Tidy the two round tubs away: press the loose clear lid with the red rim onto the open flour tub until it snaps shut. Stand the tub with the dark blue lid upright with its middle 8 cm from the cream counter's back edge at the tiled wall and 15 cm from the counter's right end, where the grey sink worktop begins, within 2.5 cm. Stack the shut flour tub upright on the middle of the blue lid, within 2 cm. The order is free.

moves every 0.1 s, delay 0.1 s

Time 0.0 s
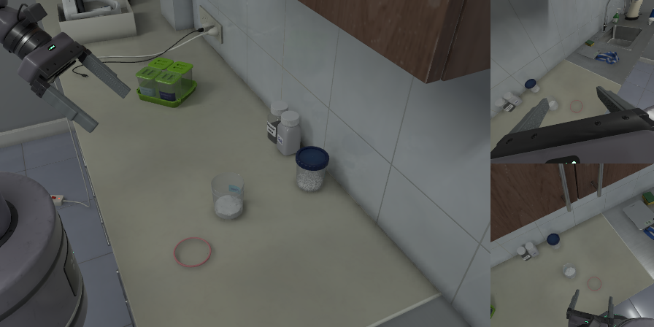C540 R440613428573565478472498404110e384516383

hold
R504503503
R511509506
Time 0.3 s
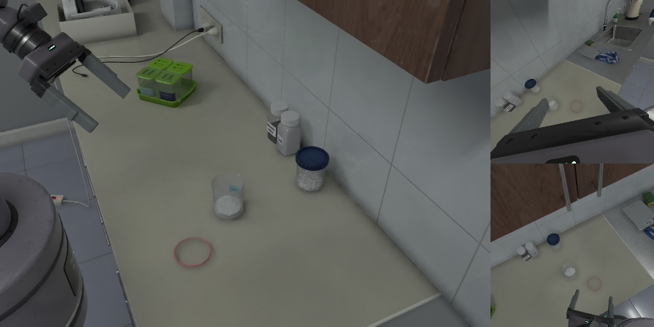C540 R441613428573565478472498404110e384516383

R520516512500499500500
R529522518500497500500
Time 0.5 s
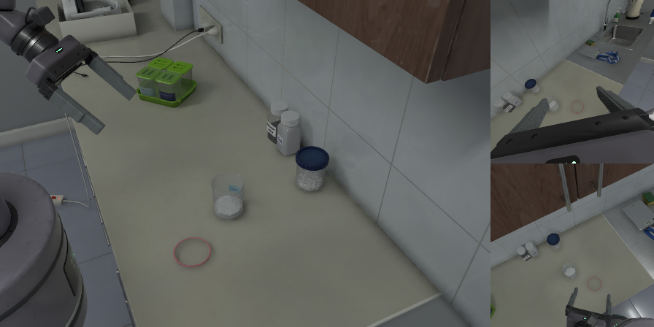C540 R444616429573565478472498404110e384516387

R535526521500496500500
R537527522501494499500
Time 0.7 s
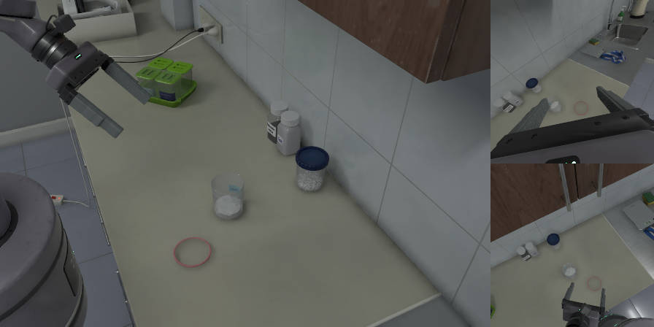C540 R451621434573565479474497403110e386517395

R537528523501493499500
R537529523501493499500
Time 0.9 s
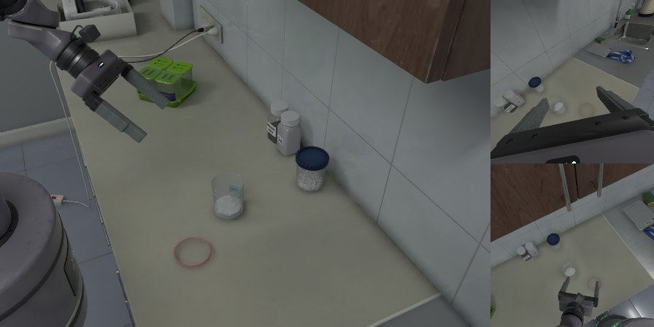C540 R459627438574564482478498402110e391519404

R537529524501492499500
R538528524501491500500
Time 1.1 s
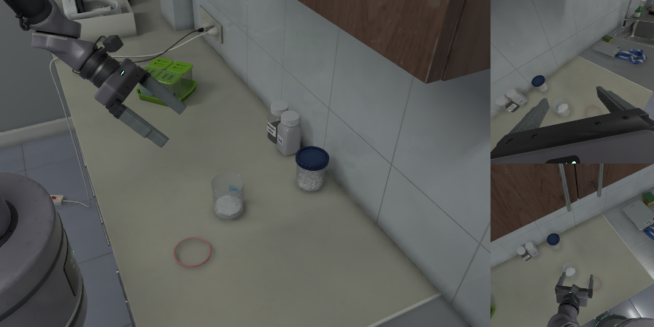C540 R468634443575564485482498402110e396522412

R538528524502491500500
R537529523502491499500
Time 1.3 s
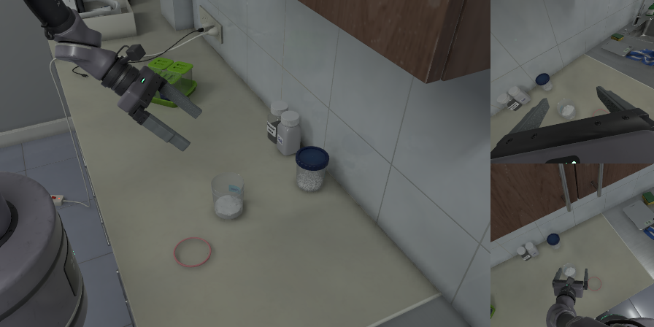C540 R476640449576565490488498401110e403526419

R537529524501491499500
R537528524501492499500
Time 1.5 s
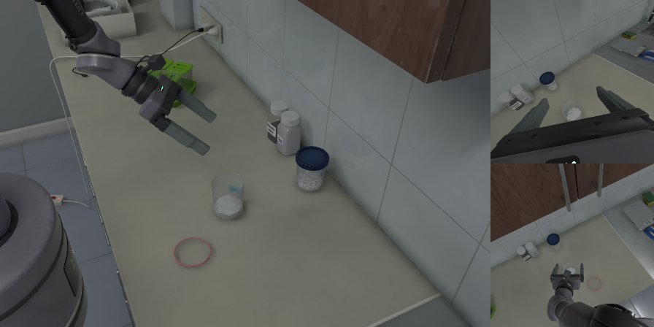C540 R484647454576564495494499400110e410531424

R538528524501492499500
R538528524501491499500
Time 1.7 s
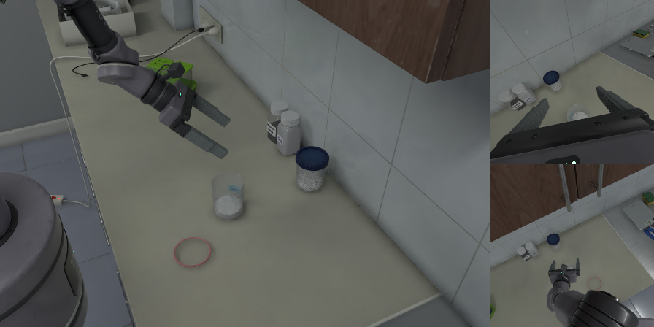C540 R492653459577564499500499400110e416537429

R537528524501492499500
R537528524501493499500
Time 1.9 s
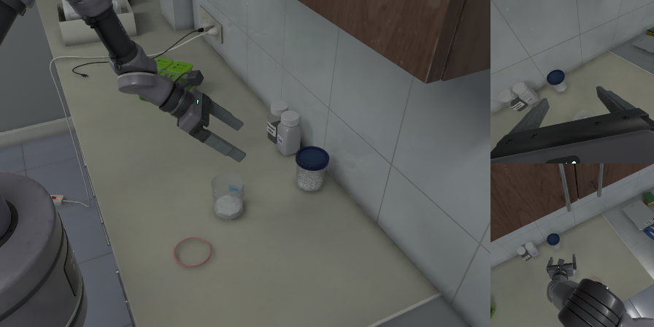C540 R501659464577564503505499400110e423543432

R537529524501493499500
R537529523501494499500
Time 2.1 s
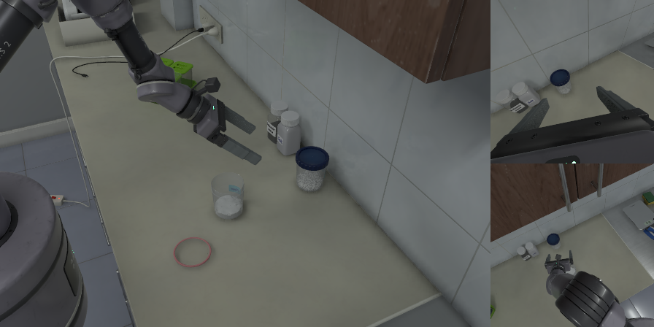C540 R509665469577564507510499400110e429551435

R536527522501496499500
R534525521
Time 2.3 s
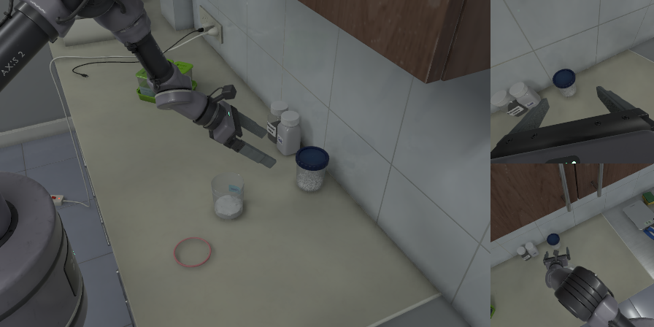C540 R517672474577563509513499401110e435559437

R528520517
R519514512501499500500
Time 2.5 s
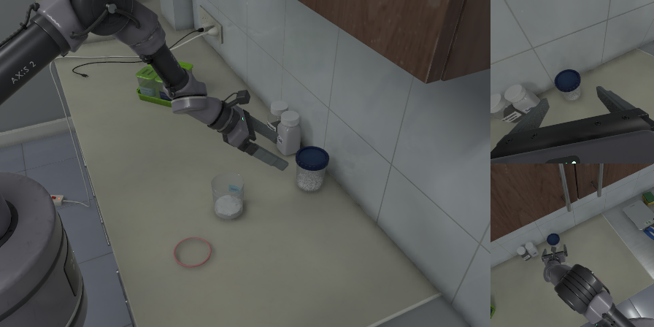C540 R524677478577563510514499401110e439567439

R511507507
hold
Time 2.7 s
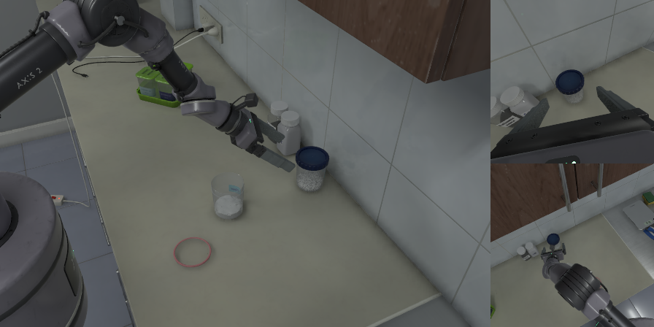C540 R528680480577563510514499401110e441572440

R501501501
hold
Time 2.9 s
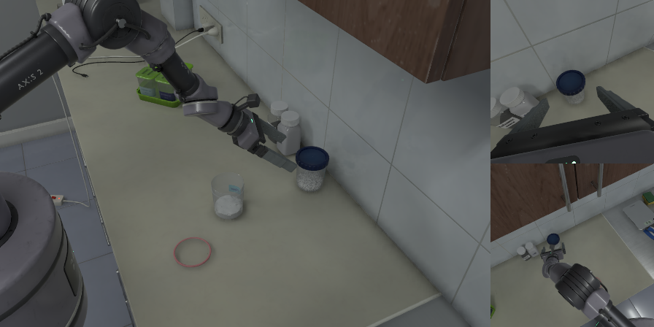C540 R528680480577563511514500401110e442573440

hold
R503503501
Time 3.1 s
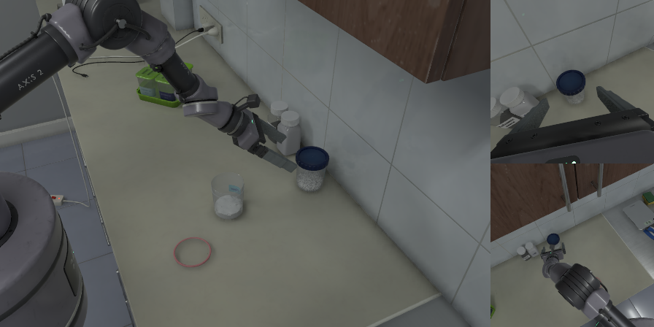C540 R528680480577563511514500401110e442573440

R508509501
R515516502
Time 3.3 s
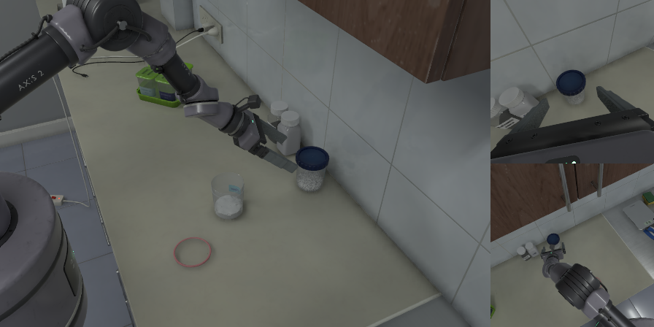C540 R529681480577563511514500401110e442574440

R521523503
R524526503
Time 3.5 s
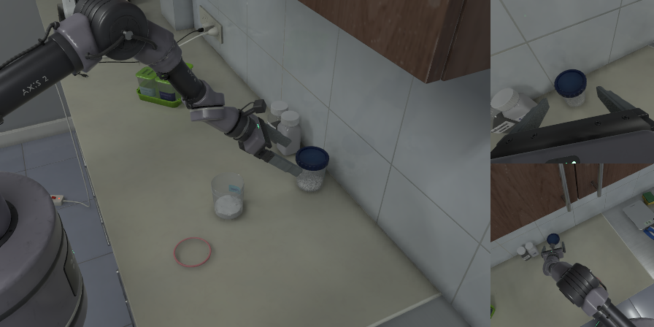C540 R533685481577563511514500401110e444578440

R526526503
R524522504
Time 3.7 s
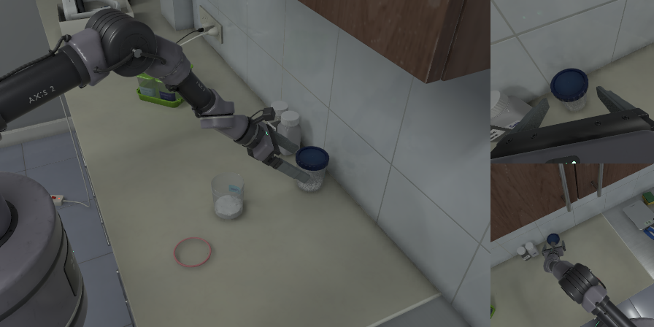C540 R539691481577563511514499401110e447586440

R520517503
R516513503
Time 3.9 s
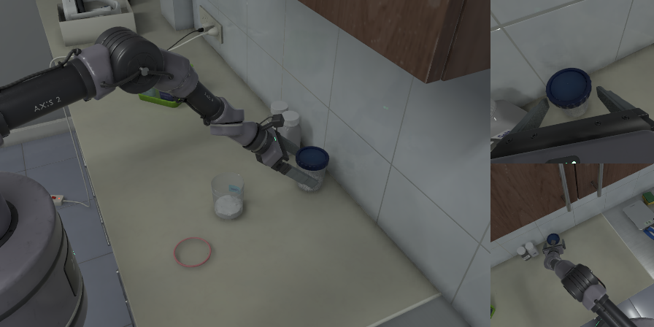C540 R544696482577563511514499401110e449594439

R512510503
R508506502
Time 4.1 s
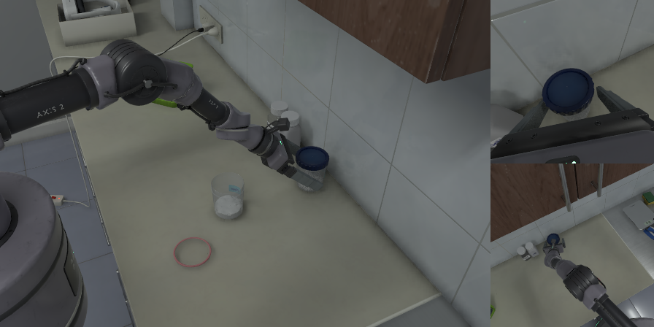C540 R547699483577563511514500401110e450600438

hold
hold
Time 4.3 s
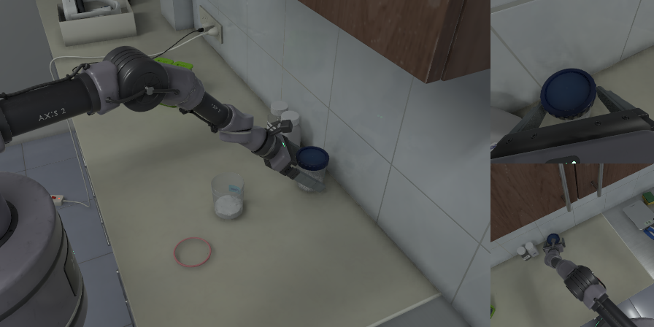C540 R548700483577563511514500401110e450603438

R500500500500500500460
hold
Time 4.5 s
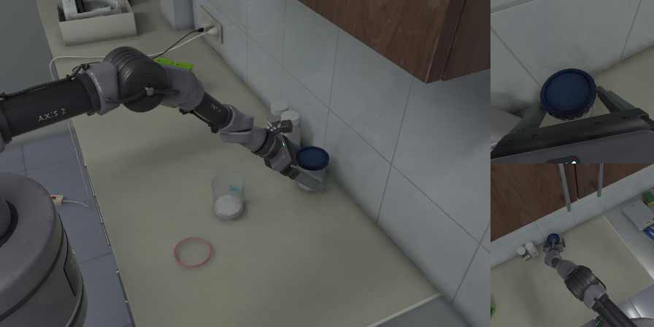C540 R548700483577563511514500401110e450603438

hold
hold
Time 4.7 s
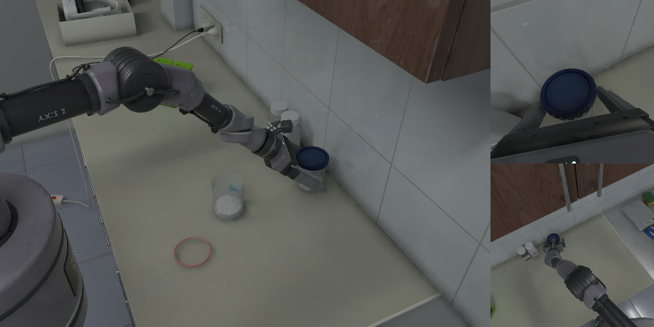C540 R548700483577563511514500401110e450603438

hold
hold
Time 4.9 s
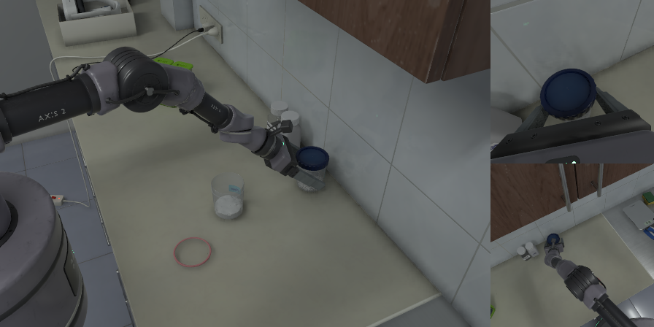C540 R548700483577563511514500401084e450603438

hold
hold
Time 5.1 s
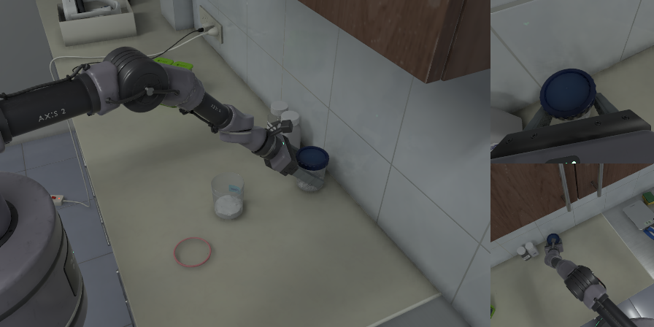C540 R548700483577563511514500401075e450603438

R500500500501500500492
R500494500
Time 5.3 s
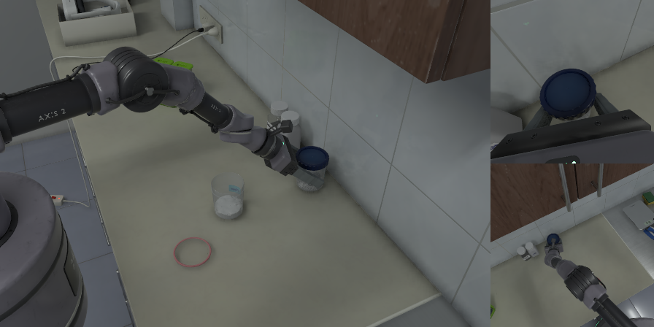C540 R548700483577563511514500401075e450603438

R500485500
R500480500499500500500
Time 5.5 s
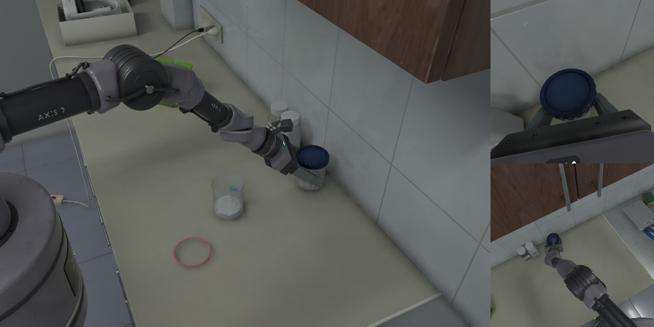C540 R548698483577563512515501401074e450602438

R500480500499500500504
R500487500
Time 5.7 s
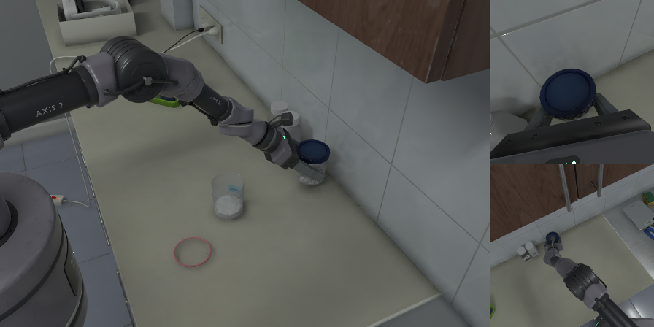C540 R548693483577563511515500401074e450598438

R500495500
hold
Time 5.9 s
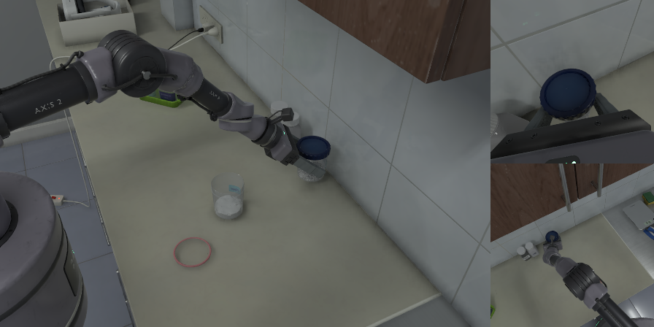C540 R548691483577563511515500401074e450595438

hold
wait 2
R504499491
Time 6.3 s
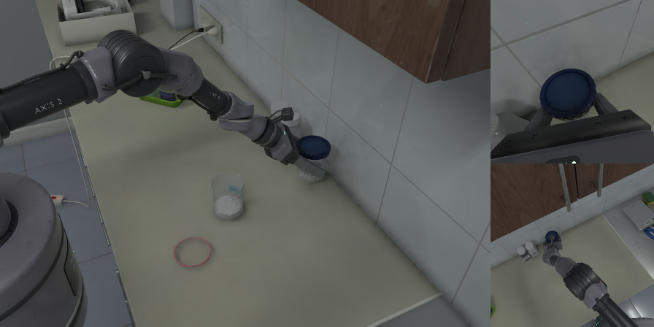C540 R548691483577563511515500401074e450595438

R509500480
R514500468500502500500
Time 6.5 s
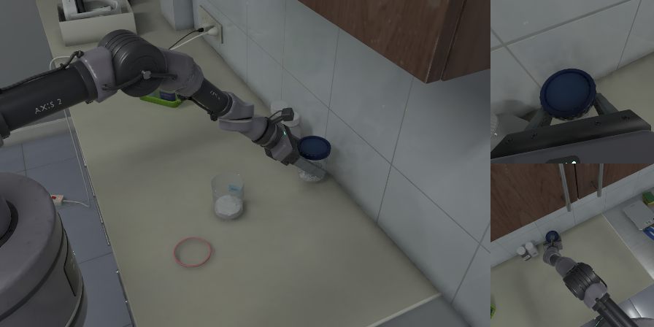C540 R549691482577563511514500401074e451594437

R518501458500504500500
R521500453500505500500
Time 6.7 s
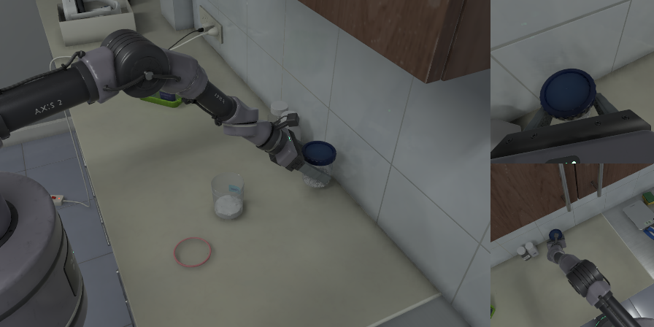C540 R552691475577563510513500401074e453593434

R521500451500505500500
R521500450500506500500
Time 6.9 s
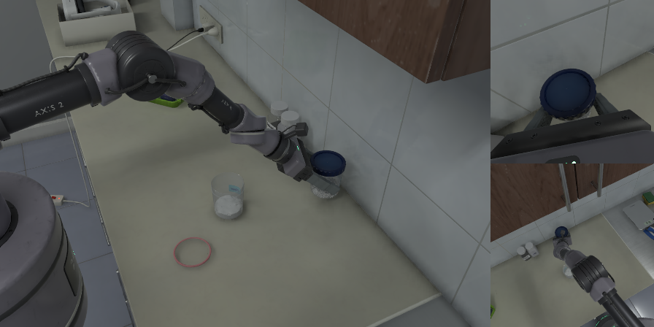C540 R557691465577563508510500400074e456592429

R521501450500507500500
R522501450500507500500
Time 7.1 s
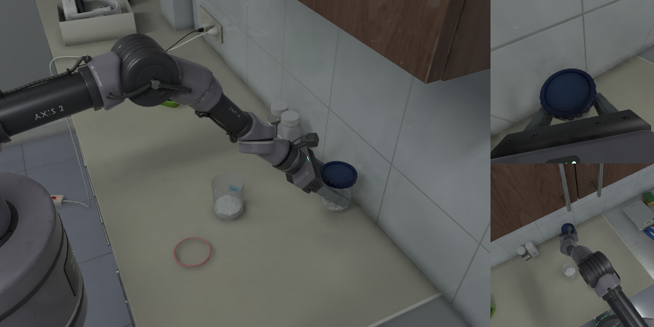C540 R561691454577563505506500400074e459592424

R522501450499506499500
R521500451499505499500
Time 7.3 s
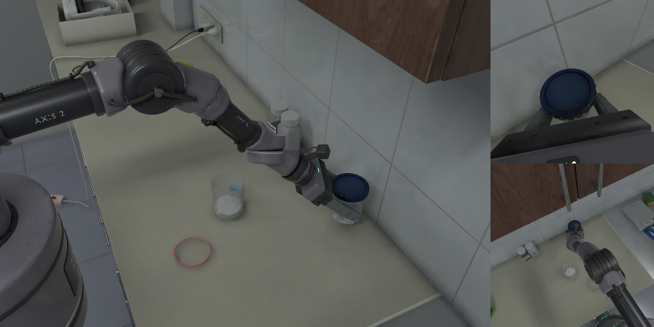C540 R566692443577563501501500400075e462592419

R520501452500505500500
R517508460
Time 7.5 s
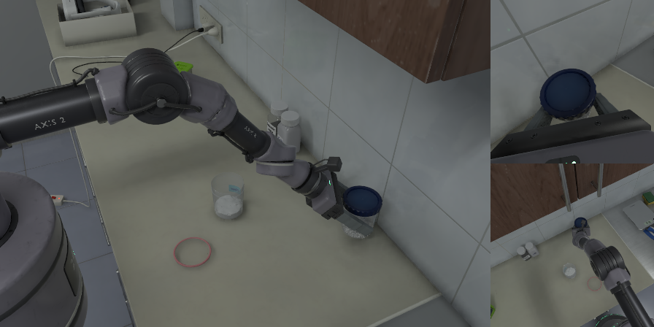C540 R571692432578563498497500400074e464594413

R513516470500502500500
R508518484
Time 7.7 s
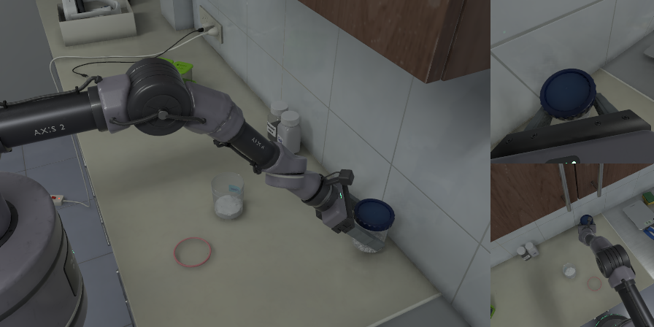C540 R575693422577563496495500400074e466596408

R503516494500500499536
R500509499
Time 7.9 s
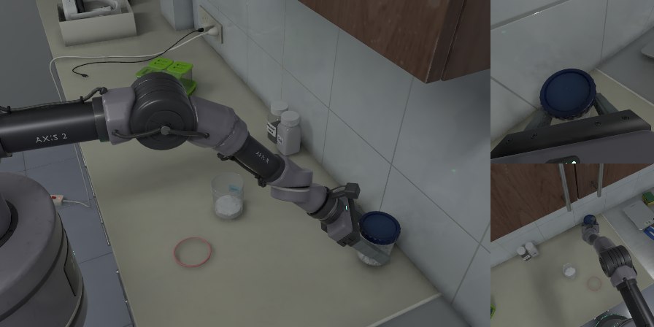C540 R577698418577563495494500400074e467601406

R500503500
hold
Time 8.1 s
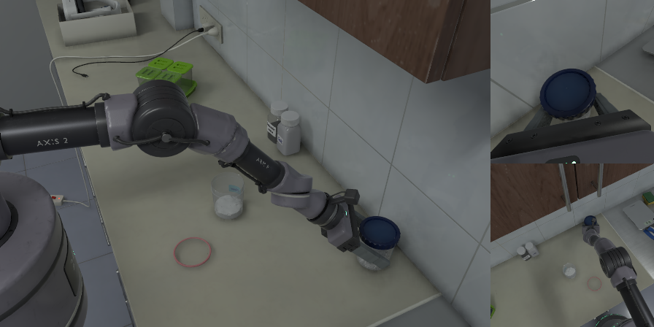C540 R577700418578563495494500400075e467603405

hold
hold
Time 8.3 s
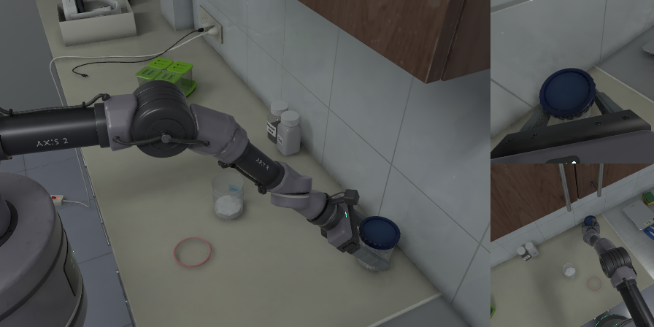C540 R577700417578563495494500400096e467603405

hold
hold
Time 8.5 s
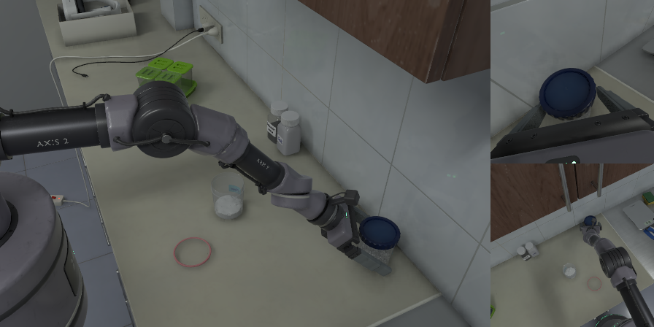C540 R577700418578563495494500400110e467603405

R492493501
R482486502
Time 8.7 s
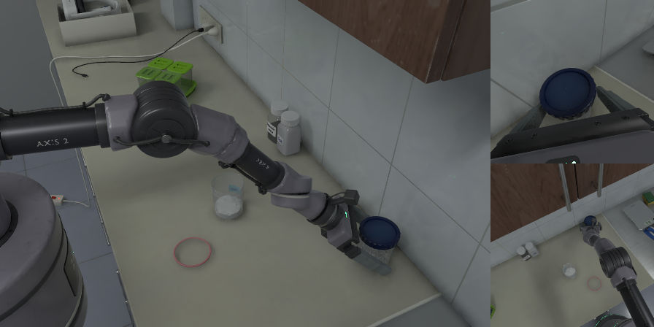C540 R576700418578563495494500400110e467603405

R471478502
R463472502
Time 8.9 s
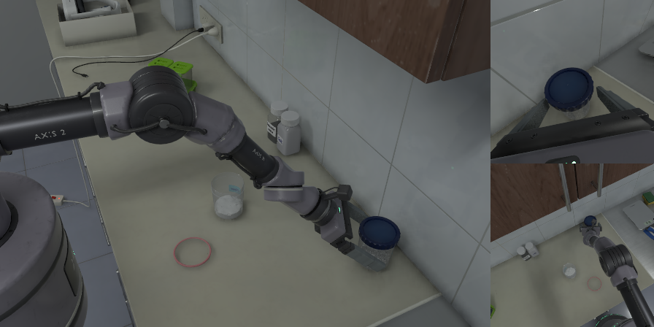C540 R571696418578563496494500400110e467597406

R456472502500501501500
R452476502500502501500
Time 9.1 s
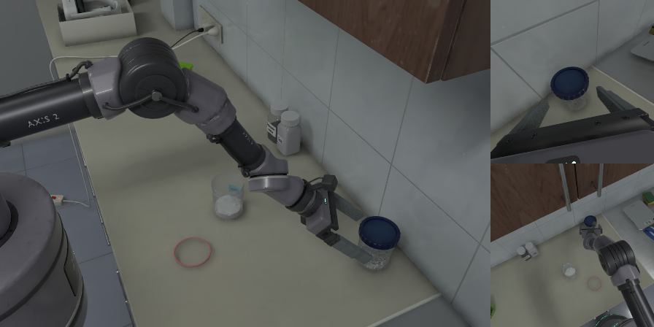C540 R563689419578562496494500400110e465586407

R449482502499503501500
R447487502499504502500
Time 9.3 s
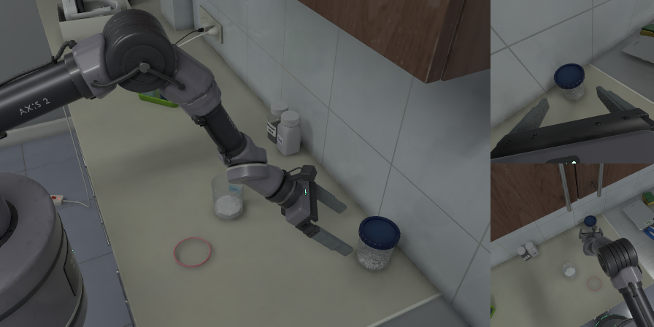C540 R552684419578563495493501400110e461575409

R445492501500504502500
R445495501500505502500
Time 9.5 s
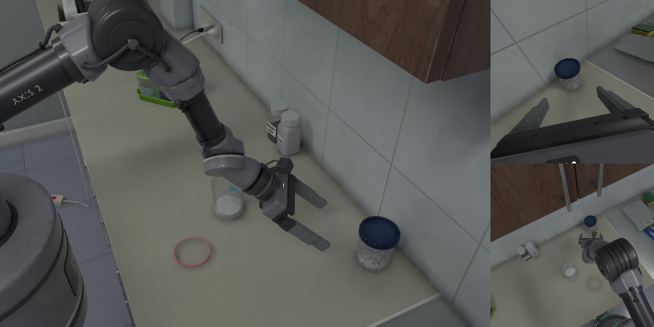C540 R540682420577563493490501400110e457568412

R445498502500505503500
R444501502500505503500
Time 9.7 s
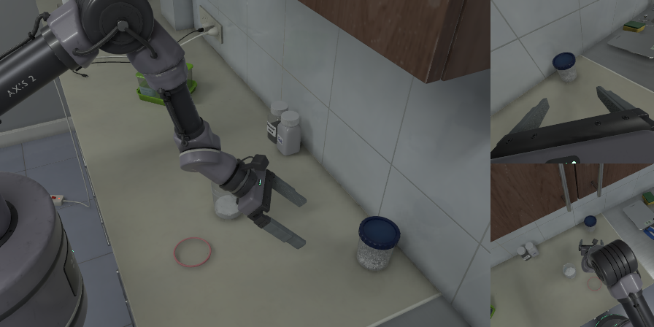C540 R528681421576564491487501401110e453563415

R444503501499506502500
R444505501499506502500
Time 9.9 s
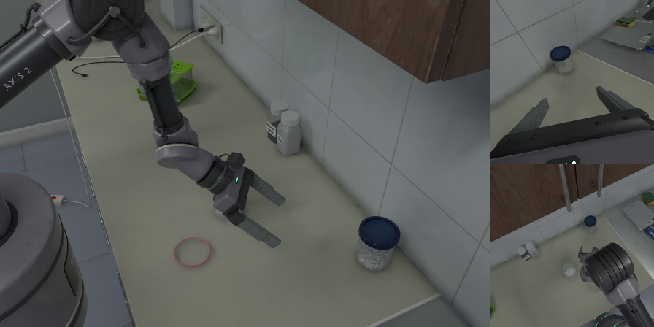C540 R516681421575566488483501401110e449559419

R445507502500505502500
R445508502500505502500
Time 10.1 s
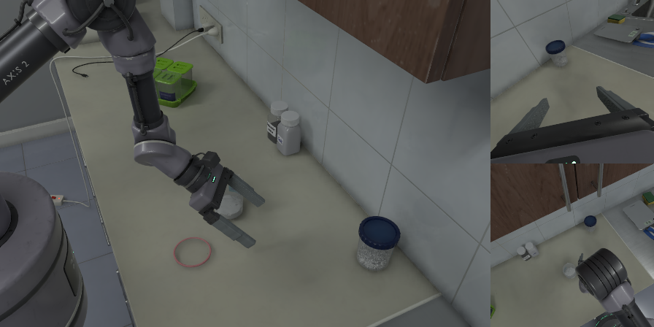C540 R504682422573566485480501402110e445558424

R445510501500505502500
R445511502499504502500
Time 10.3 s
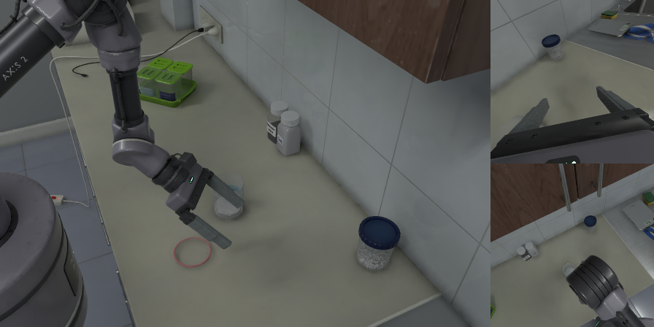C540 R492684422572567483476501403110e441558430

R448513502
R453513501
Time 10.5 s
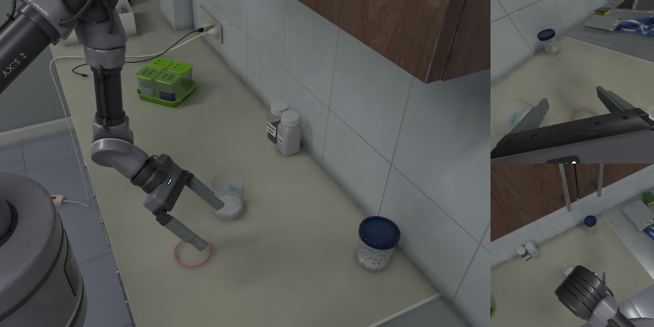C540 R480686423571568481474500403110e436560437

R464511500500501501500
R476507500
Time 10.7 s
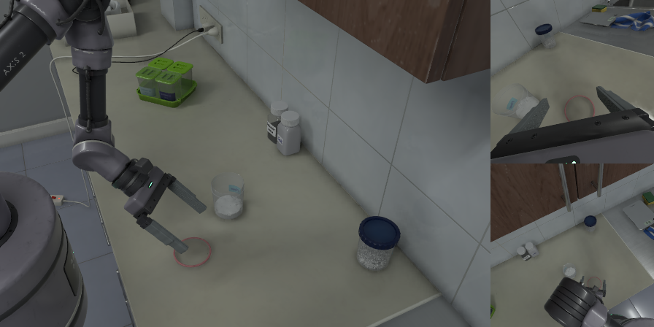C540 R471689423571568481474500403110e430563444

R488504500
hold
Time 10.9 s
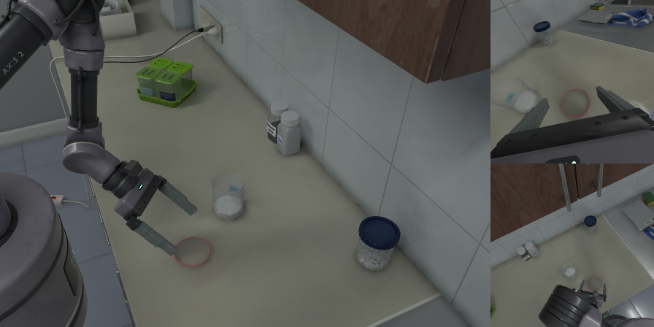C540 R467690423571568481473501404110e426565448

hold
hold
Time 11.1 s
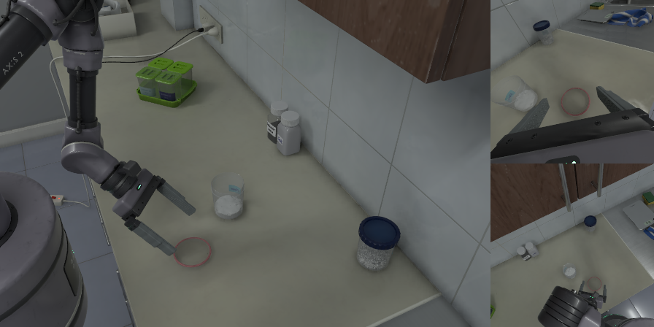C540 R466690423571568481473500404110e425565449

R505508498
R511517497
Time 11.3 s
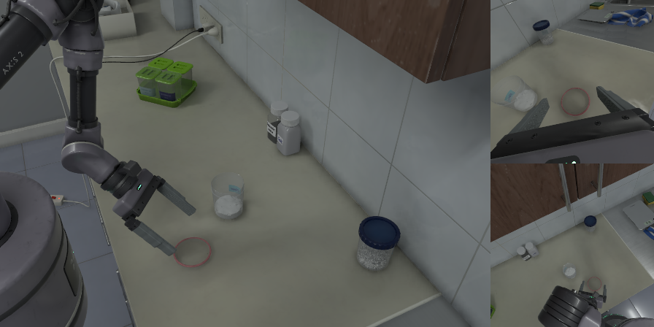C540 R466690423571568481473500404110e426565449

R514525497
R512528497
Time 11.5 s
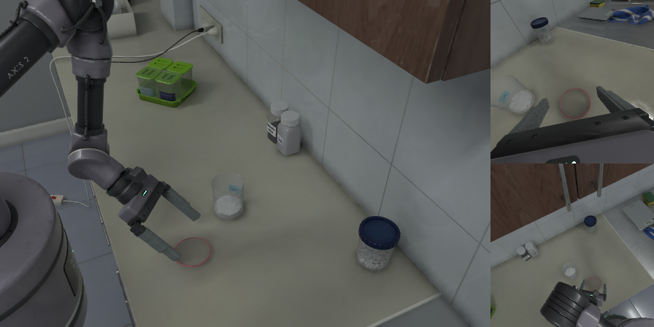C540 R469695422571568480473500404110e429569448

R507524498
R503518499
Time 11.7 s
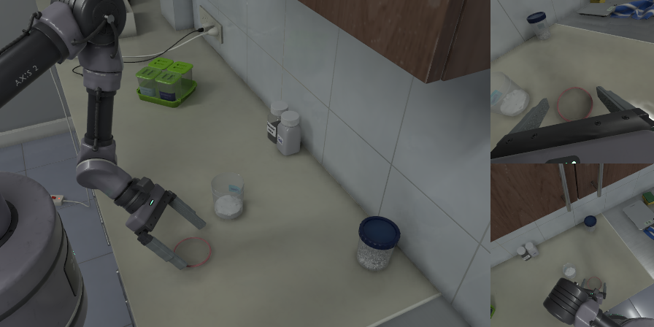C540 R472701422571568480473500404110e433576448

R500510500
R500503500
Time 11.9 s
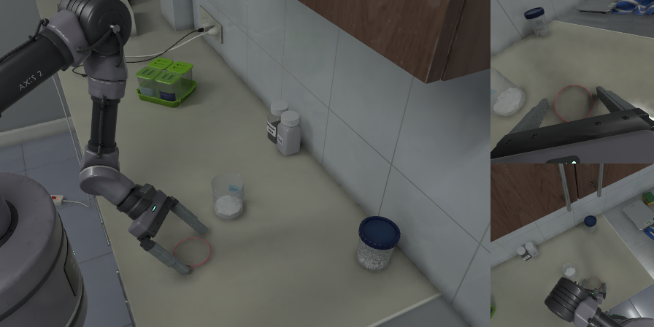C540 R472705422571568480473500404110e435580449

hold
R500500500500500500470
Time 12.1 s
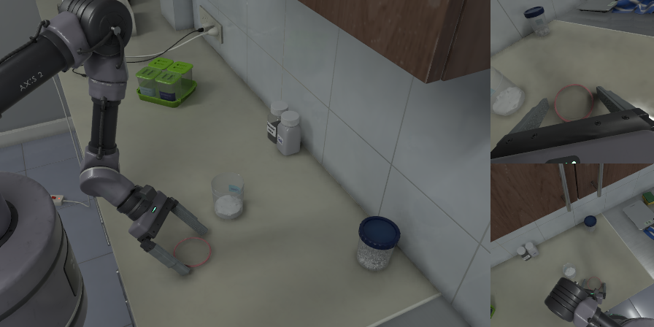C540 R472705422571568480473500404110e435581449

R500500500
hold
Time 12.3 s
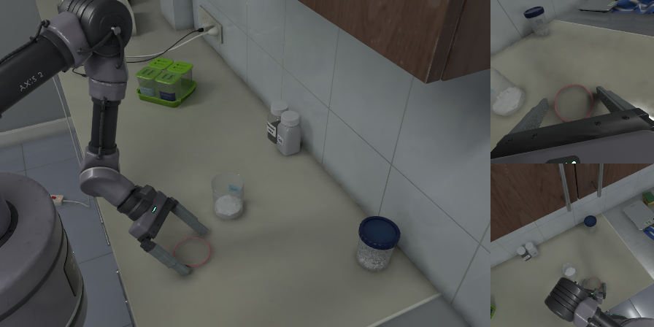C540 R472705422571568480473500404110e435581449

hold
hold
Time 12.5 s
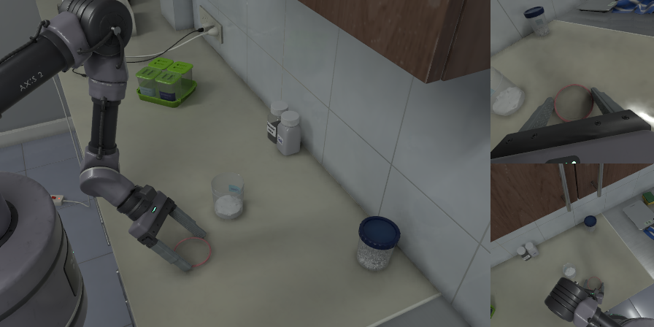C540 R472705422571568480473500404085e435581449

hold
R500499500
R500493500500500500493
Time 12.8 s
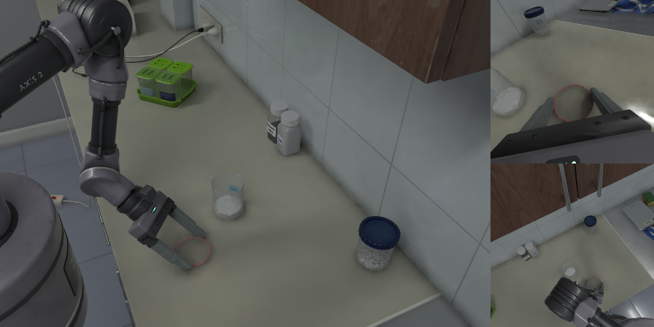C540 R472705422571568480473500404084e435581449

R500487500500500500504
R500481500
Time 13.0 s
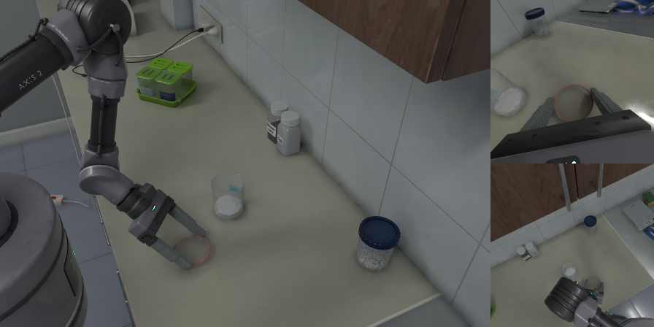C540 R472703422571568481473500404084e435580449

R500478500
R500482500
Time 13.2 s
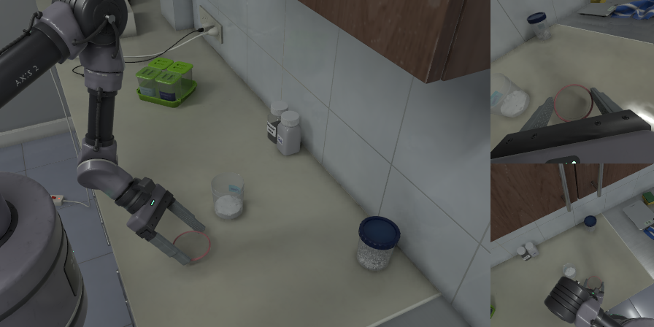C540 R472698422571568481473500404084e434575448

R500487500
hold
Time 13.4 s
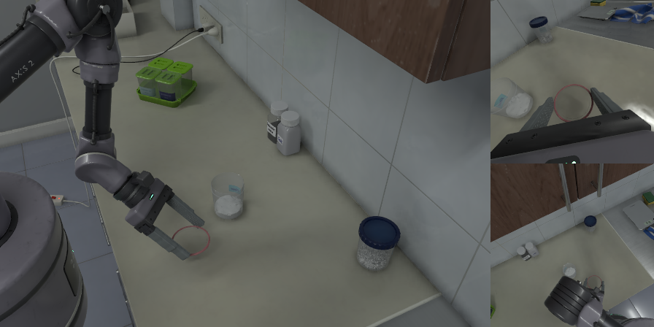C540 R472695422571568481473500404084e433571446

R500498500
hold
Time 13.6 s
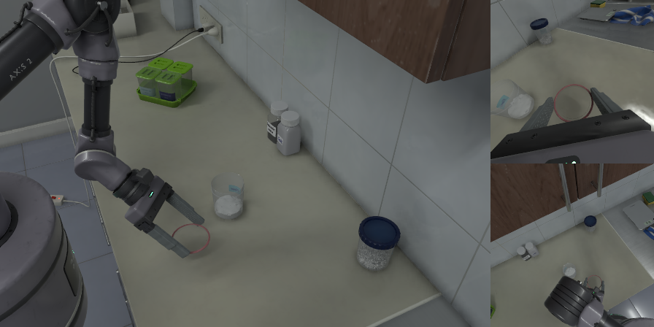C540 R472694422571568480473500404084e432569446

hold
R502492504500499500500
R505481509500498500500
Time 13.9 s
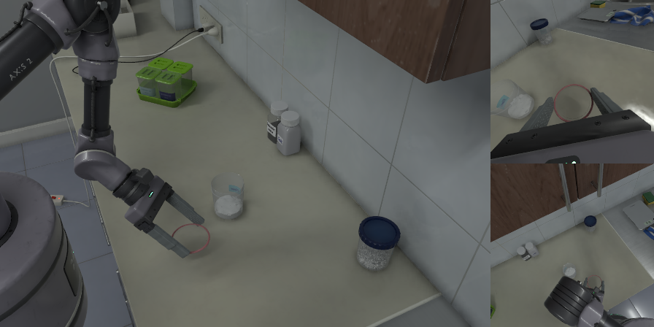C540 R472694422571568480473500404084e432569446

R508470514500496500500
R511463520500494500500
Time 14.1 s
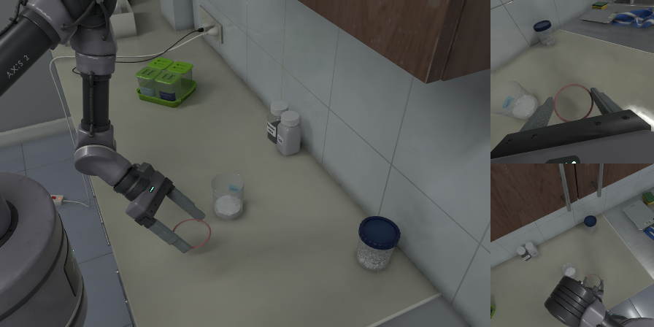C540 R473690424571568482475500403084e431564444

R515464528500493500500
R519470535500492500500
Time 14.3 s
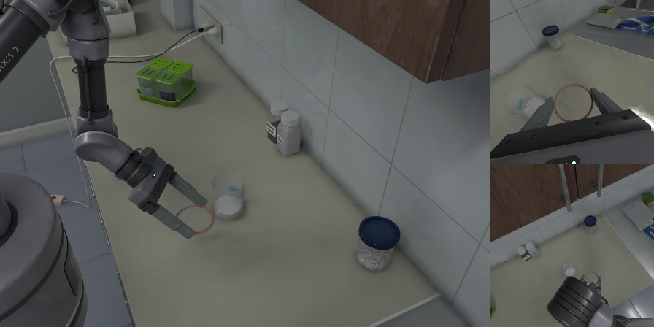C540 R475682428571568485479500402084e428555440

R523482541500492500500
R525494544500493500500
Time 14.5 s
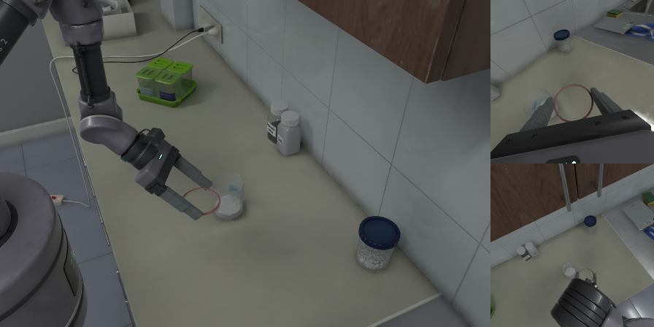C540 R479675435572568489485500401084e425549436

R524505543501494499500
R520513538501496499500
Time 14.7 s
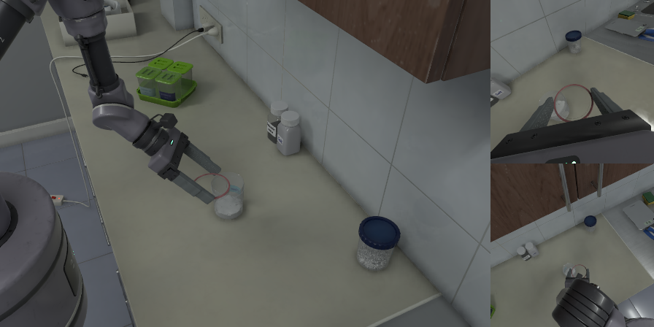C540 R485673445572569492490499401084e425549436

R514514528
R509510518501498500500
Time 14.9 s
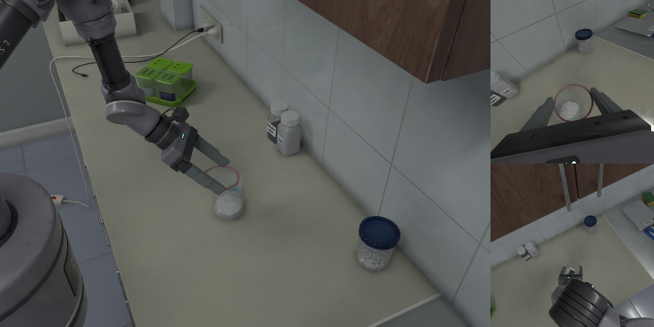C540 R490676453573568494492499400084e426553439

R504506509
hold
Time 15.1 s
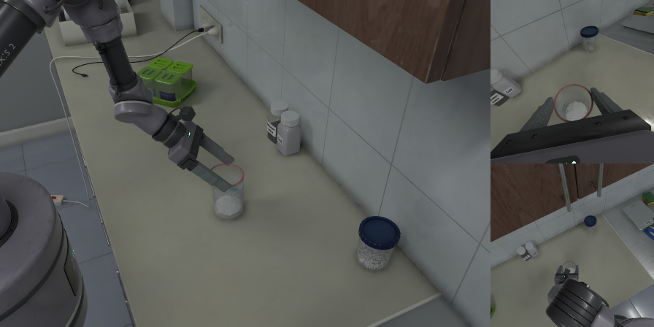C540 R492678458573568495493500400084e427556441

hold
hold
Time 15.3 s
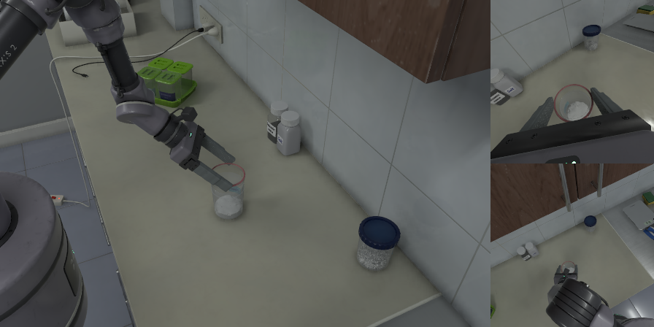C540 R492679458573568496494500400084e427556441

R501506499
R501512499
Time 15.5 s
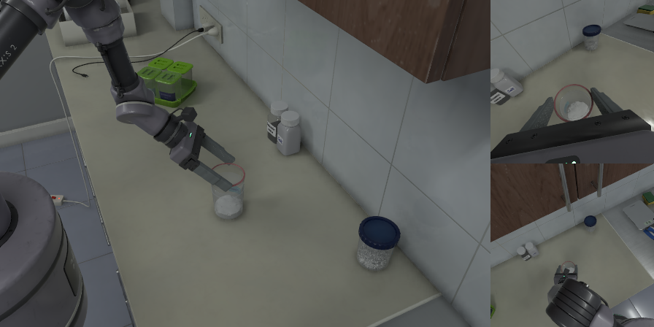C540 R492679458573568496494500400084e427556441

R501513500
R500511500500500500512
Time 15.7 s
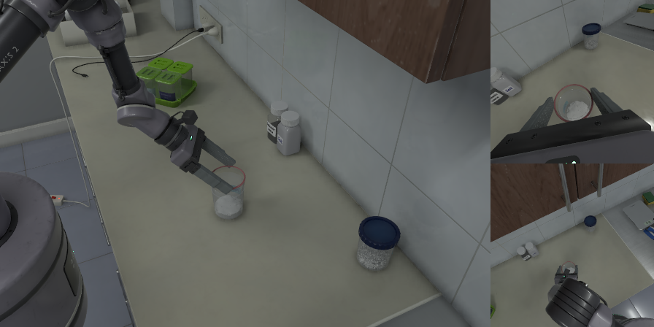C540 R492681458573568496494500400084e428559442

R499506500
hold
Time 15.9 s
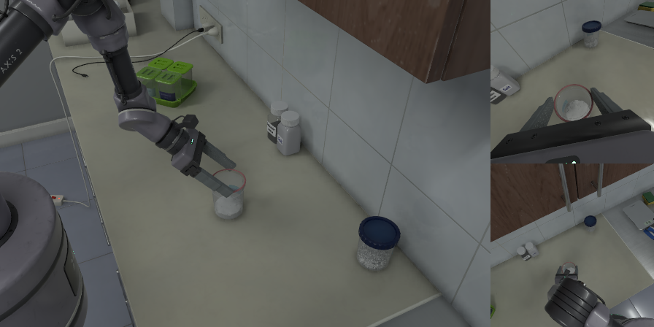C540 R493684458573568496494500400084e429561443

hold
R500499500500500499500
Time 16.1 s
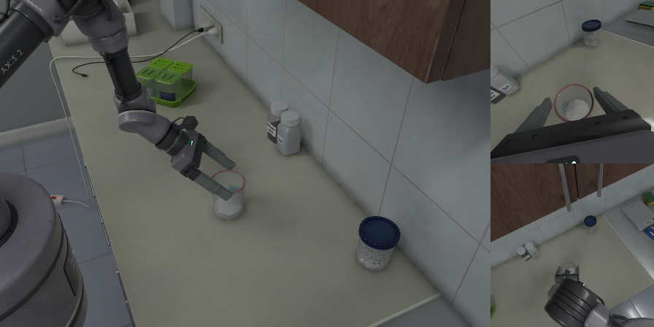C540 R492684458573568496494500400096e429561444

R500492500500500494500
R499485500499500490500
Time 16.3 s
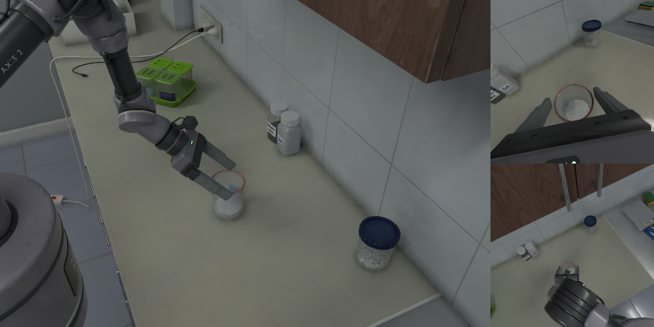C540 R492684458574568496494500400096e429561444

R499488500499500493500
R500496501500500497500
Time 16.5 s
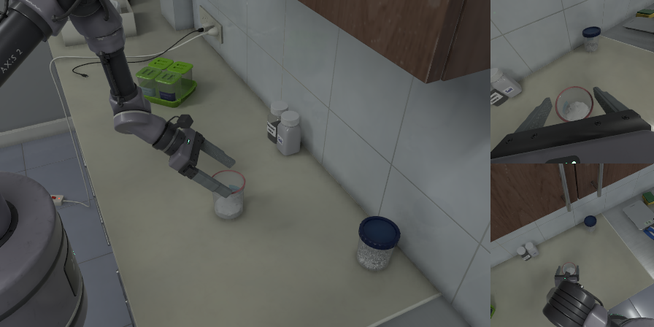C540 R492681458578562495494500400096e427561445

R500500500
R500500500500500500472
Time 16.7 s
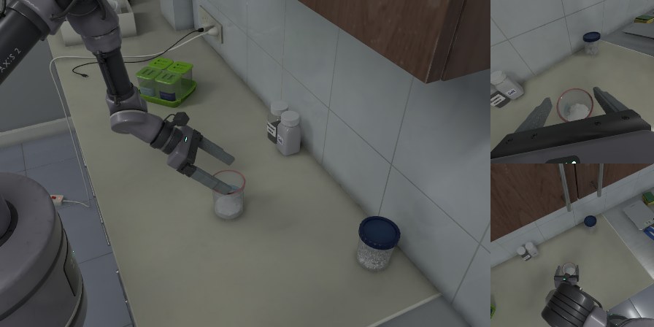C540 R492680458580560495494500400096e427561445

hold
hold
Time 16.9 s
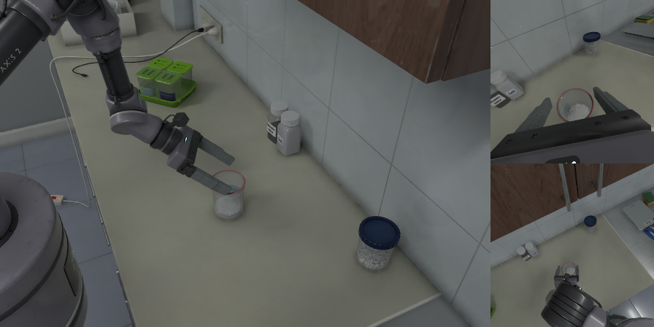C540 R492680458580560495494500400096e427561445

hold
hold
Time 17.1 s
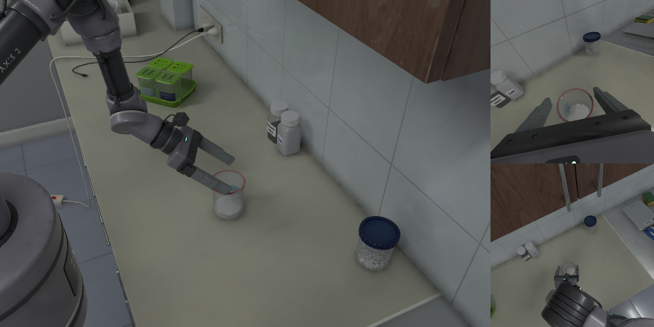C540 R492680458580560495494500400088e427561445

hold
R500501500
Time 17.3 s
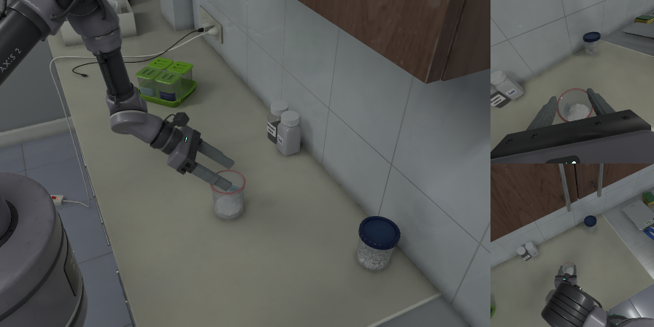C540 R492680458580560495494500400068e427561445

R500505499
R500510499
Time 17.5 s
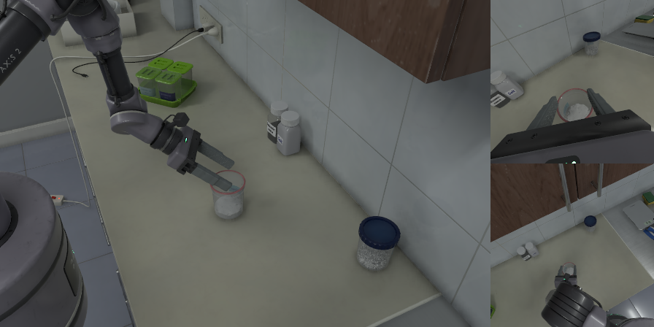C540 R492680458580560495494500400068e427561445

R500511500
R499512500
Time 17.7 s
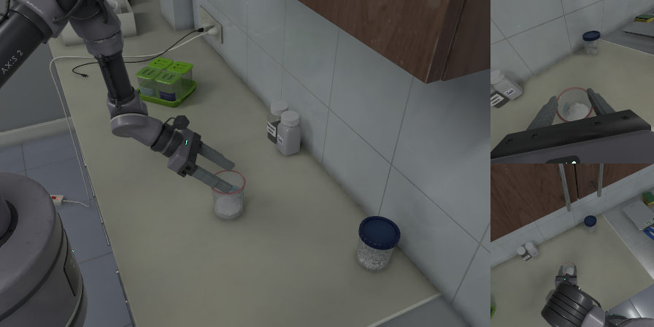C540 R492682458580560495494500400068e427563446

R501512500
R502511500
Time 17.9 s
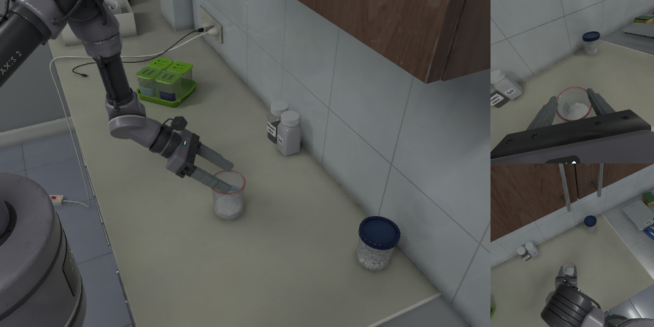C540 R492682458581559495494500400068e427564447

R502504501500500502500
R501497501500500502528
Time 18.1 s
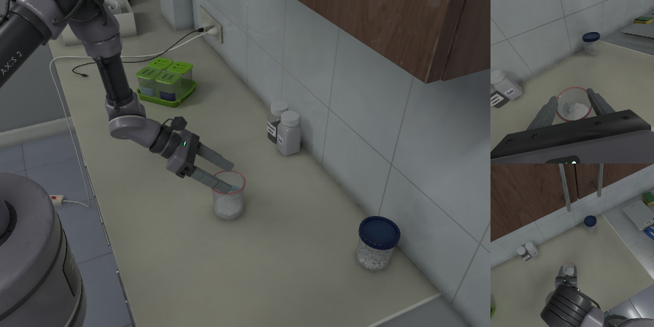C540 R492682458581559495494500400068e427564447

R502495500
hold
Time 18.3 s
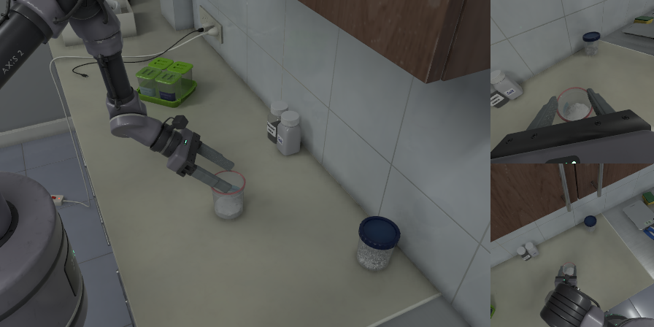C540 R492681458580559495494500400068e427563447

hold
hold
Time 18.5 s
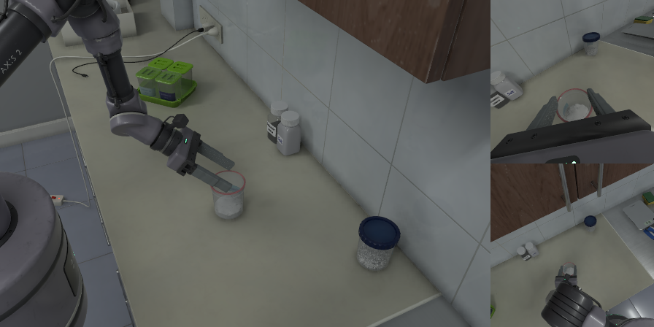C540 R492680458580560495494500400077e427562446

hold
R499501500
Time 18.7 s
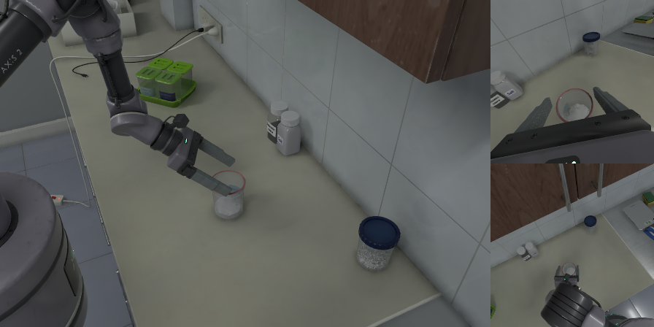C540 R492680458580560495494500400096e427562446

R499509500
R500516501
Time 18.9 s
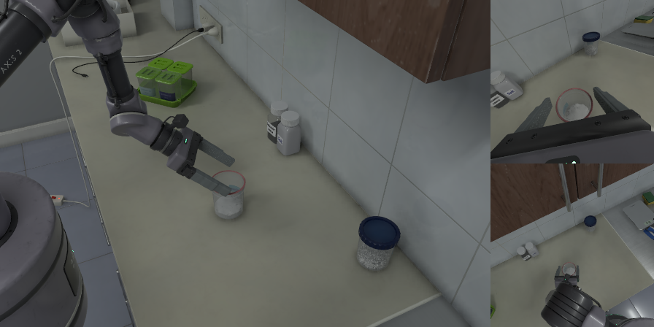C540 R492681458580560495494500400096e427562446

R501512501
R500504500
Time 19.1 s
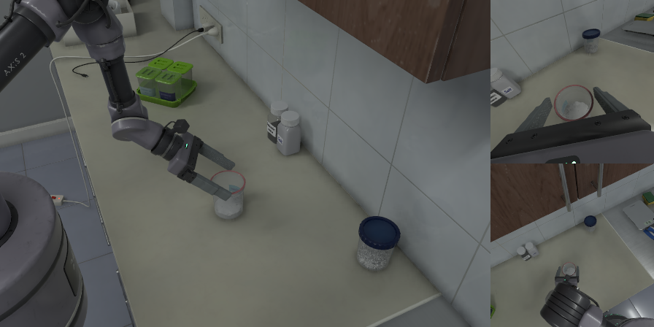C540 R492685458580560495494500400096e428565447

hold
R500500500500500500483
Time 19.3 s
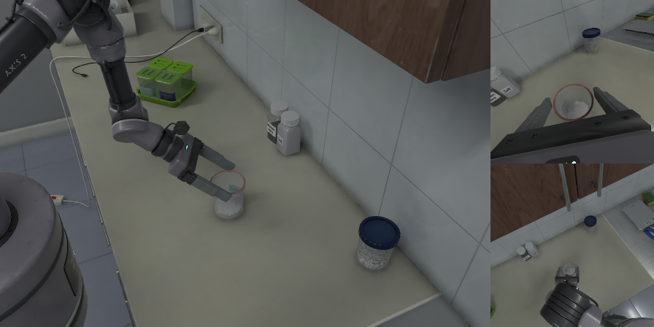C540 R492685458580560495494500400096e428566448

hold
hold
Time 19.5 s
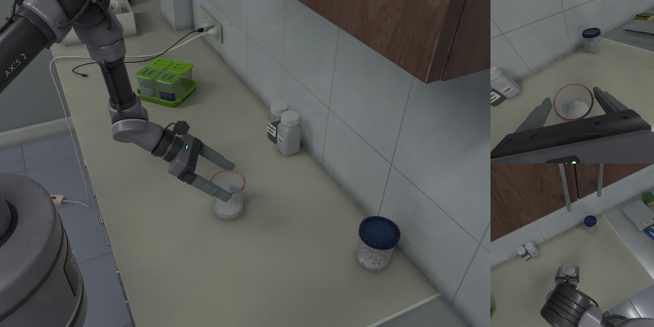C540 R492685458580560495494500400096e428566448

hold
hold
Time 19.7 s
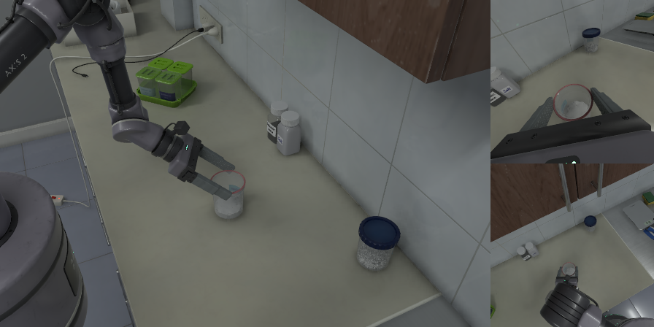C540 R492685458580560495494500400085e428566448

hold
R500499500500500500492
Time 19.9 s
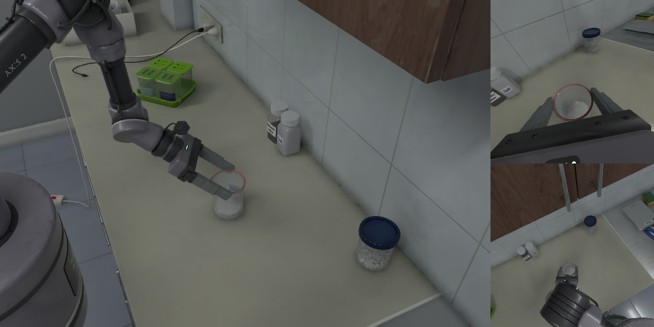C540 R492685458580560495494500400085e428566448

R500493500
R500486500
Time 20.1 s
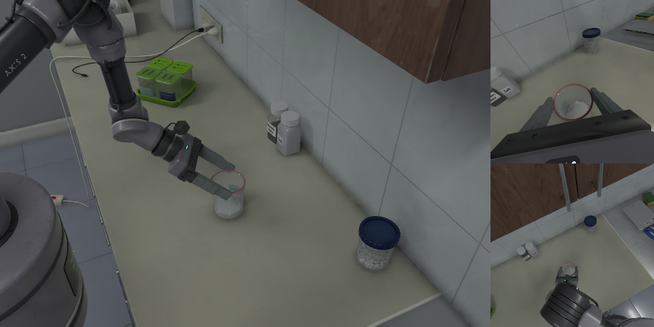C540 R492685458580560495494500400084e428566448

R499482499
R500482500
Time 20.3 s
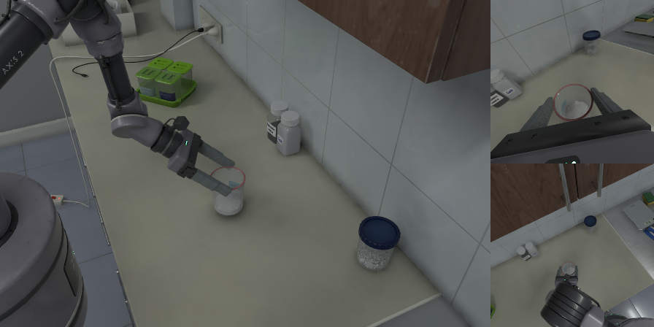C540 R492681458580560495494500400084e427564446

R500489500
R500496500500500500500
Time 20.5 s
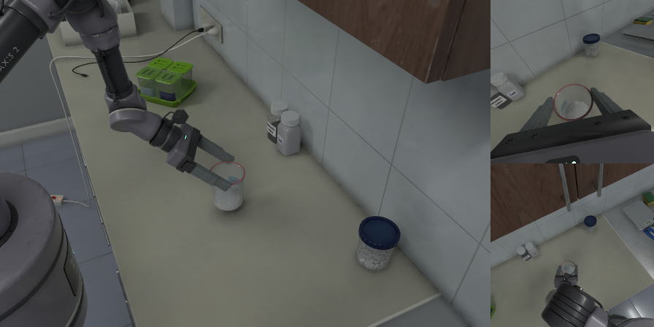C540 R492677458580560495494500400084e426560445

hold
hold
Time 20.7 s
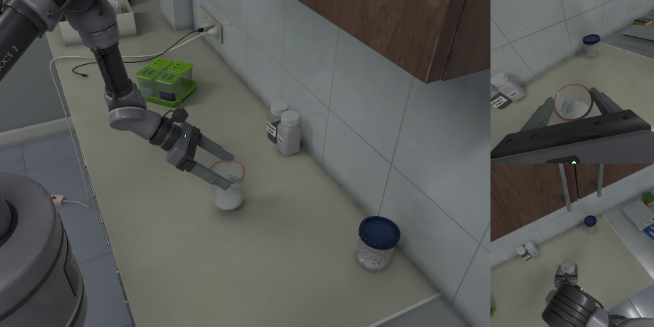C540 R492677458580560495494500400084e426559444

R509497496
R519492491
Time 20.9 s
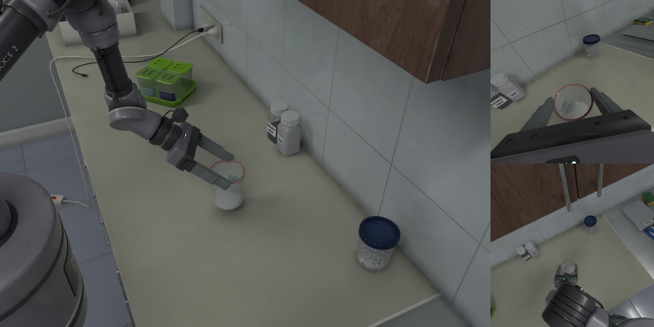C540 R492677458580560495494500400084e426559444

R529487486
R537484482
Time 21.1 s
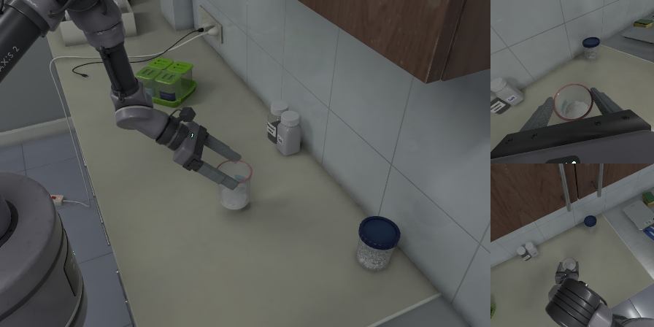C540 R498675455580560495494500400084e428558442

R542482480
R544481478
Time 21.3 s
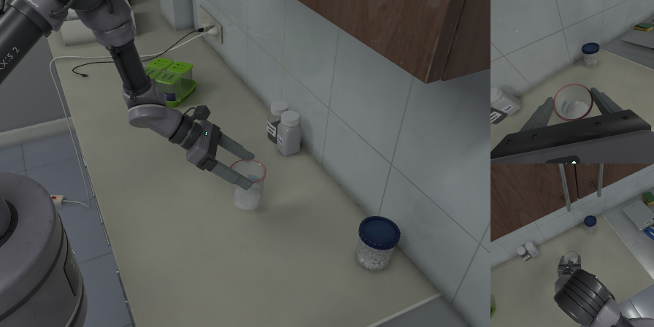C540 R506671451580560495494500400084e432555437

R544480478
R544480478
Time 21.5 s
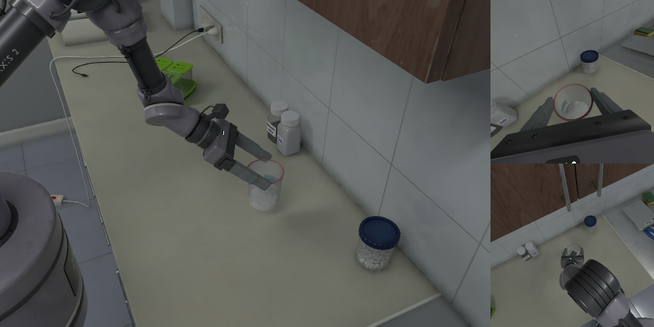C540 R516667446579561495494500400084e436553430

R545480478
R545482478
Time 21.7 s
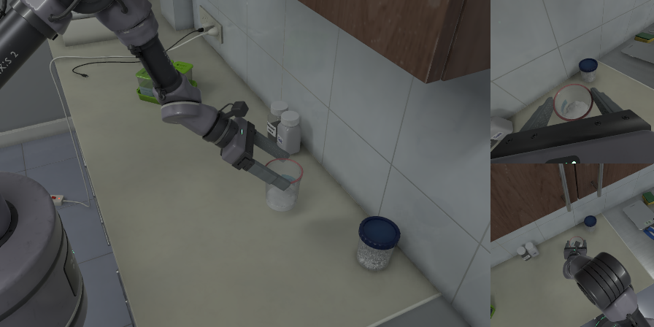C540 R526663441580560495494500400084e440552424

R545484478
R546487478
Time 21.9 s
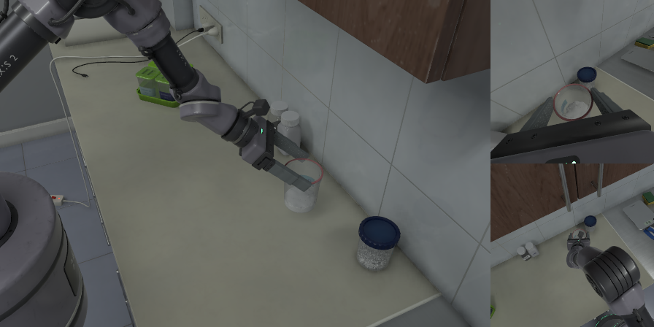C540 R536659436580560495494500400084e443551419

R547491478
R548494478
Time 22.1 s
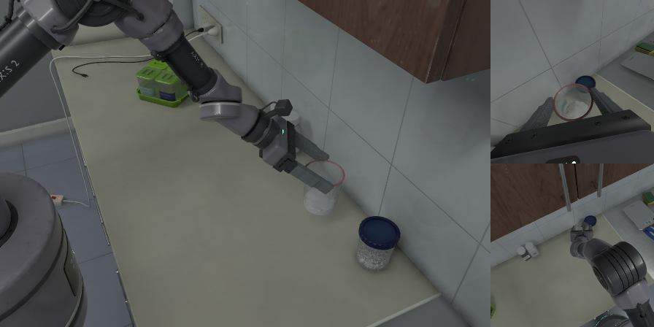C540 R546656431579560495494500400084e446552414

R548496478
R546499478
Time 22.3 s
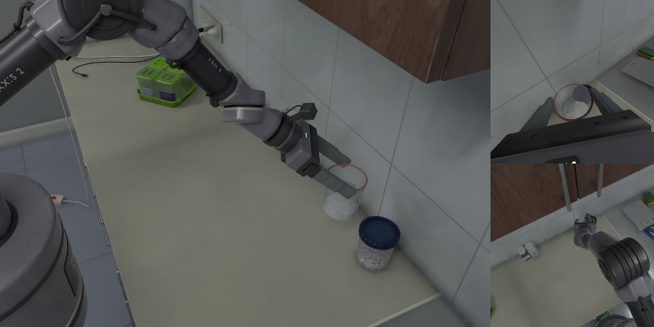C540 R557655426579560495494500400084e450555411

R541505480
R534510485
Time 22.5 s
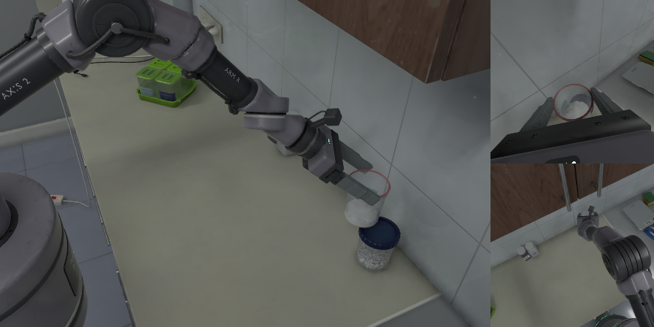C540 R567656421579561495494500400084e455560407

R521513492
R509515498
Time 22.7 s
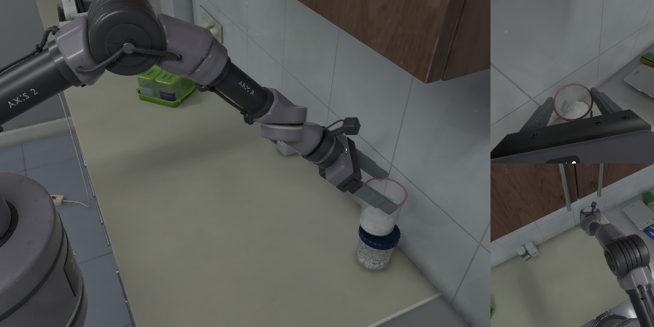C540 R573658418579560495494500400084e459566405

R502510500
hold
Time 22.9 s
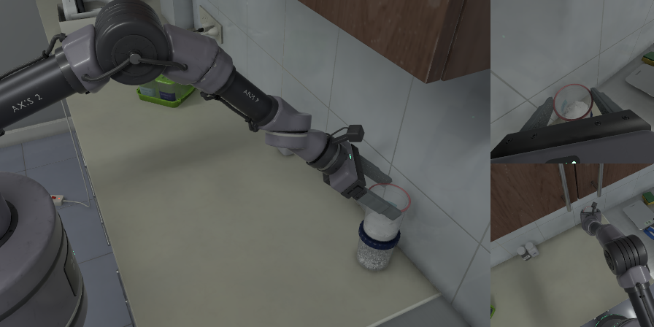C540 R575661418580560495494500400084e460569404

hold
hold
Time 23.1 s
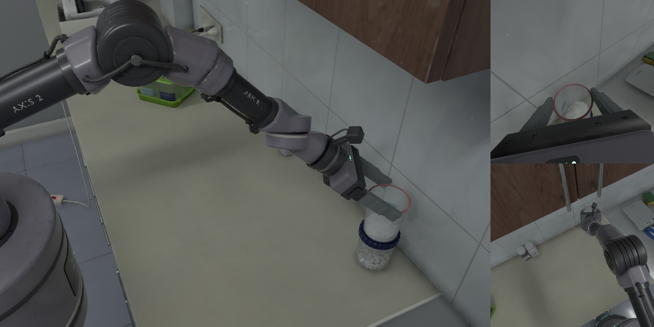C540 R575661418580560495494500400084e461570404

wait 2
R500501500500500500526
hold
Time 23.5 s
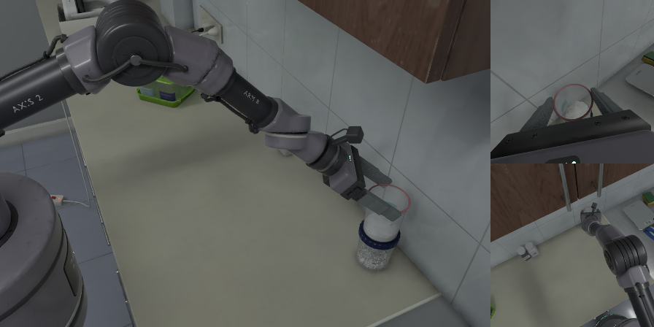C540 R575661418580560495494500400084e461570405

hold
R500500500
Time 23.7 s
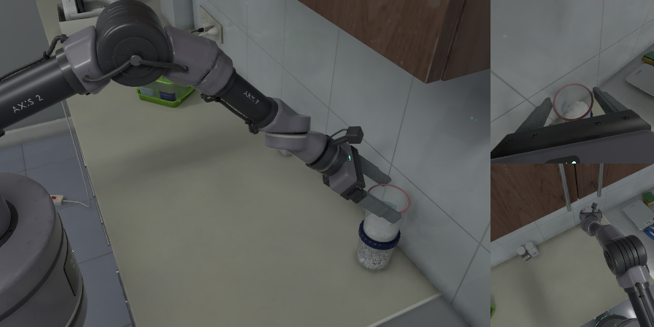C540 R575662418580560495494500400106e461570405

hold
hold
R496497501
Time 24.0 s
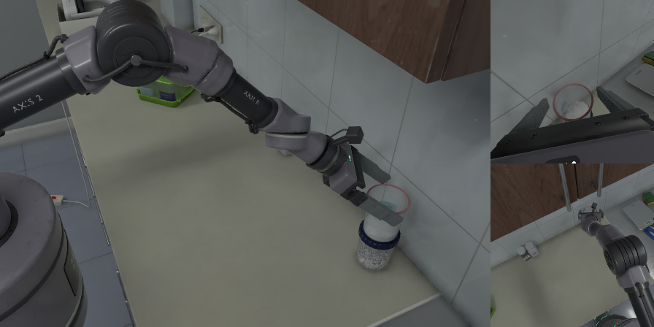C540 R574661418580560495494500400110e461570405

R490490501
R480483501
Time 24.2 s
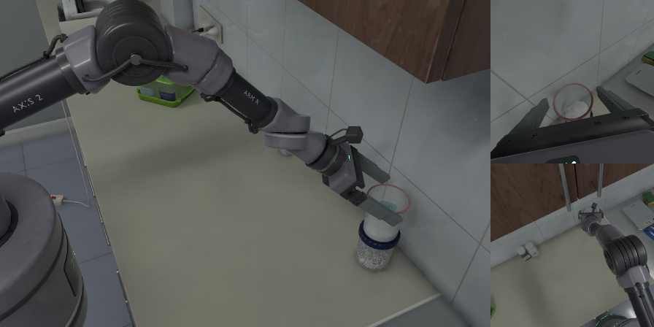C540 R574661418580560495494500400110e460569405

R468480501
R462479502
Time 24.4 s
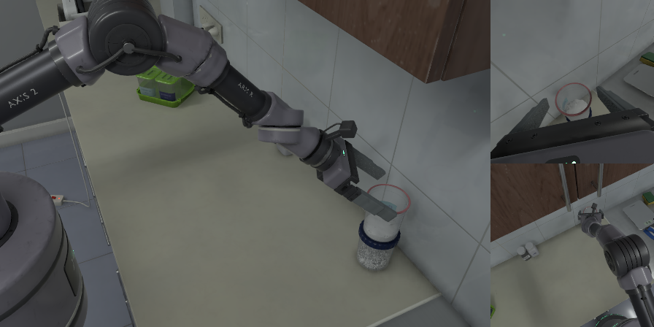C540 R570657418580560495494500400110e458564405

R459481503
R464486502
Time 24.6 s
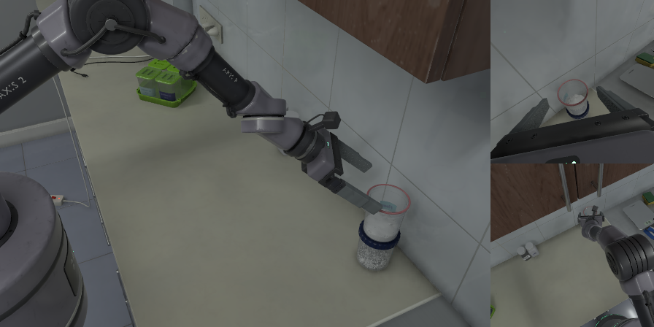C540 R562653419580559495494500400110e453556405

R475491501
R486495500
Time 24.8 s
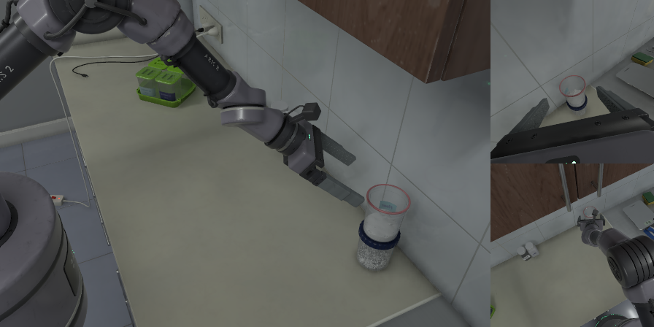C540 R553649419580559495494500400110e448550405

R494498500
hold
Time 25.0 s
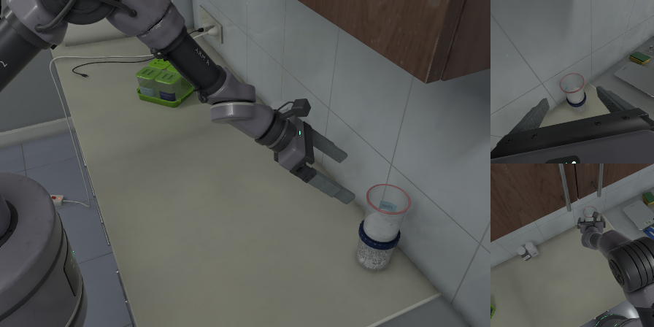C540 R550648419580560495494500400110e446547405

hold
hold
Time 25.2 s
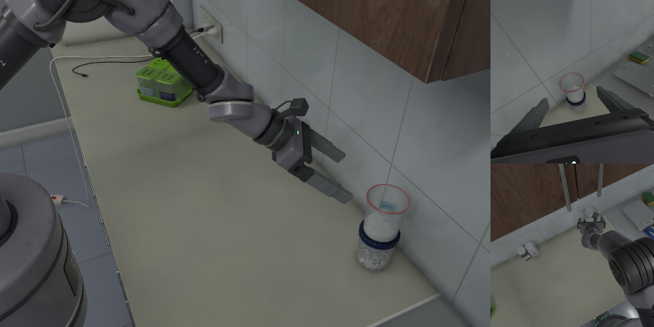C540 R549648419580560495494500400110e446547405

hold
hold
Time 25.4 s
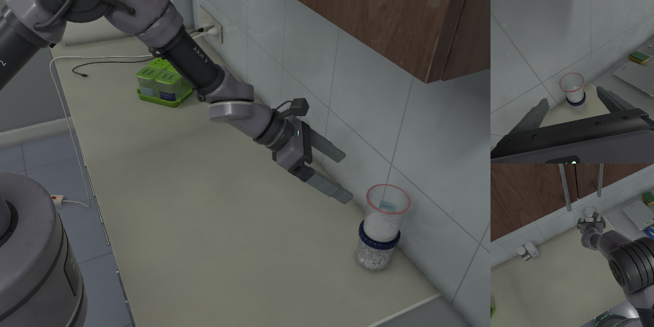C540 R549648419580560495494500400110e446547405

hold
hold
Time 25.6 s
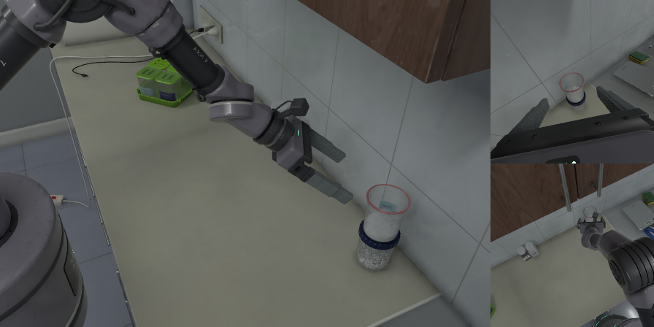C540 R549648419580560495494500400110e446547405

hold
hold
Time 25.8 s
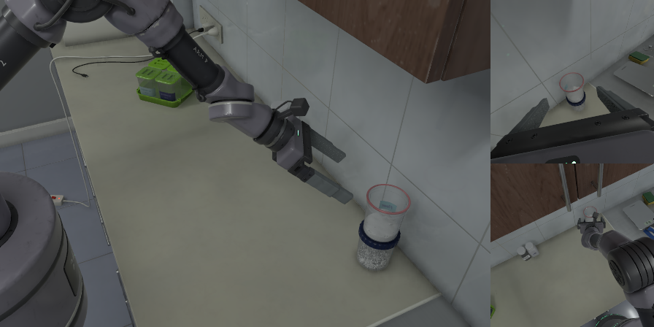C540 R549648419580560495494500400110e446547405

hold
hold
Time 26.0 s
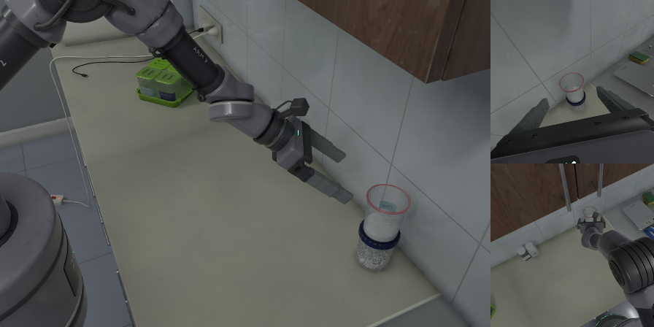C540 R549648419580560495494500400110e446547405

done
